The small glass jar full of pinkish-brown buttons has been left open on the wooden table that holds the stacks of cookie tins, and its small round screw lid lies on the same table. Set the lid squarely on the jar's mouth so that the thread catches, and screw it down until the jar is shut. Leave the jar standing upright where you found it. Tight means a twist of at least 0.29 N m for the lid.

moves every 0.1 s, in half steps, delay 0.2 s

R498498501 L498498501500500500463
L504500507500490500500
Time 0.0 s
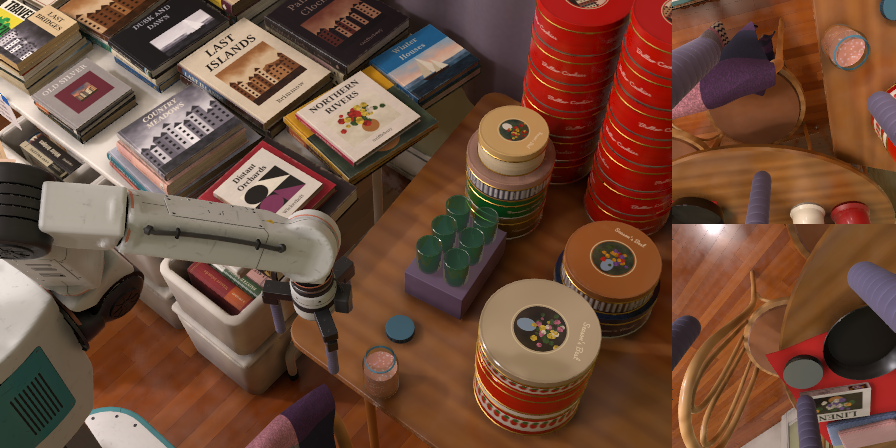C552 R448810324500600500566500575116e351735308 L476815434500600500566500575116e388709421

L512502521500474500500
L523508533500456500500
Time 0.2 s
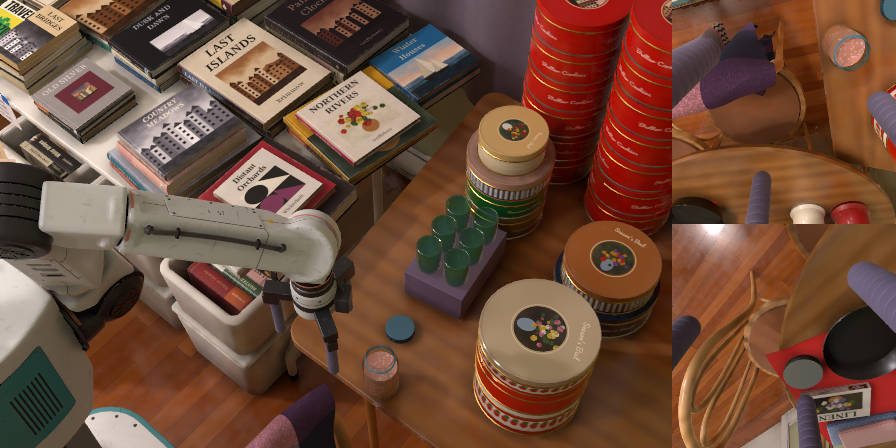C552 R448810324500600500566500575116e351735308 L476815434500600500566500575115e388709421

L533512544499440498500
L539516552502428499500e564518475
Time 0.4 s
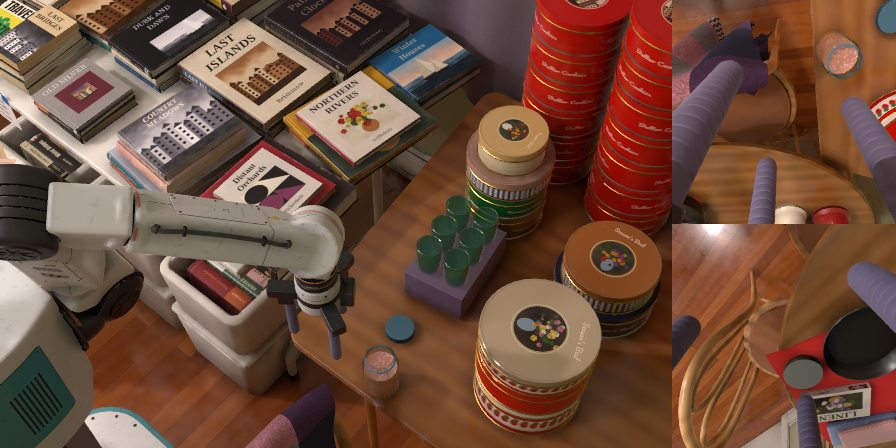C552 R448810324500600500566500575116e351735308 L479816438500600500551500586079e393709420

L543520557502420499500e575522472
L547526559502416499500e582524480
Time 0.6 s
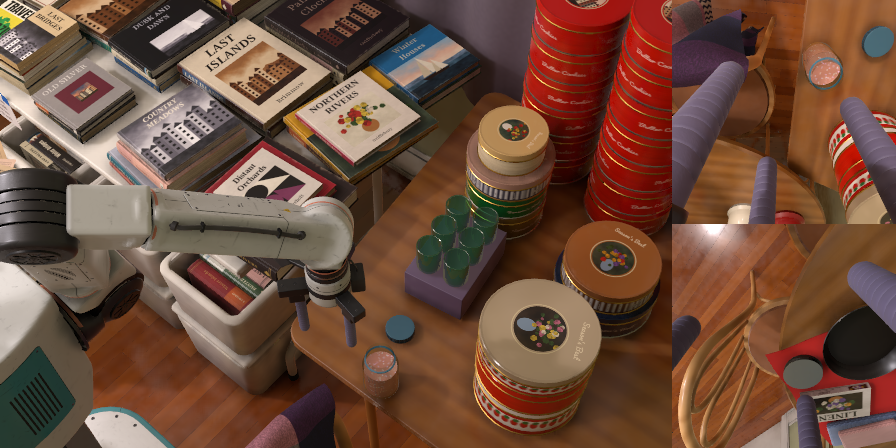C552 R448810324500600500566500575116e351735308 L484818444500600500526500597079e399711418

L545530560501414497500e582528486
L542534559499414498500e581532489
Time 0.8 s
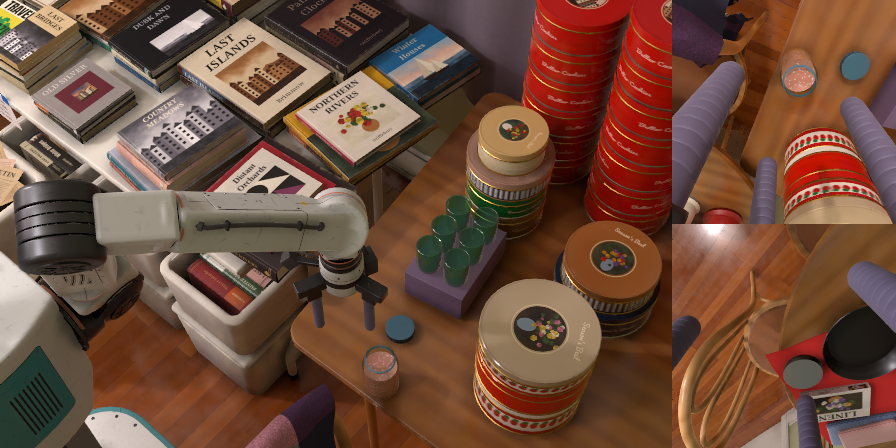C552 R448810324500600500566500575116e351735308 L489821450499600500494500600079e408713416

L541538556500416500500
R496498500 L539544552502416499500
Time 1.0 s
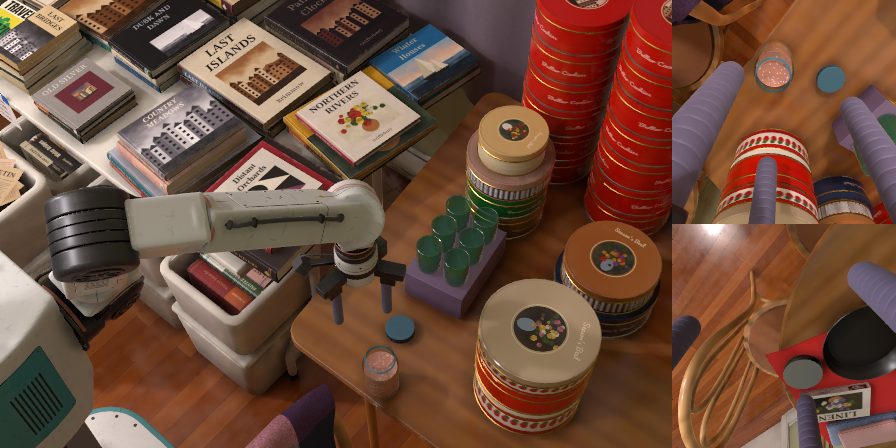C552 R448810324500600500566500575116e351735308 L494825457500600499461500592079e417716415

L537548549502414499500
L534552546501414497500e576548496
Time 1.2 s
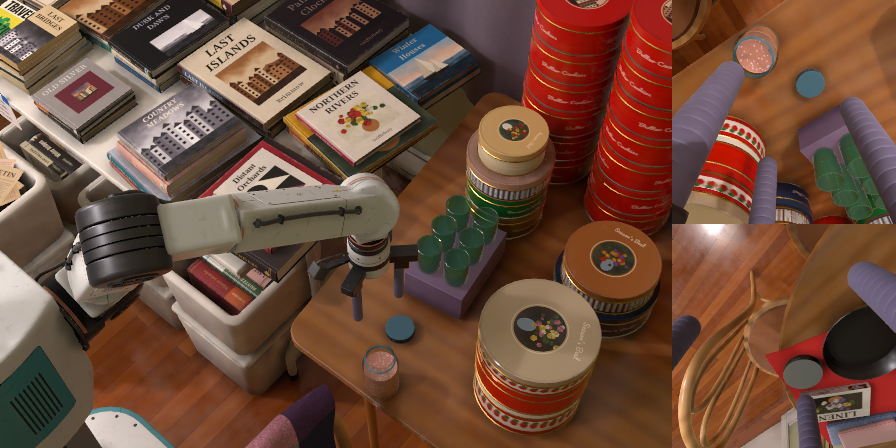C552 R448810324500600500566500575116e351735308 L498829461499600500441500580079e422718415

L532558542501414497500
L527564538502414499500
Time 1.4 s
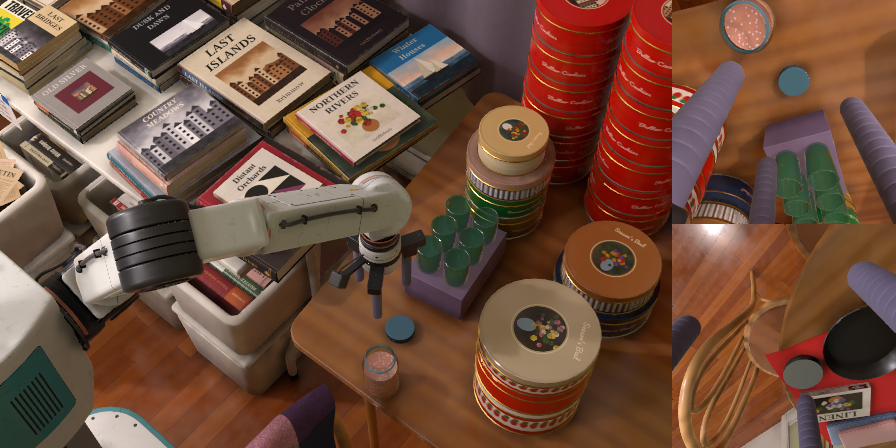C552 R448810324500600500566500575116e351735308 L503836468499600500413499550079e434725416

L522568531502414499500e563554502
L517570525501414497500e559556498
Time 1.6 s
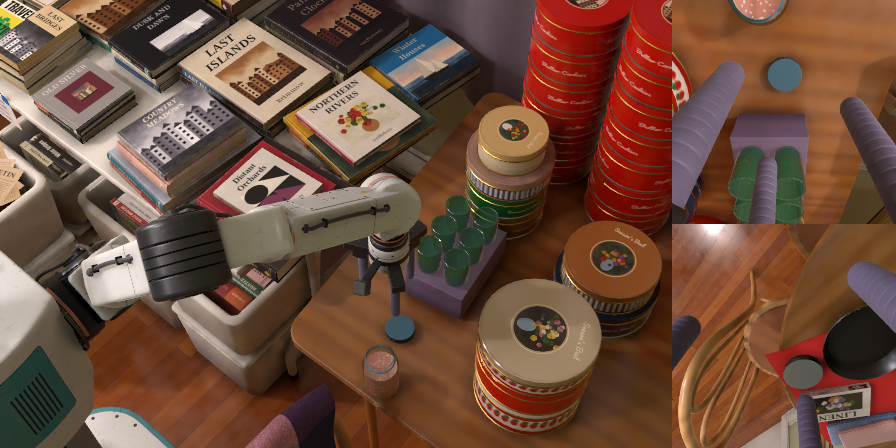C552 R448810324500600500566500575116e351735308 L506843472499600500402499519079e442730417

L514572520501416497500e553556499
L509570513499426498500e546552502
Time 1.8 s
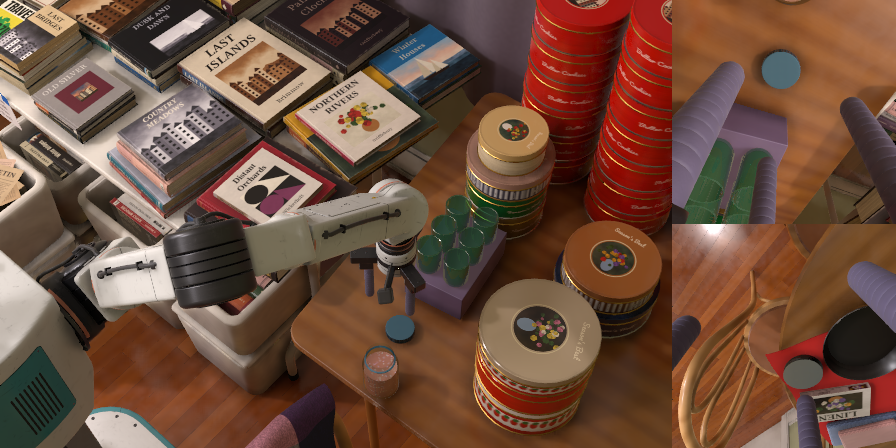C552 R448810324500600500566500575116e351735308 L509851475499600500401499486079e449736417

L504564507499442498500
L500550504501462497500
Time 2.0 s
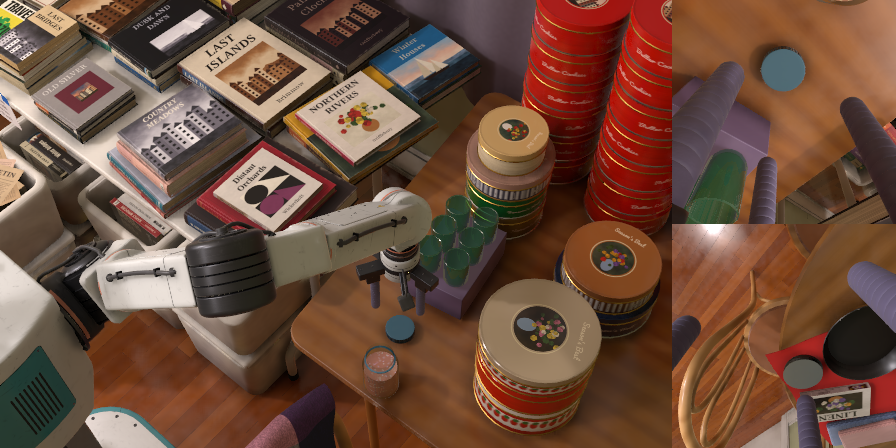C552 R448810324500600500566500575116e351735308 L510860477499600500409499457079e454742417

L499536503502480499500
L497520499500492500500
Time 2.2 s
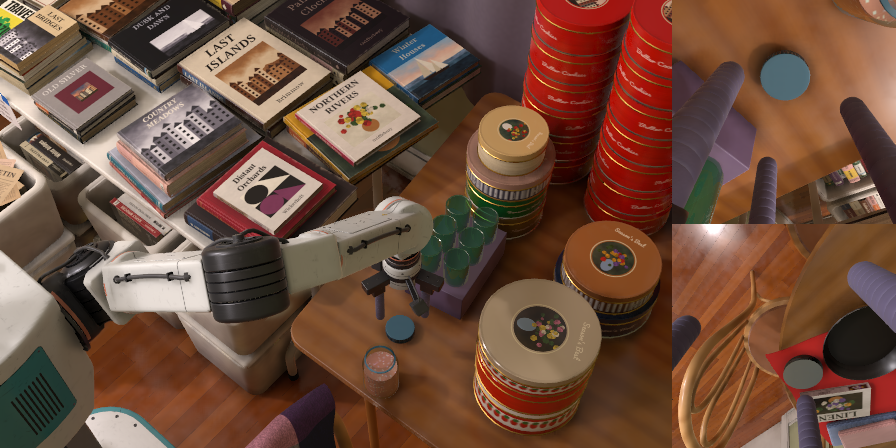C552 R448810324500600500566500575116e351735308 L511866478500600500417500444079e457745417

hold
hold
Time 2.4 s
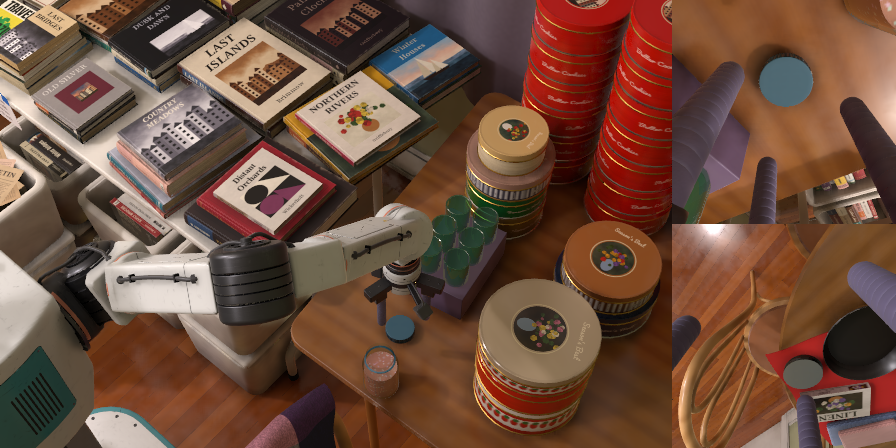C552 R448810324500600500566500575116e351735308 L510868478499600500419499441079e458747418

hold
hold
hold
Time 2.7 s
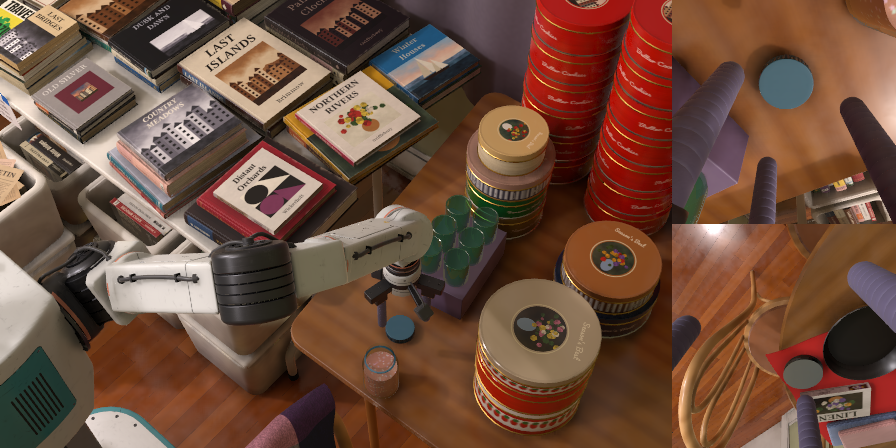C552 R448810324500600500566500575116e351735308 L510869478499600500420500441079e458747418

L497494499
L496494500
hold
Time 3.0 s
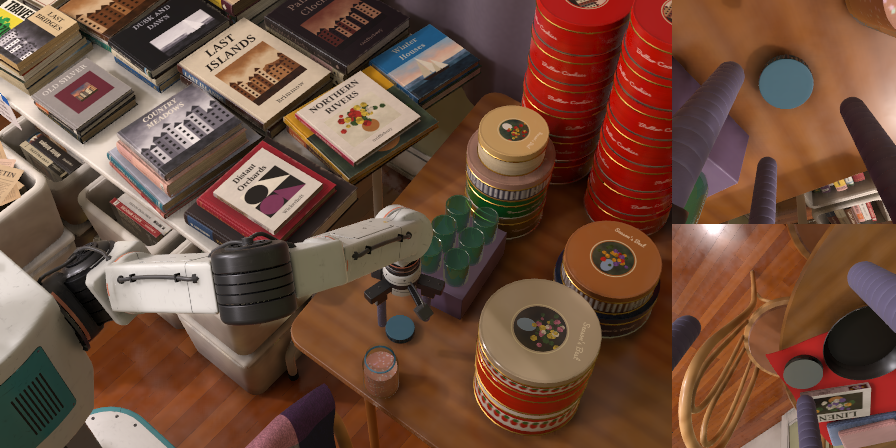C552 R448810324500600500566500575116e351735308 L510868477499600500419500441079e458747418

hold
L497502499
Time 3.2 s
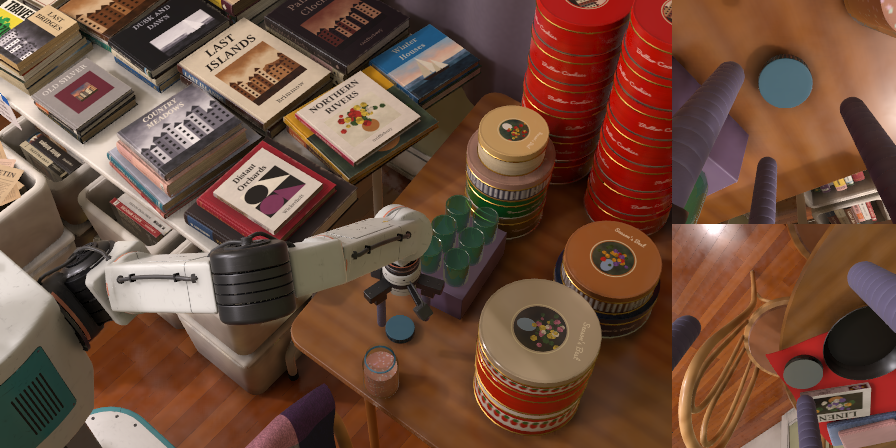C552 R448810324500600500566500575116e351735308 L510868477500600500419500441079e458747418

L496530500
L494562501e527538505
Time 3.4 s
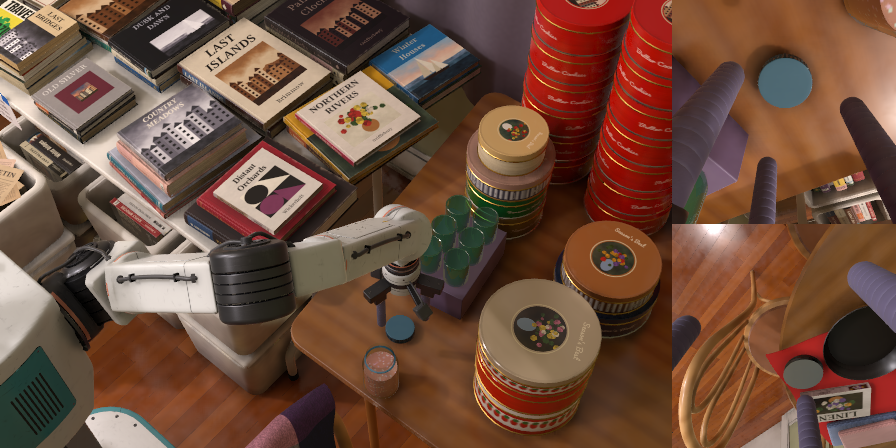C552 R448810324500600500566500575116e351735308 L510868477500600500419500441079e458747418

L496574500e531546505
L497568499e528542506
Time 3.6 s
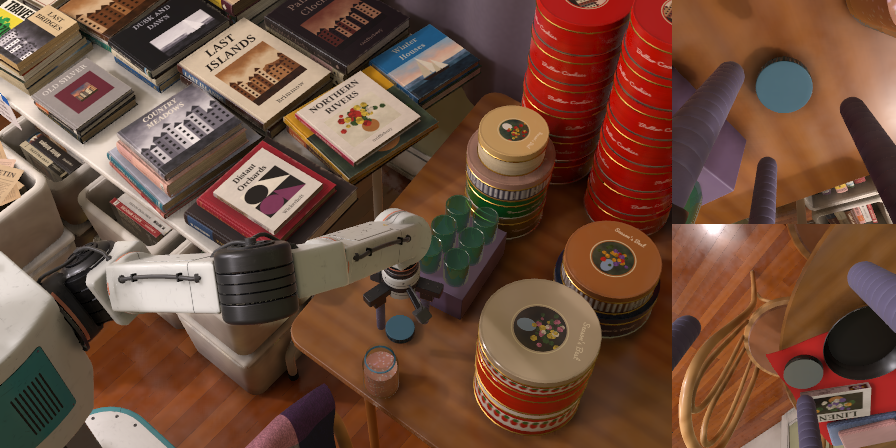C552 R448810324500600500566500575116e351735308 L510873477499600500419499441079e459748418

L497548499
L496528500
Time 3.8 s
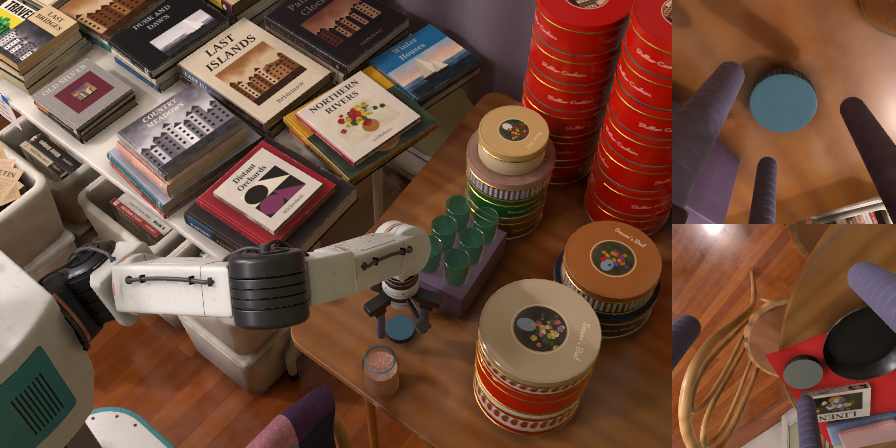C552 R448810324500600500566500575116e351735308 L510883477499600500419499441079e464755420

L497510499
L497502499
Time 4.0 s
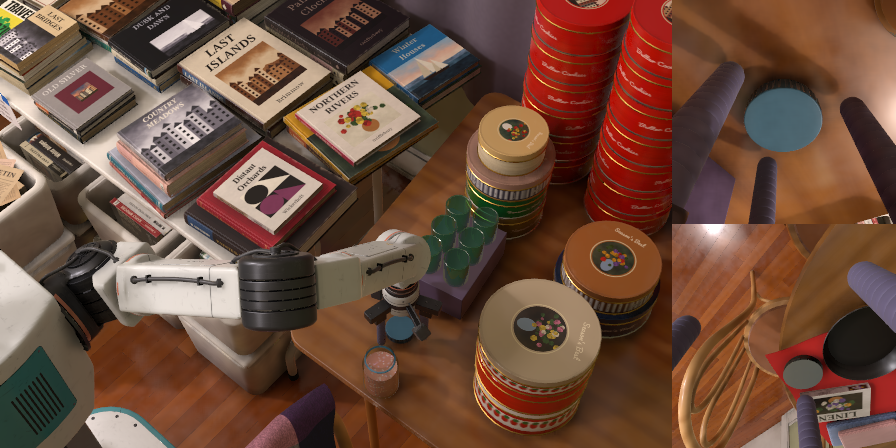C552 R448810324500600500566500575116e351735308 L510887478499600500419499441079e465757420

hold
hold
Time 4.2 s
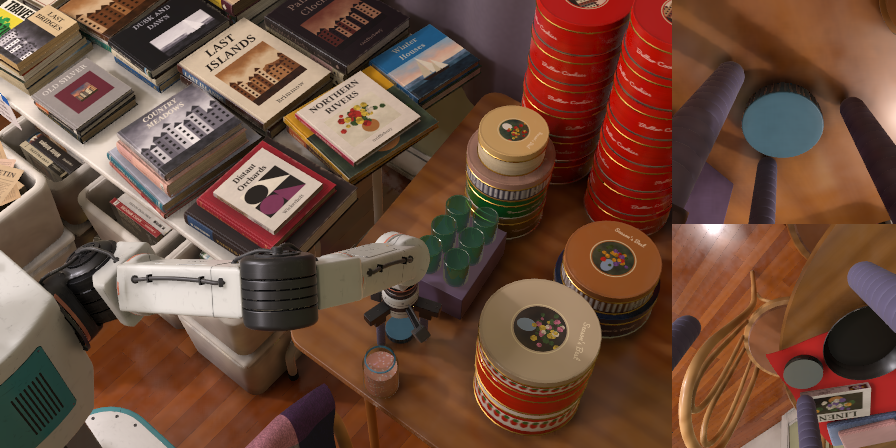C552 R448810324500600500566500575116e351735308 L510888477499600500419500441079e465757421

L498496501500500500460
L498496501500500500460
L497498499500500500460
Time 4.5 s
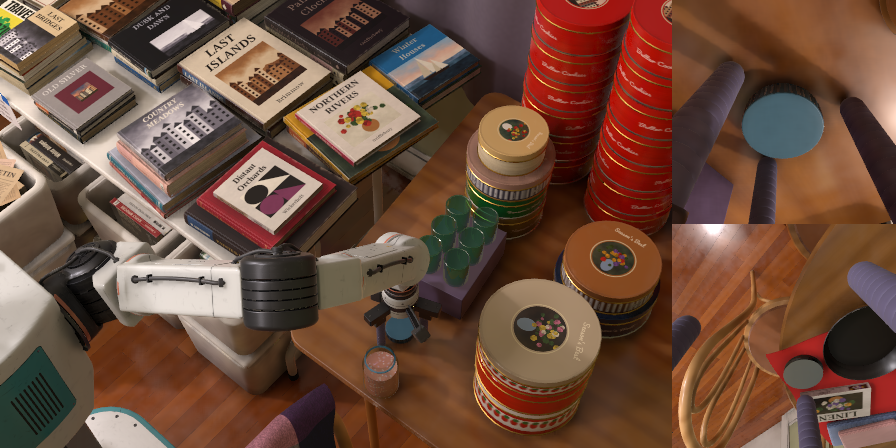C552 R448810324500600500566500575116e351735308 L510888477499600500419500441079e465757421

L497498499500500500464
hold
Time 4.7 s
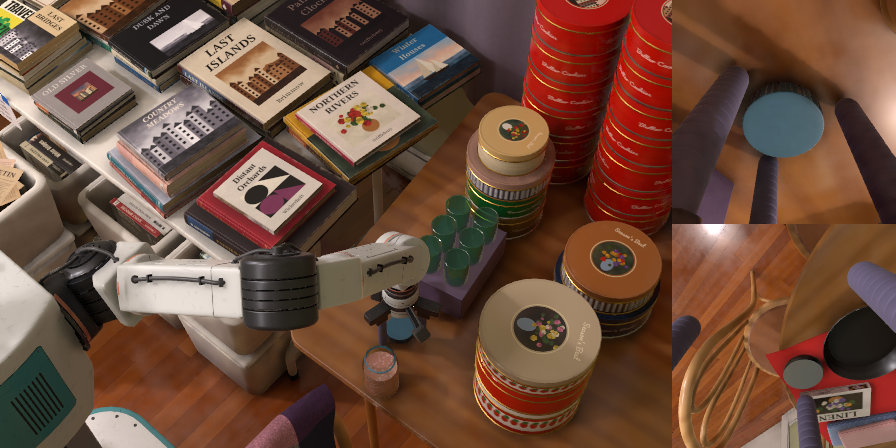C552 R448810324500600500566500575116e351735308 L510888478499600500419499441060e465757421

hold
hold
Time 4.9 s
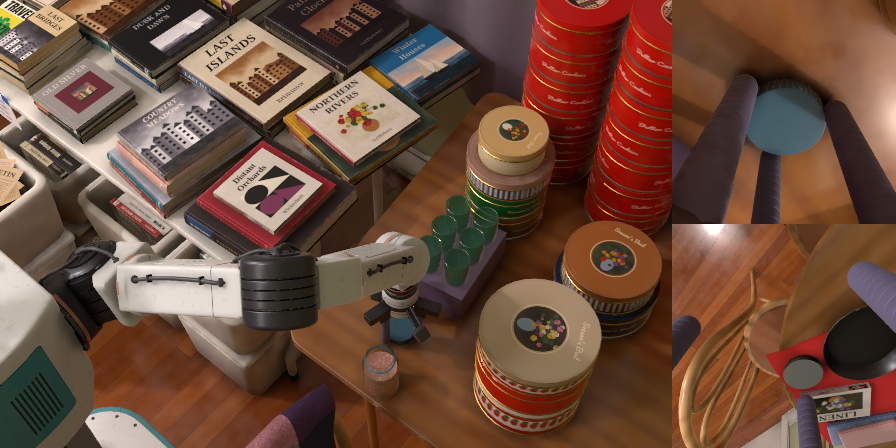C552 R448810324500600500566500575116e351735308 L510888477499600500419499441056e465757421

hold
L498480501
L497458499
L497436499e477470485
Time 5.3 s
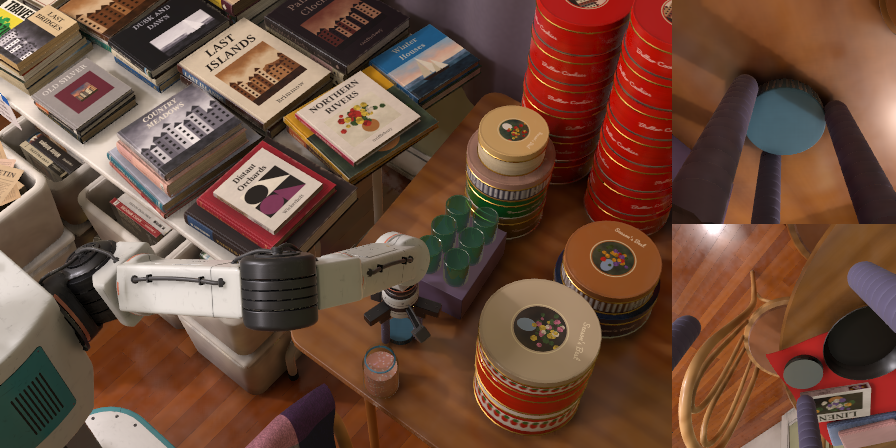C552 R448810324500600500566500575116e351735308 L509887477499600500419499441056e465757421

L497422499500498500500e472466480
L496410495500490500500e466462481
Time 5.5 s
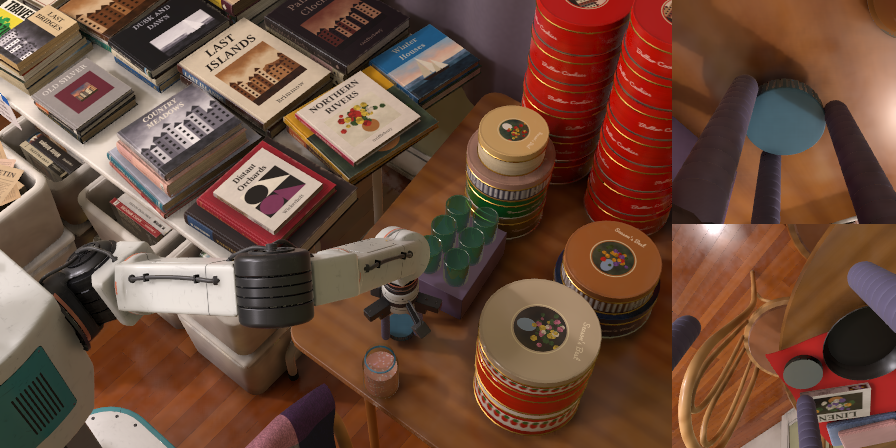C552 R448810324500600500566500575116e351735308 L510880477500600500419500441056e462752419

L493406490500480500500e460460477
L487410473500476500500e453462467
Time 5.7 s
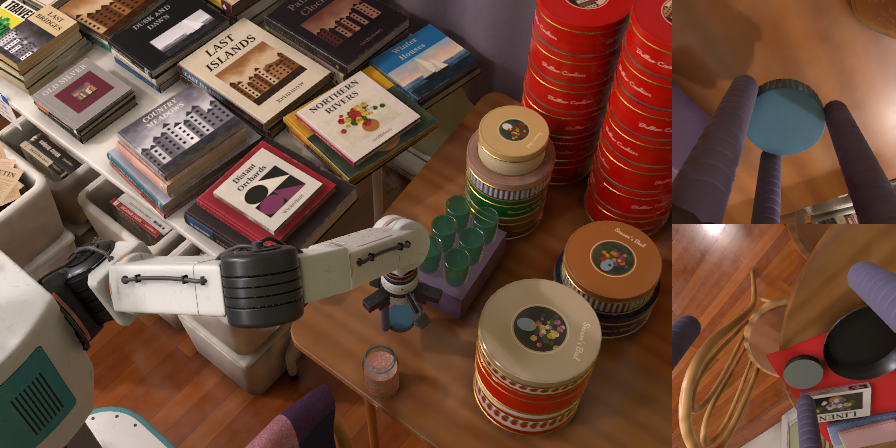C552 R448810324500600500566500575116e351735308 L509873477500600500420500440056e460750418

L482422453500476500500e448468457
L474448433501476502500e446480444
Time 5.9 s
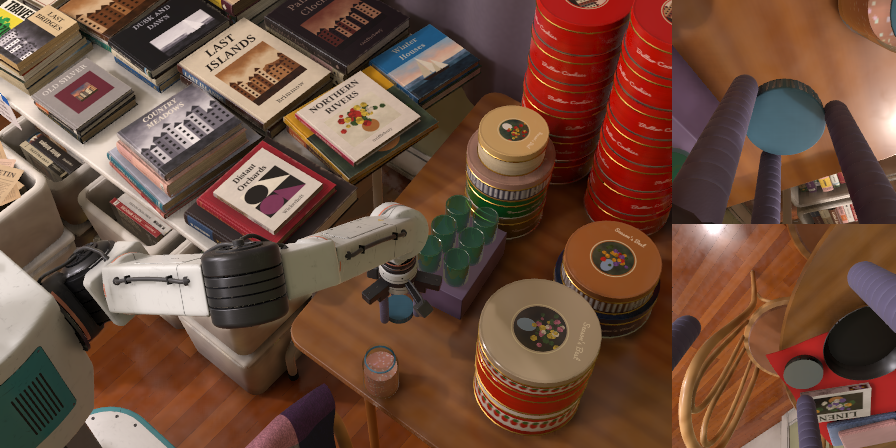C552 R448810324500600500566500575116e351735308 L509863476500600500426500433056e455745416

L468474417499476503500e446492440
L468492417498476501500
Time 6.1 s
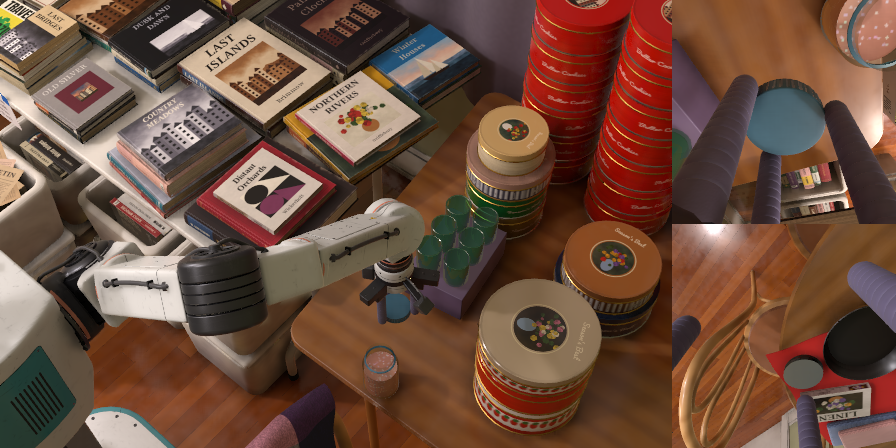C552 R448810324500600500566500575116e351735308 L506854467500600500434500425056e446740408

L472500429498476501500
L478502446500476500500
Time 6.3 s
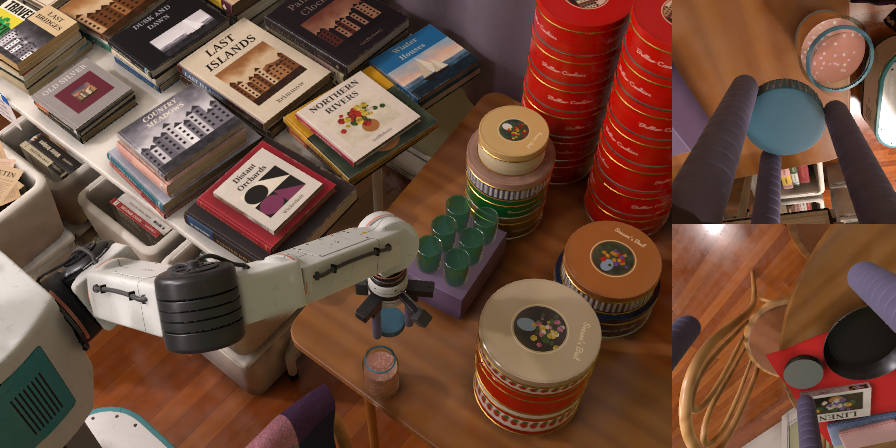C552 R448810324500600500566500575116e351735308 L503853460500600500440500420056e443739404

L484502463500478500500
L491500482498486501500
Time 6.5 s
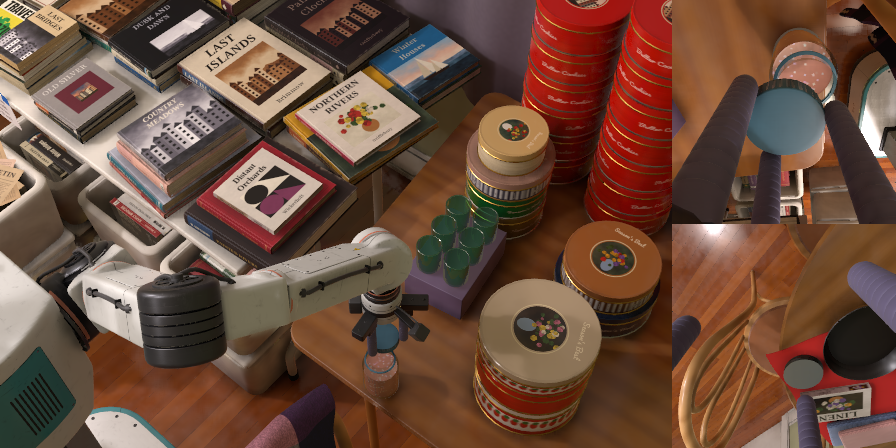C552 R448810324500600500566500575116e351735308 L500854452500600501449501414056e435739397

L495498494
hold
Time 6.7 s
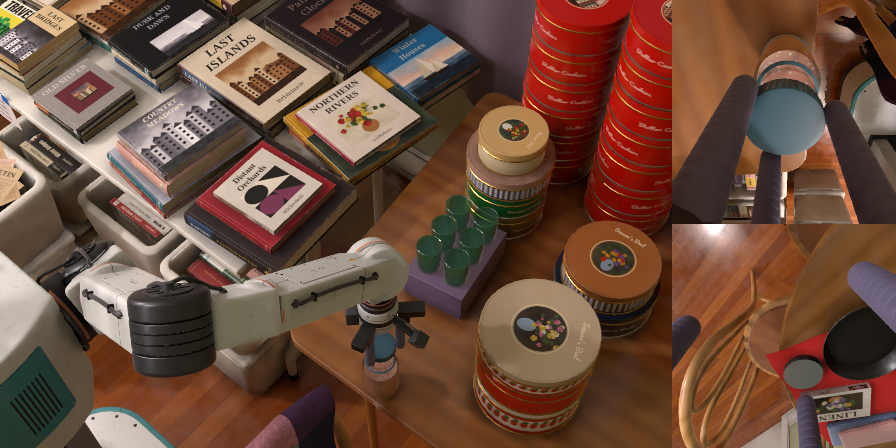C552 R448810324500600500566500575116e351735308 L499854450500600501454500411056e434739396

L498498501
L500500500
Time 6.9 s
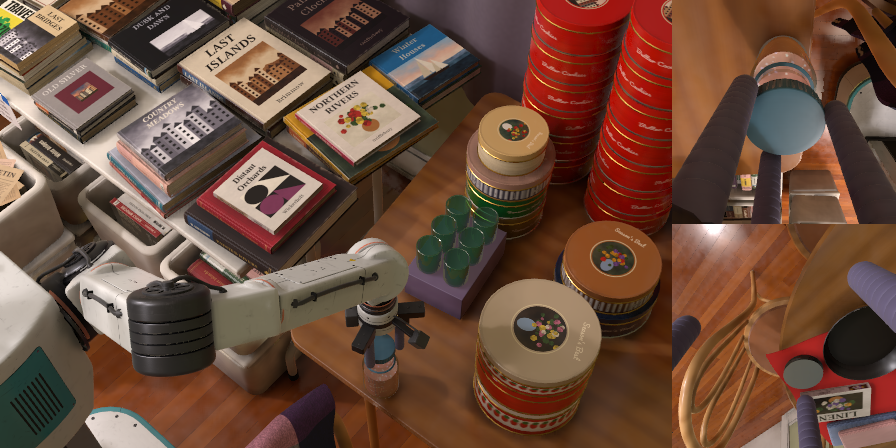C552 R448810324500600500566500575116e351735308 L499854449499600500455500411056e434739396

L500510500
L498520501e512518492
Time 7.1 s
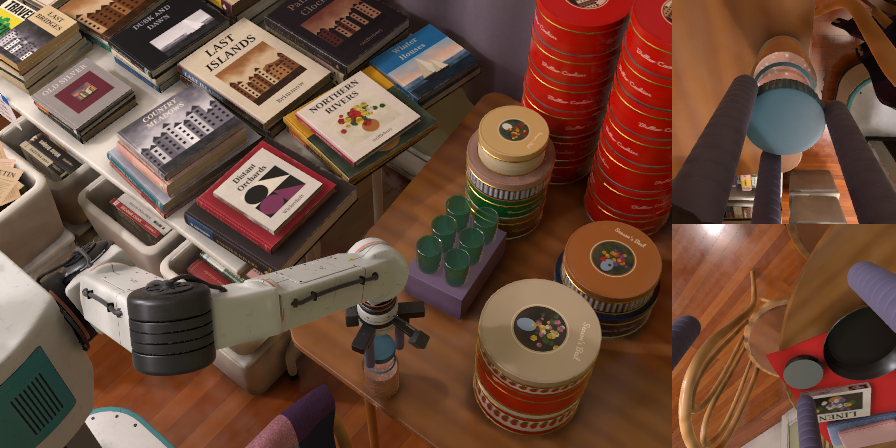C552 R448810324500600500566500575116e351735308 L499854449499600500455500411056e434739397

L498522501
L497520499
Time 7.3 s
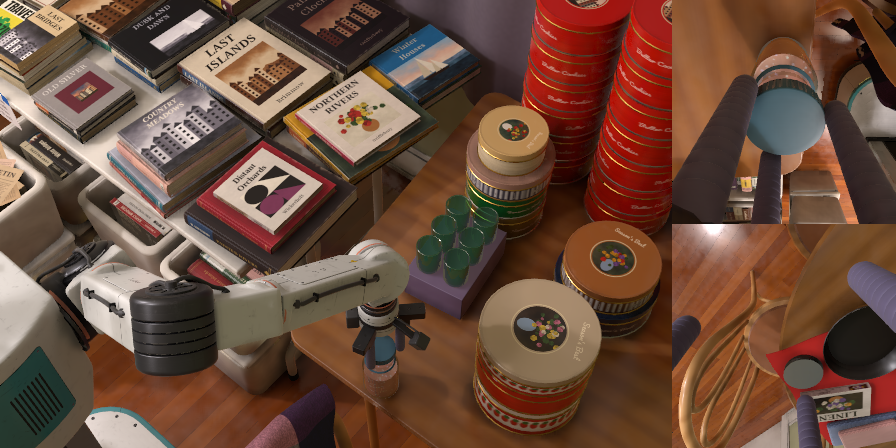C552 R448810324500600500566500575116e351735308 L499857449499600500455499411056e436741396

L497516499
L498514501
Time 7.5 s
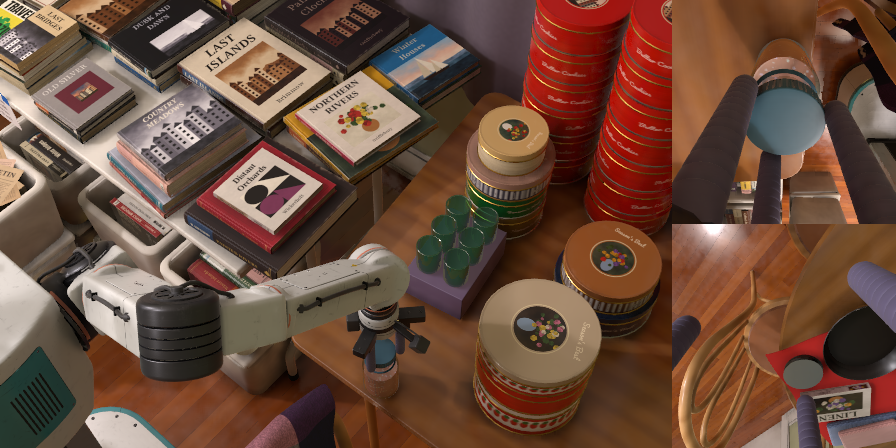C552 R448810324500600500566500575116e351735308 L499859449499600500455499411056e437742396

L498512501
L497508499
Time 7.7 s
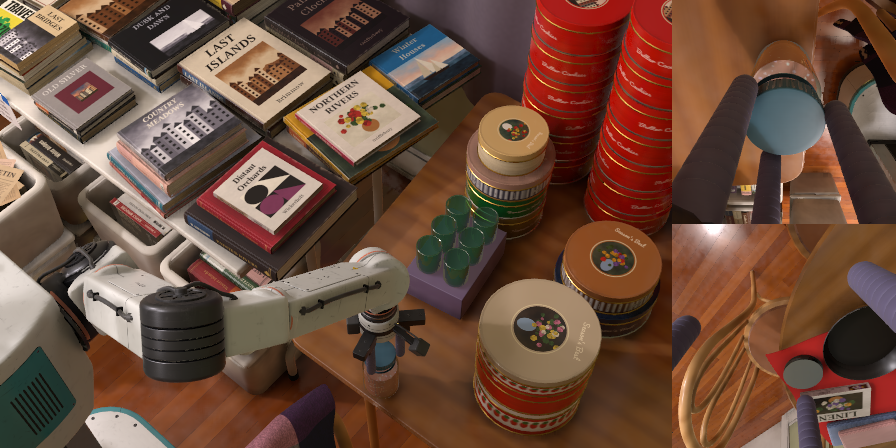C552 R448810324500600500566500575116e351735308 L499861449499600500455500411056e438743396

L497506499
hold
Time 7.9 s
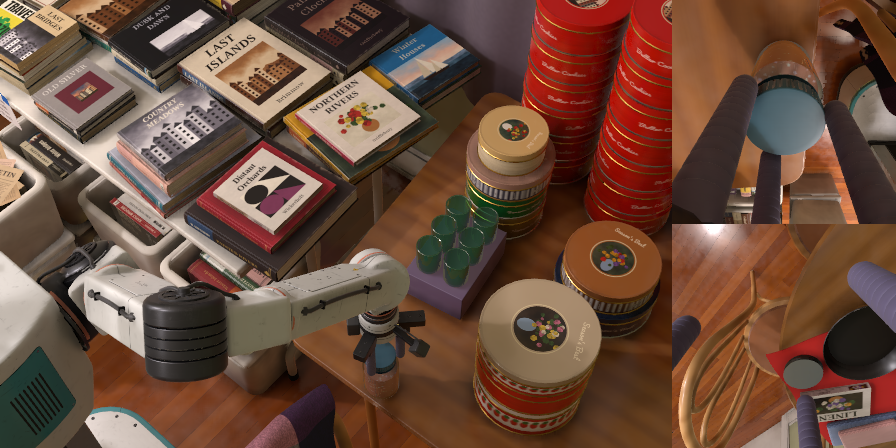C552 R448809324500600500566500575116e351735308 L499862449500600500455500411056e438743396

hold
L497506499500516500500
L498508501500536500500
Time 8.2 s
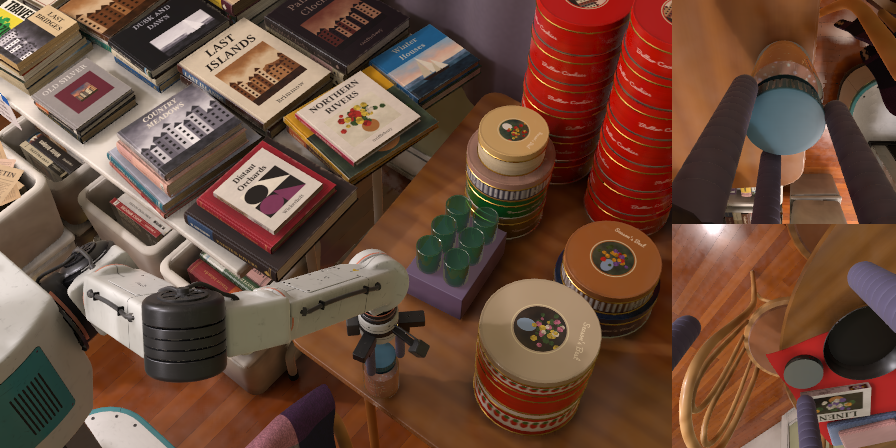C552 R448810324500600500566500575116e351735308 L499862449500600500455500411056e438743396

L498508501500558500500e505504502
L498510501500574500500e507500505
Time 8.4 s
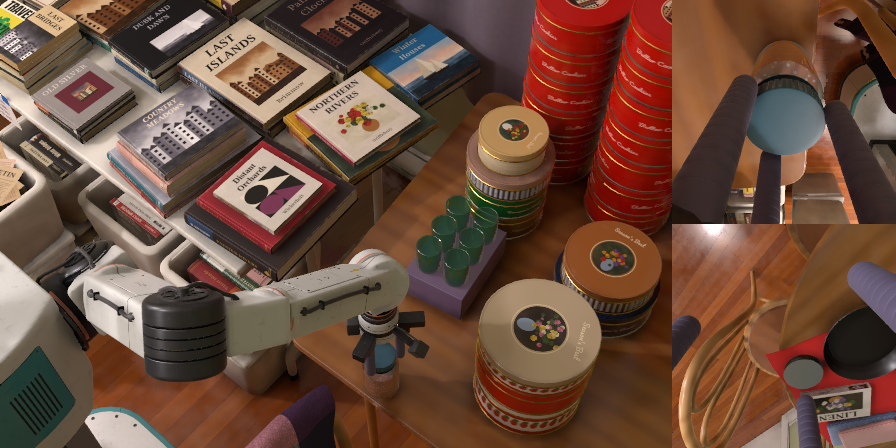C552 R448810324500600500566500575116e351735308 L499862449500600500451500413056e438742396

L497510499500580500500e506488517
L497510499500582500500e505486520
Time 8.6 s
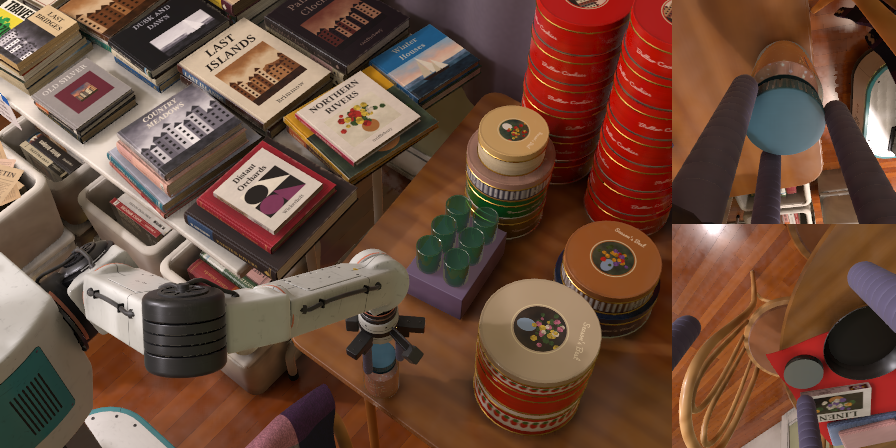C552 R448810324500600500566500575116e351735308 L499862449500600500434500425056e438742397

L498512501500582500500e508492516
L498512501500584500500e509494513
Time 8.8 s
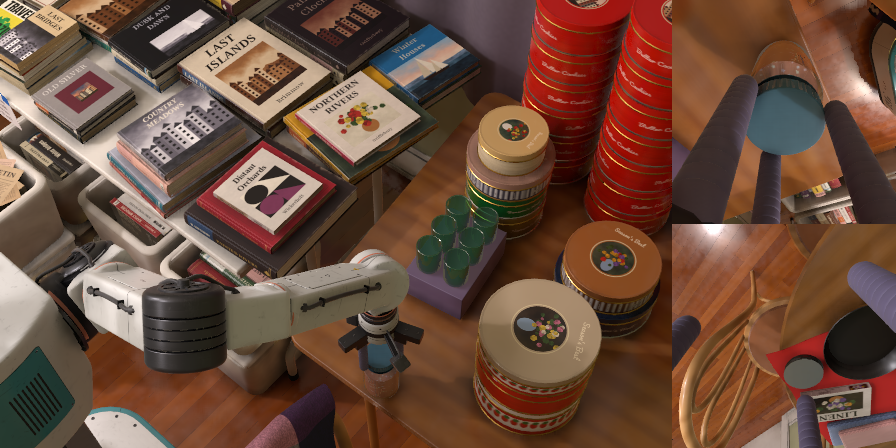C552 R448810324500600500566500575116e351735308 L499862449500600500411500455056e438739400

L498512501500586500500e507494514
L498514501500584500500e508494516
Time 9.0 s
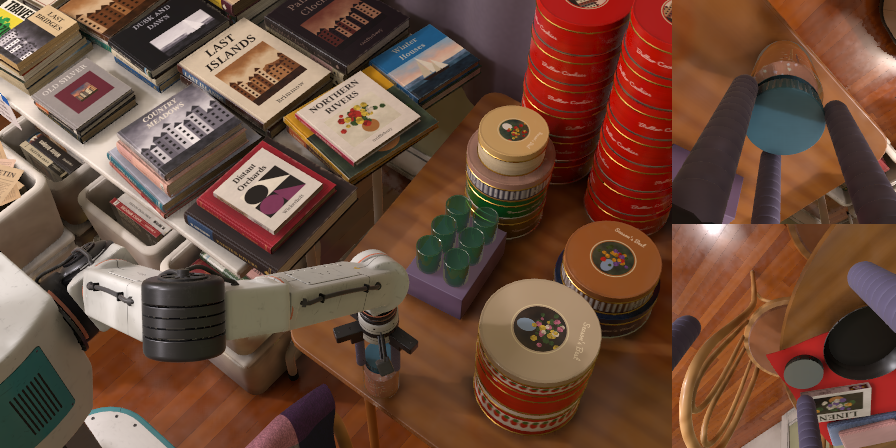C552 R448809324500600500566500575116e351735308 L499862449500600500401500484056e439738402

L498514501500584500500e509492518
L498514501500586500500e508492521
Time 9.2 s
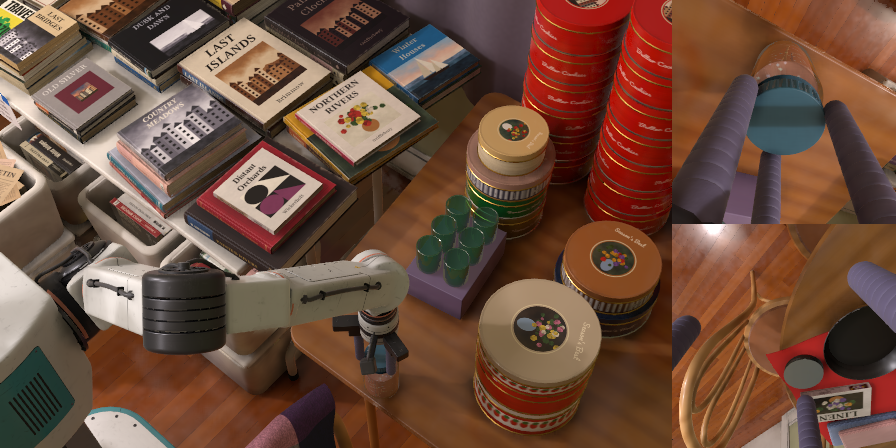C552 R448810324500600500566500575116e351735308 L499862449500600500401500516056e439736403

L498516501500586500500e509492522
L498516501500586500500e509492522
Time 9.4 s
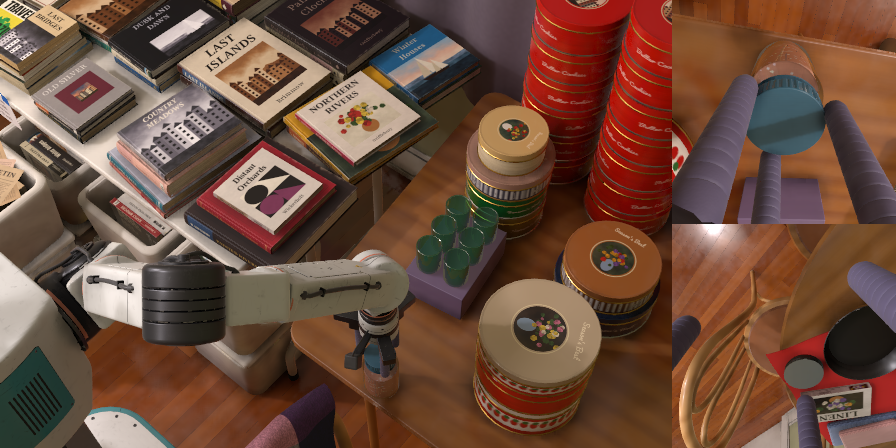C552 R447809324500600500566500575116e351735308 L499862449500600500408500539056e439735405

L498516501500588500500e511490526
L498518501500588500500e511490528
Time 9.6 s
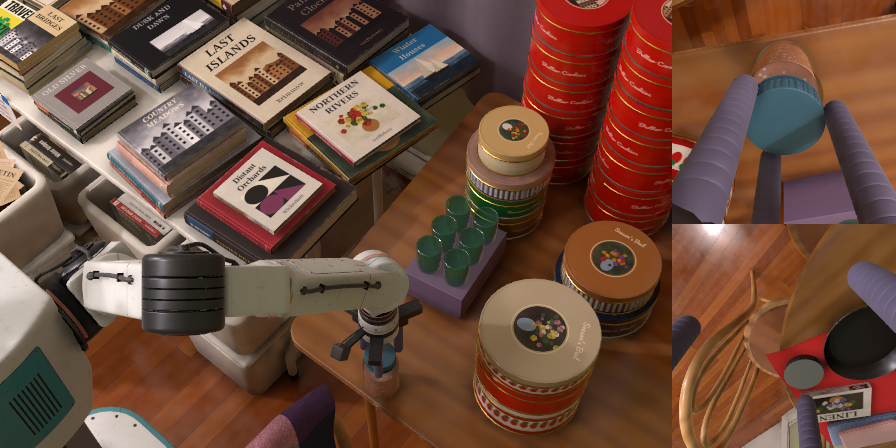C552 R447810324500600500566500575116e351735308 L499862449500600500425500566056e439734407

L498518501500588500500e513490531
L498518501500590500500e512490534
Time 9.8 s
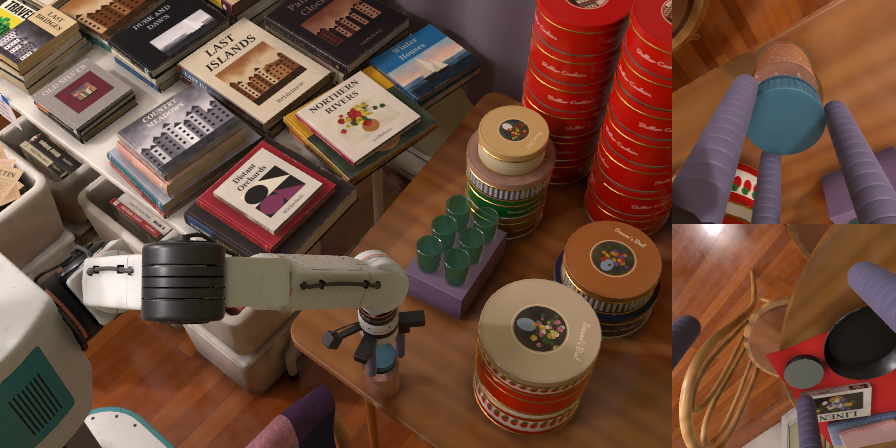C552 R447810324500600500566500575116e351735308 L499862449500600500450500587056e439732410

L498520501500590500500e513490536
L498520501500590500500e513490540
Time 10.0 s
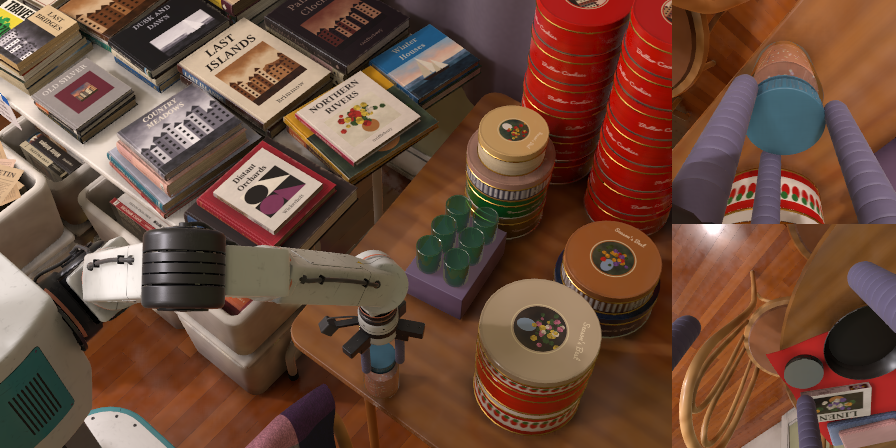C552 R447809324500600500566500575116e351735308 L499862449500600500490500599056e439729415

L498520501500594500500e515490544
L498522501500596500500e516492546
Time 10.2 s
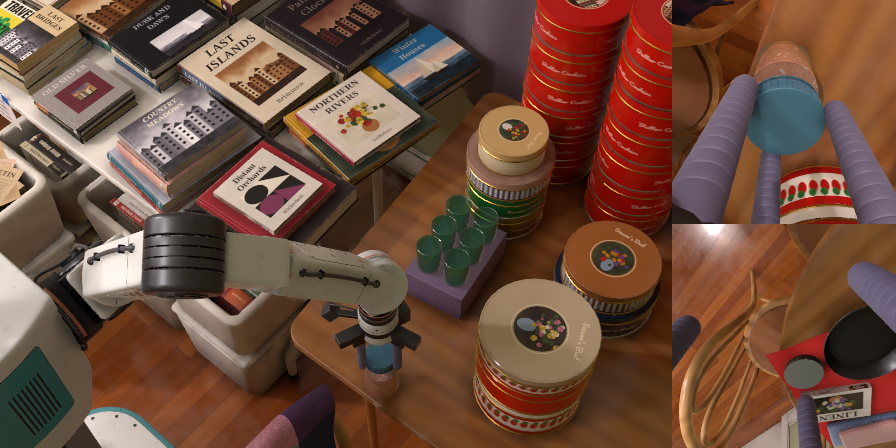C552 R447809324500600500566500575116e351735308 L499862449500600500523500597056e439727419

L498522501500598500500e516492550
L498522501500600500500e516494555
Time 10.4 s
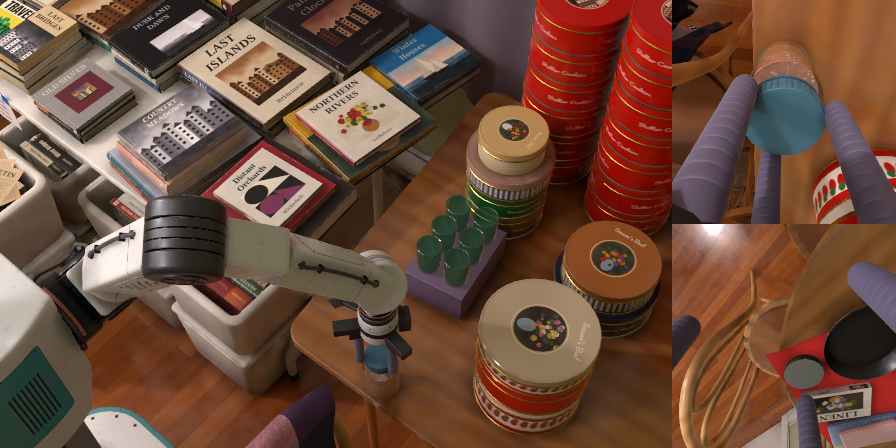C552 R447809324500600500566500575116e351735308 L499862449500600500556500583056e440725424

L498524501500602500500e517496556
L498524501498602501500e517498558
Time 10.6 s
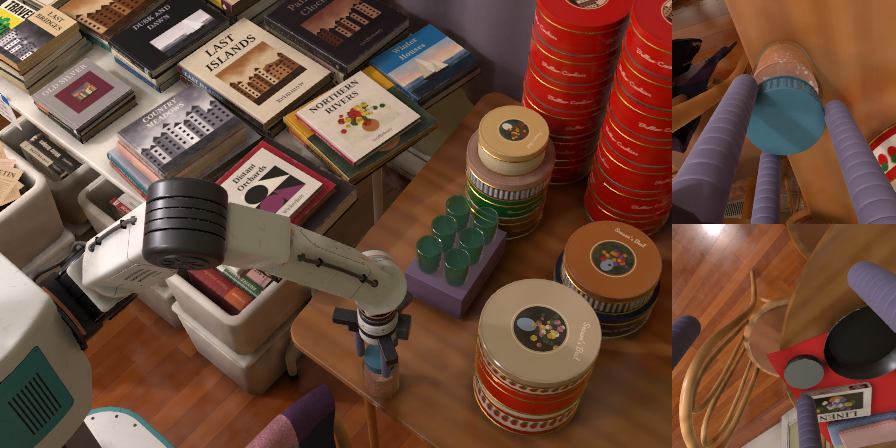C552 R447810324500600500566500575116e351735308 L499862449500600500576500565056e440724427

L498524501498596501500e518502556
L498526501500584500500
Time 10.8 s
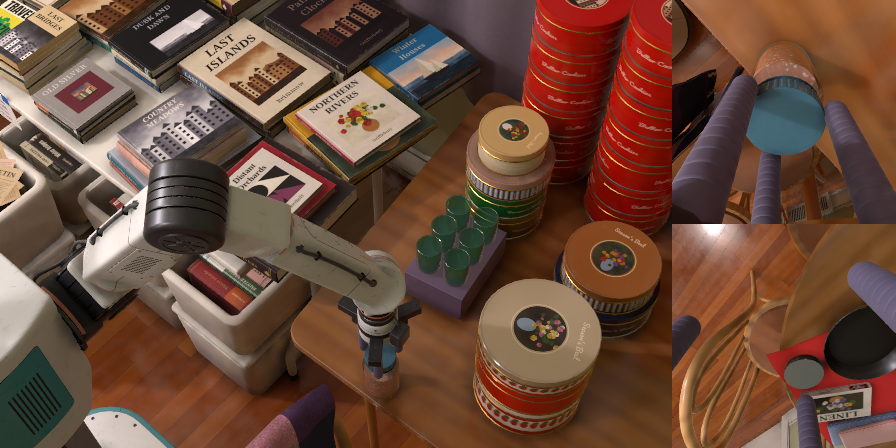C552 R447810324500600500566500575116e351735308 L499862449500600500597500522056e440722436

L498526501500570500500
L498528501498556501500
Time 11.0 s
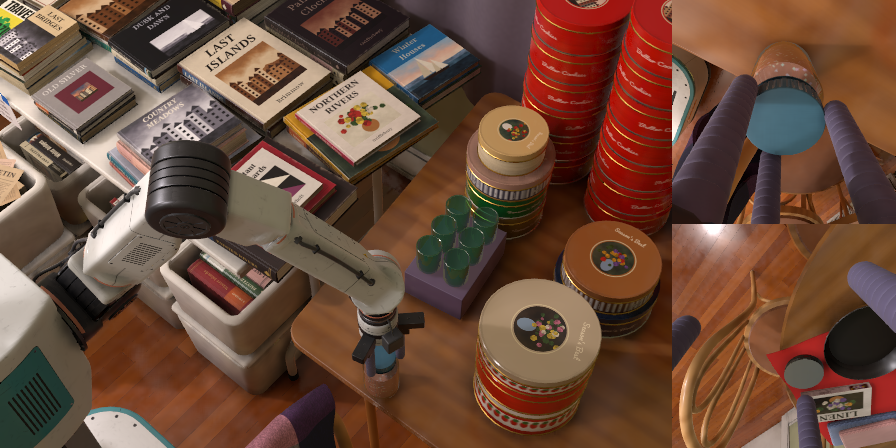C552 R447809324500600500566500575116e351735308 L499862449500600500599500488056e440721441

L496528502499538503500
L494528501499520503500
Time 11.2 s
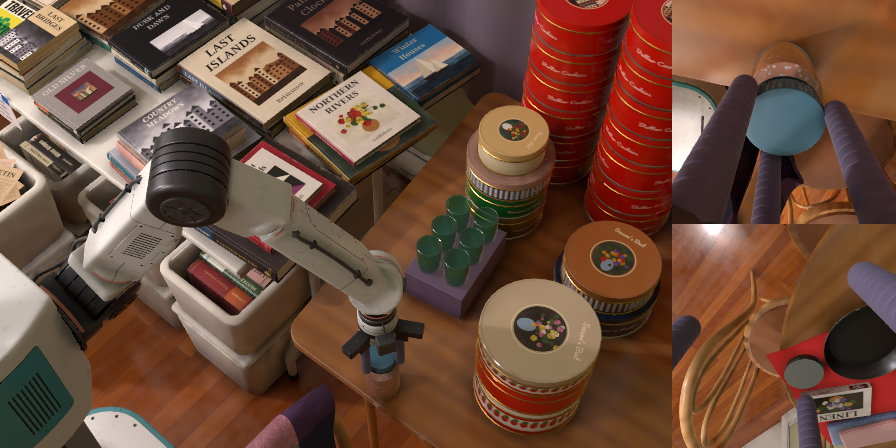C552 R447809324500600500566500575116e351735308 L500862449501600501595499470056e440720443

hold
hold
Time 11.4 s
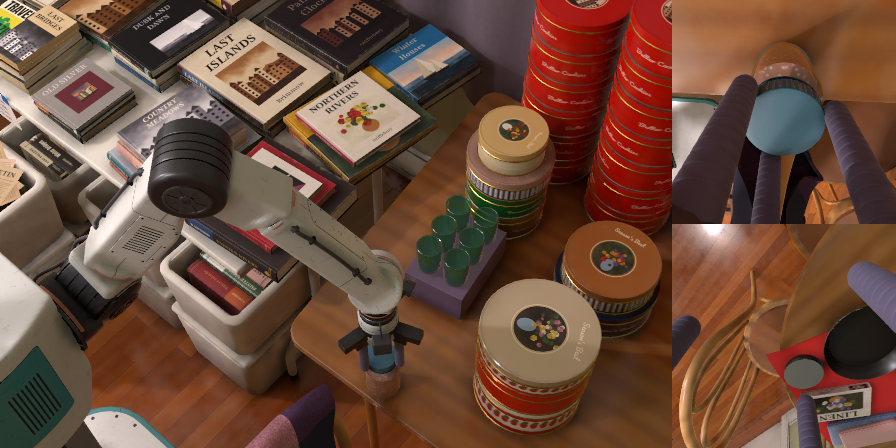C552 R447809324500600500566500575116e351735308 L500862449501600500590499455056e441720446

L494516501
L496506500
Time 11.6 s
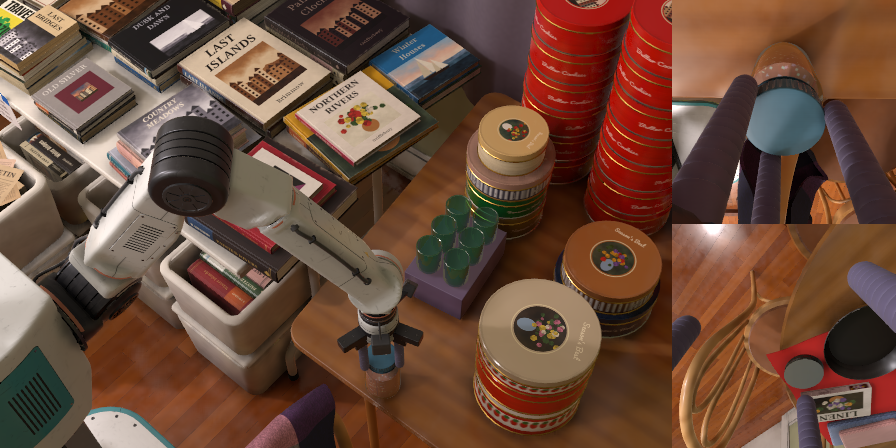C552 R447810324500600500566500575116e351735308 L500862449501600500589499455056e441720446

L496502500
L496498500499502503523
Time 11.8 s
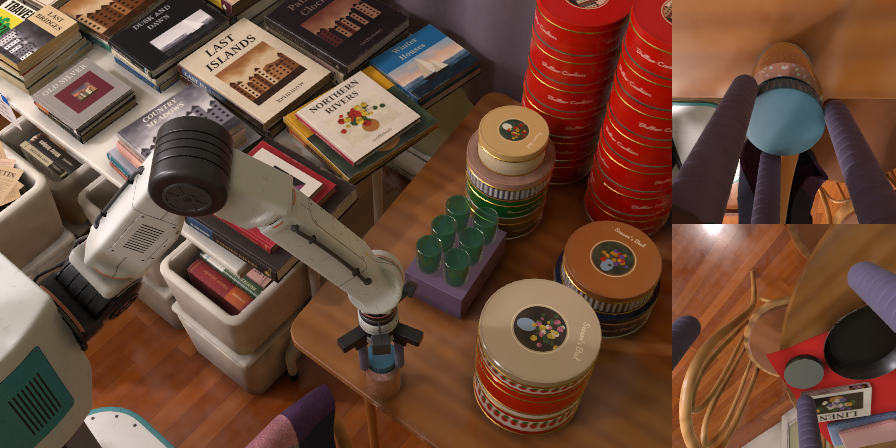C552 R448810324500600500566500575116e351735308 L500862449501600500589499454056e440720446

hold
hold
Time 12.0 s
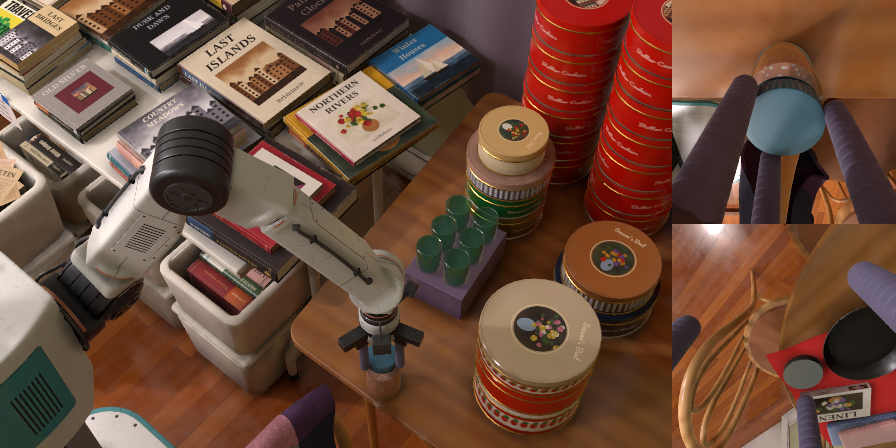C552 R448810324500600500566500575116e351735308 L500862449501600500589500454056e440720447

hold
hold
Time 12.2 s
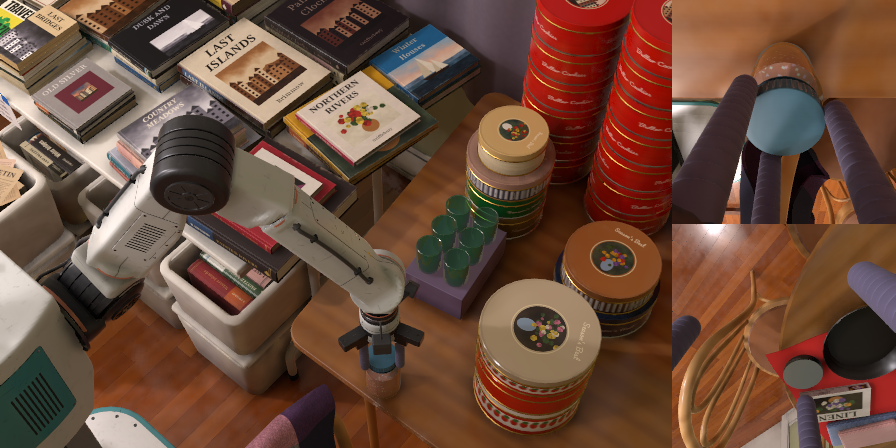C552 R448810324500600500566500575116e351735308 L500862449500600500589500453057e440720447

hold
L498496501
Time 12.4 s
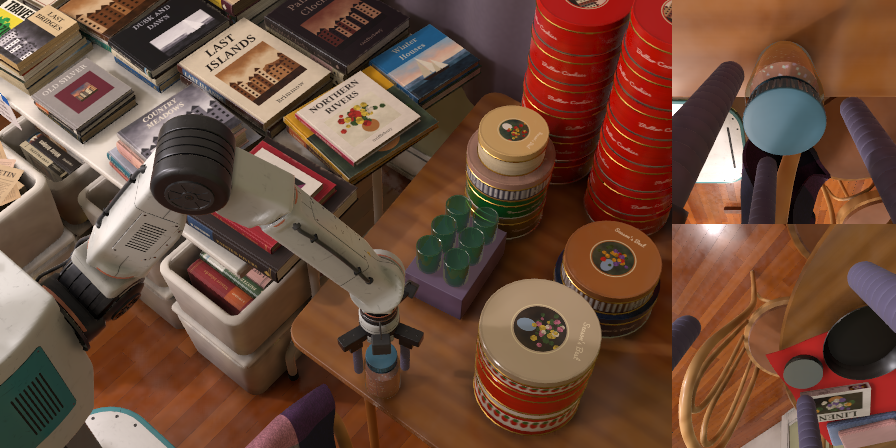C552 R448809324500600500566500575116e351735308 L500862449500600500588500453079e440720447

L498480501
L498462501
L496440500e464478491
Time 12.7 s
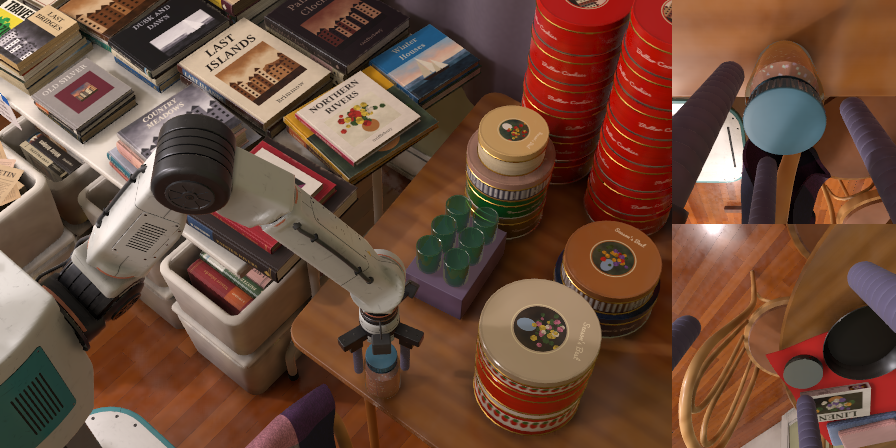C552 R448810324500600500566500575116e351735308 L500862449499600500588500453079e439719447

L496422500e454472489
L497414499e450472493
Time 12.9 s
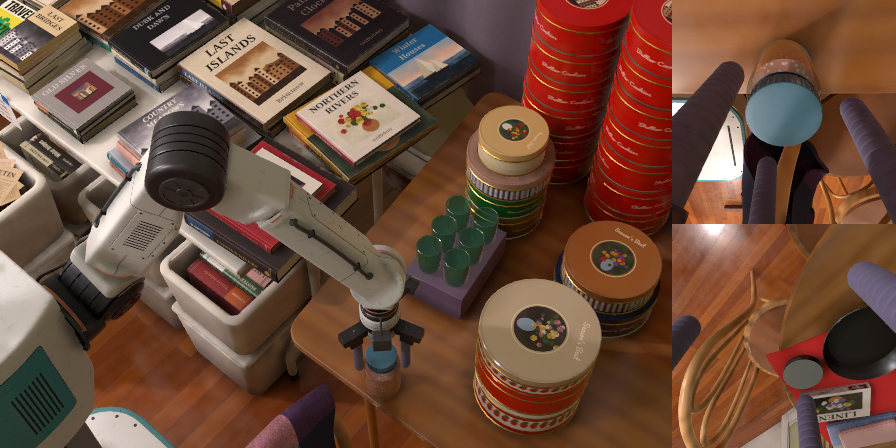C552 R448810324500600500566500575116e351735308 L500858449500600500588500453079e437718447

L499418498e454478498
L498434501e466484499
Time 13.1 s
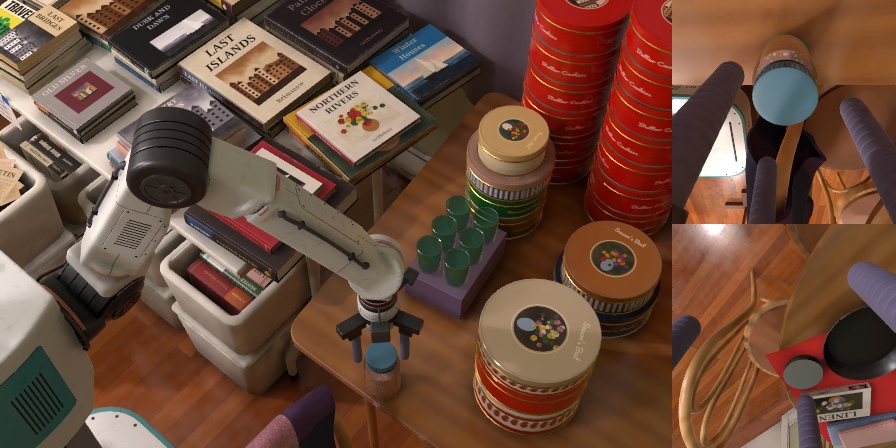C552 R448809324500600500566500575116e351735308 L500848449500600500588500453079e428713446

L498452501e479490497
L498476501
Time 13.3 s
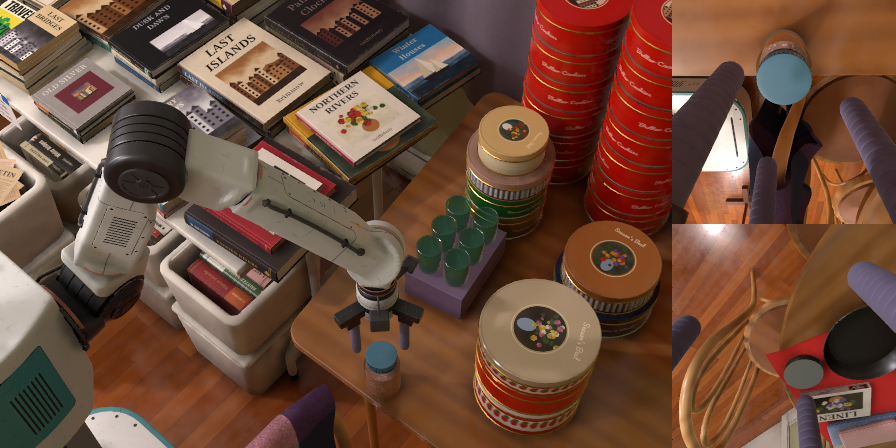C552 R448810324500600500566500575116e351735308 L500841449500600500588500453079e426712446

L498492501
hold
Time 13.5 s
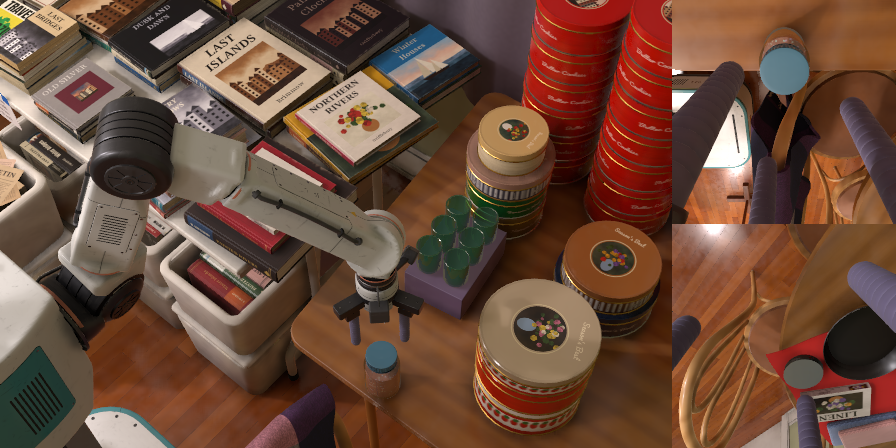C552 R448810324500600500566500575116e351735308 L500835449500600500588500453079e422710446

hold
hold
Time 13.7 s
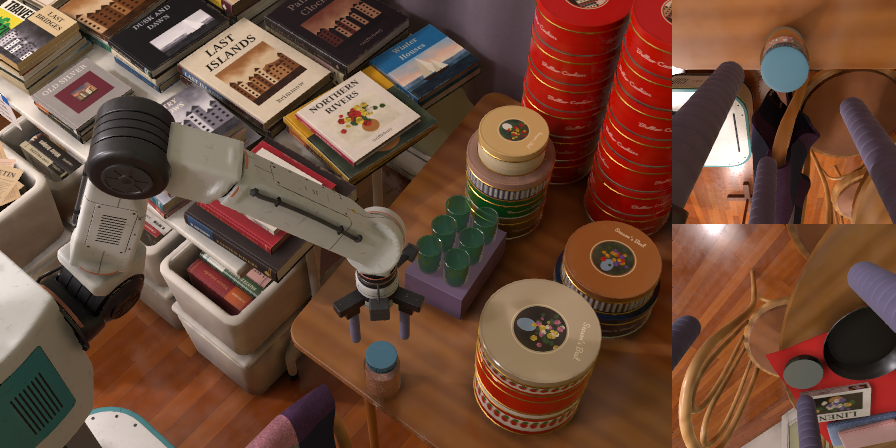C552 R448810324500600500566500575116e351735308 L500835450500600500588500453079e422710446

hold
L496500500
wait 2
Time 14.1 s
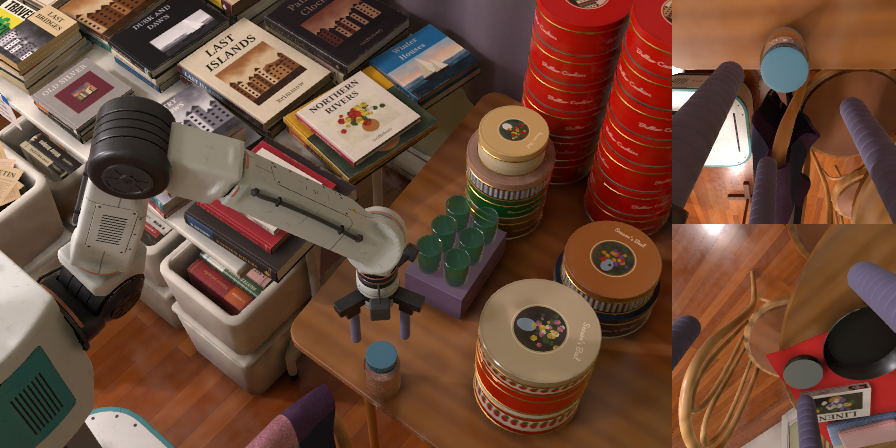C552 R448810324500600500566500575116e351735308 L500835450500600500588500453079e422710446

L497498499
hold
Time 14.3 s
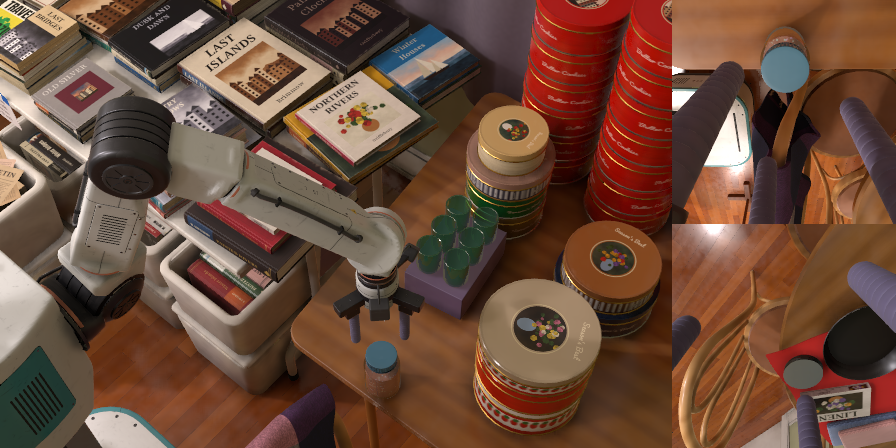C552 R448810324500600500566500575116e351735308 L500835450500600500588500453079e422710446

hold
hold
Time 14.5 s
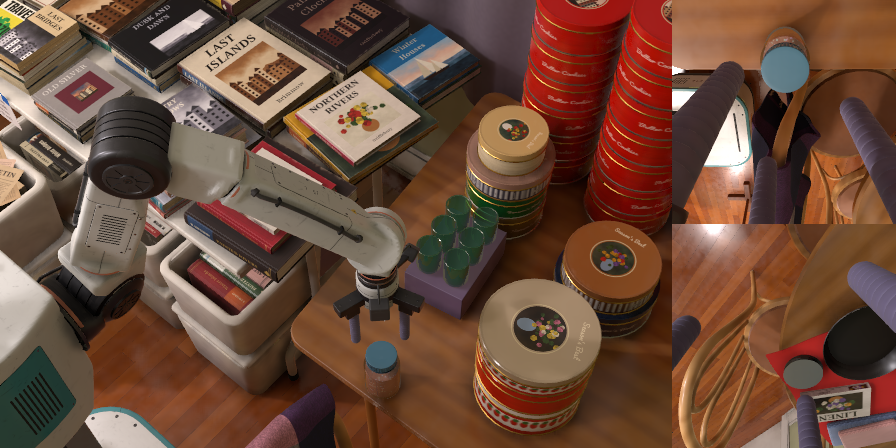C552 R448810324500600500566500575116e351735308 L500835449500600500588500453079e422710446

hold
hold
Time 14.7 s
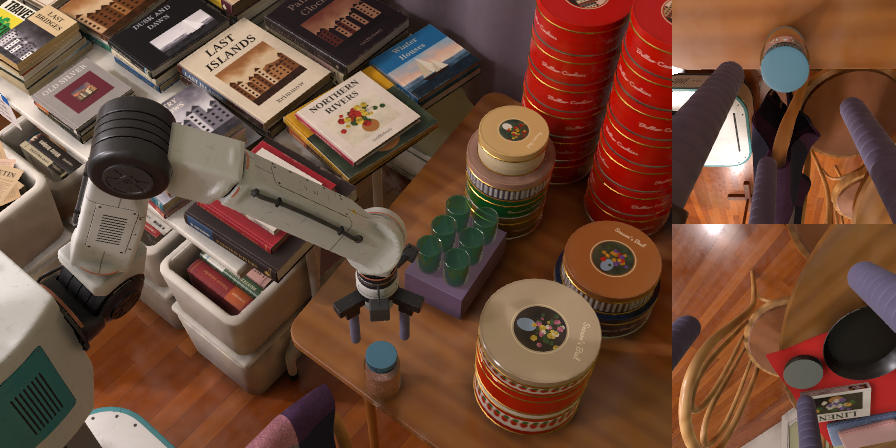C552 R448810324500600500566500575116e351735308 L500835449500600500588500453079e422710446

hold
hold
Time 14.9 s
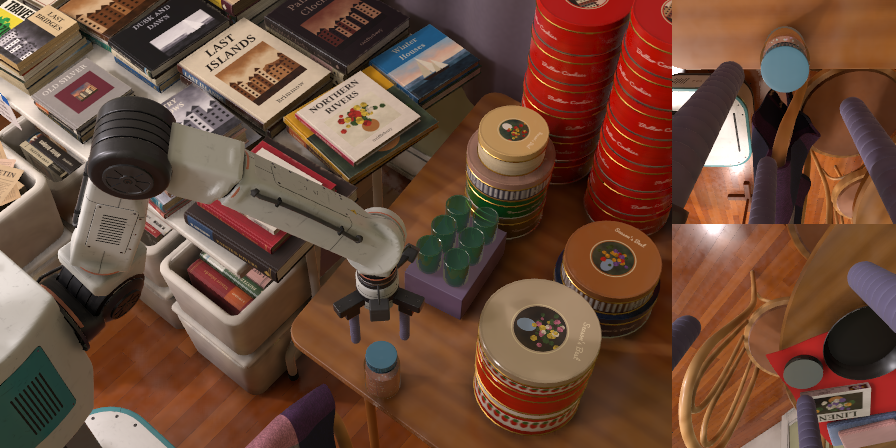C552 R448810324500600500566500575116e351735308 L500835449500600500588500453079e422710446

done
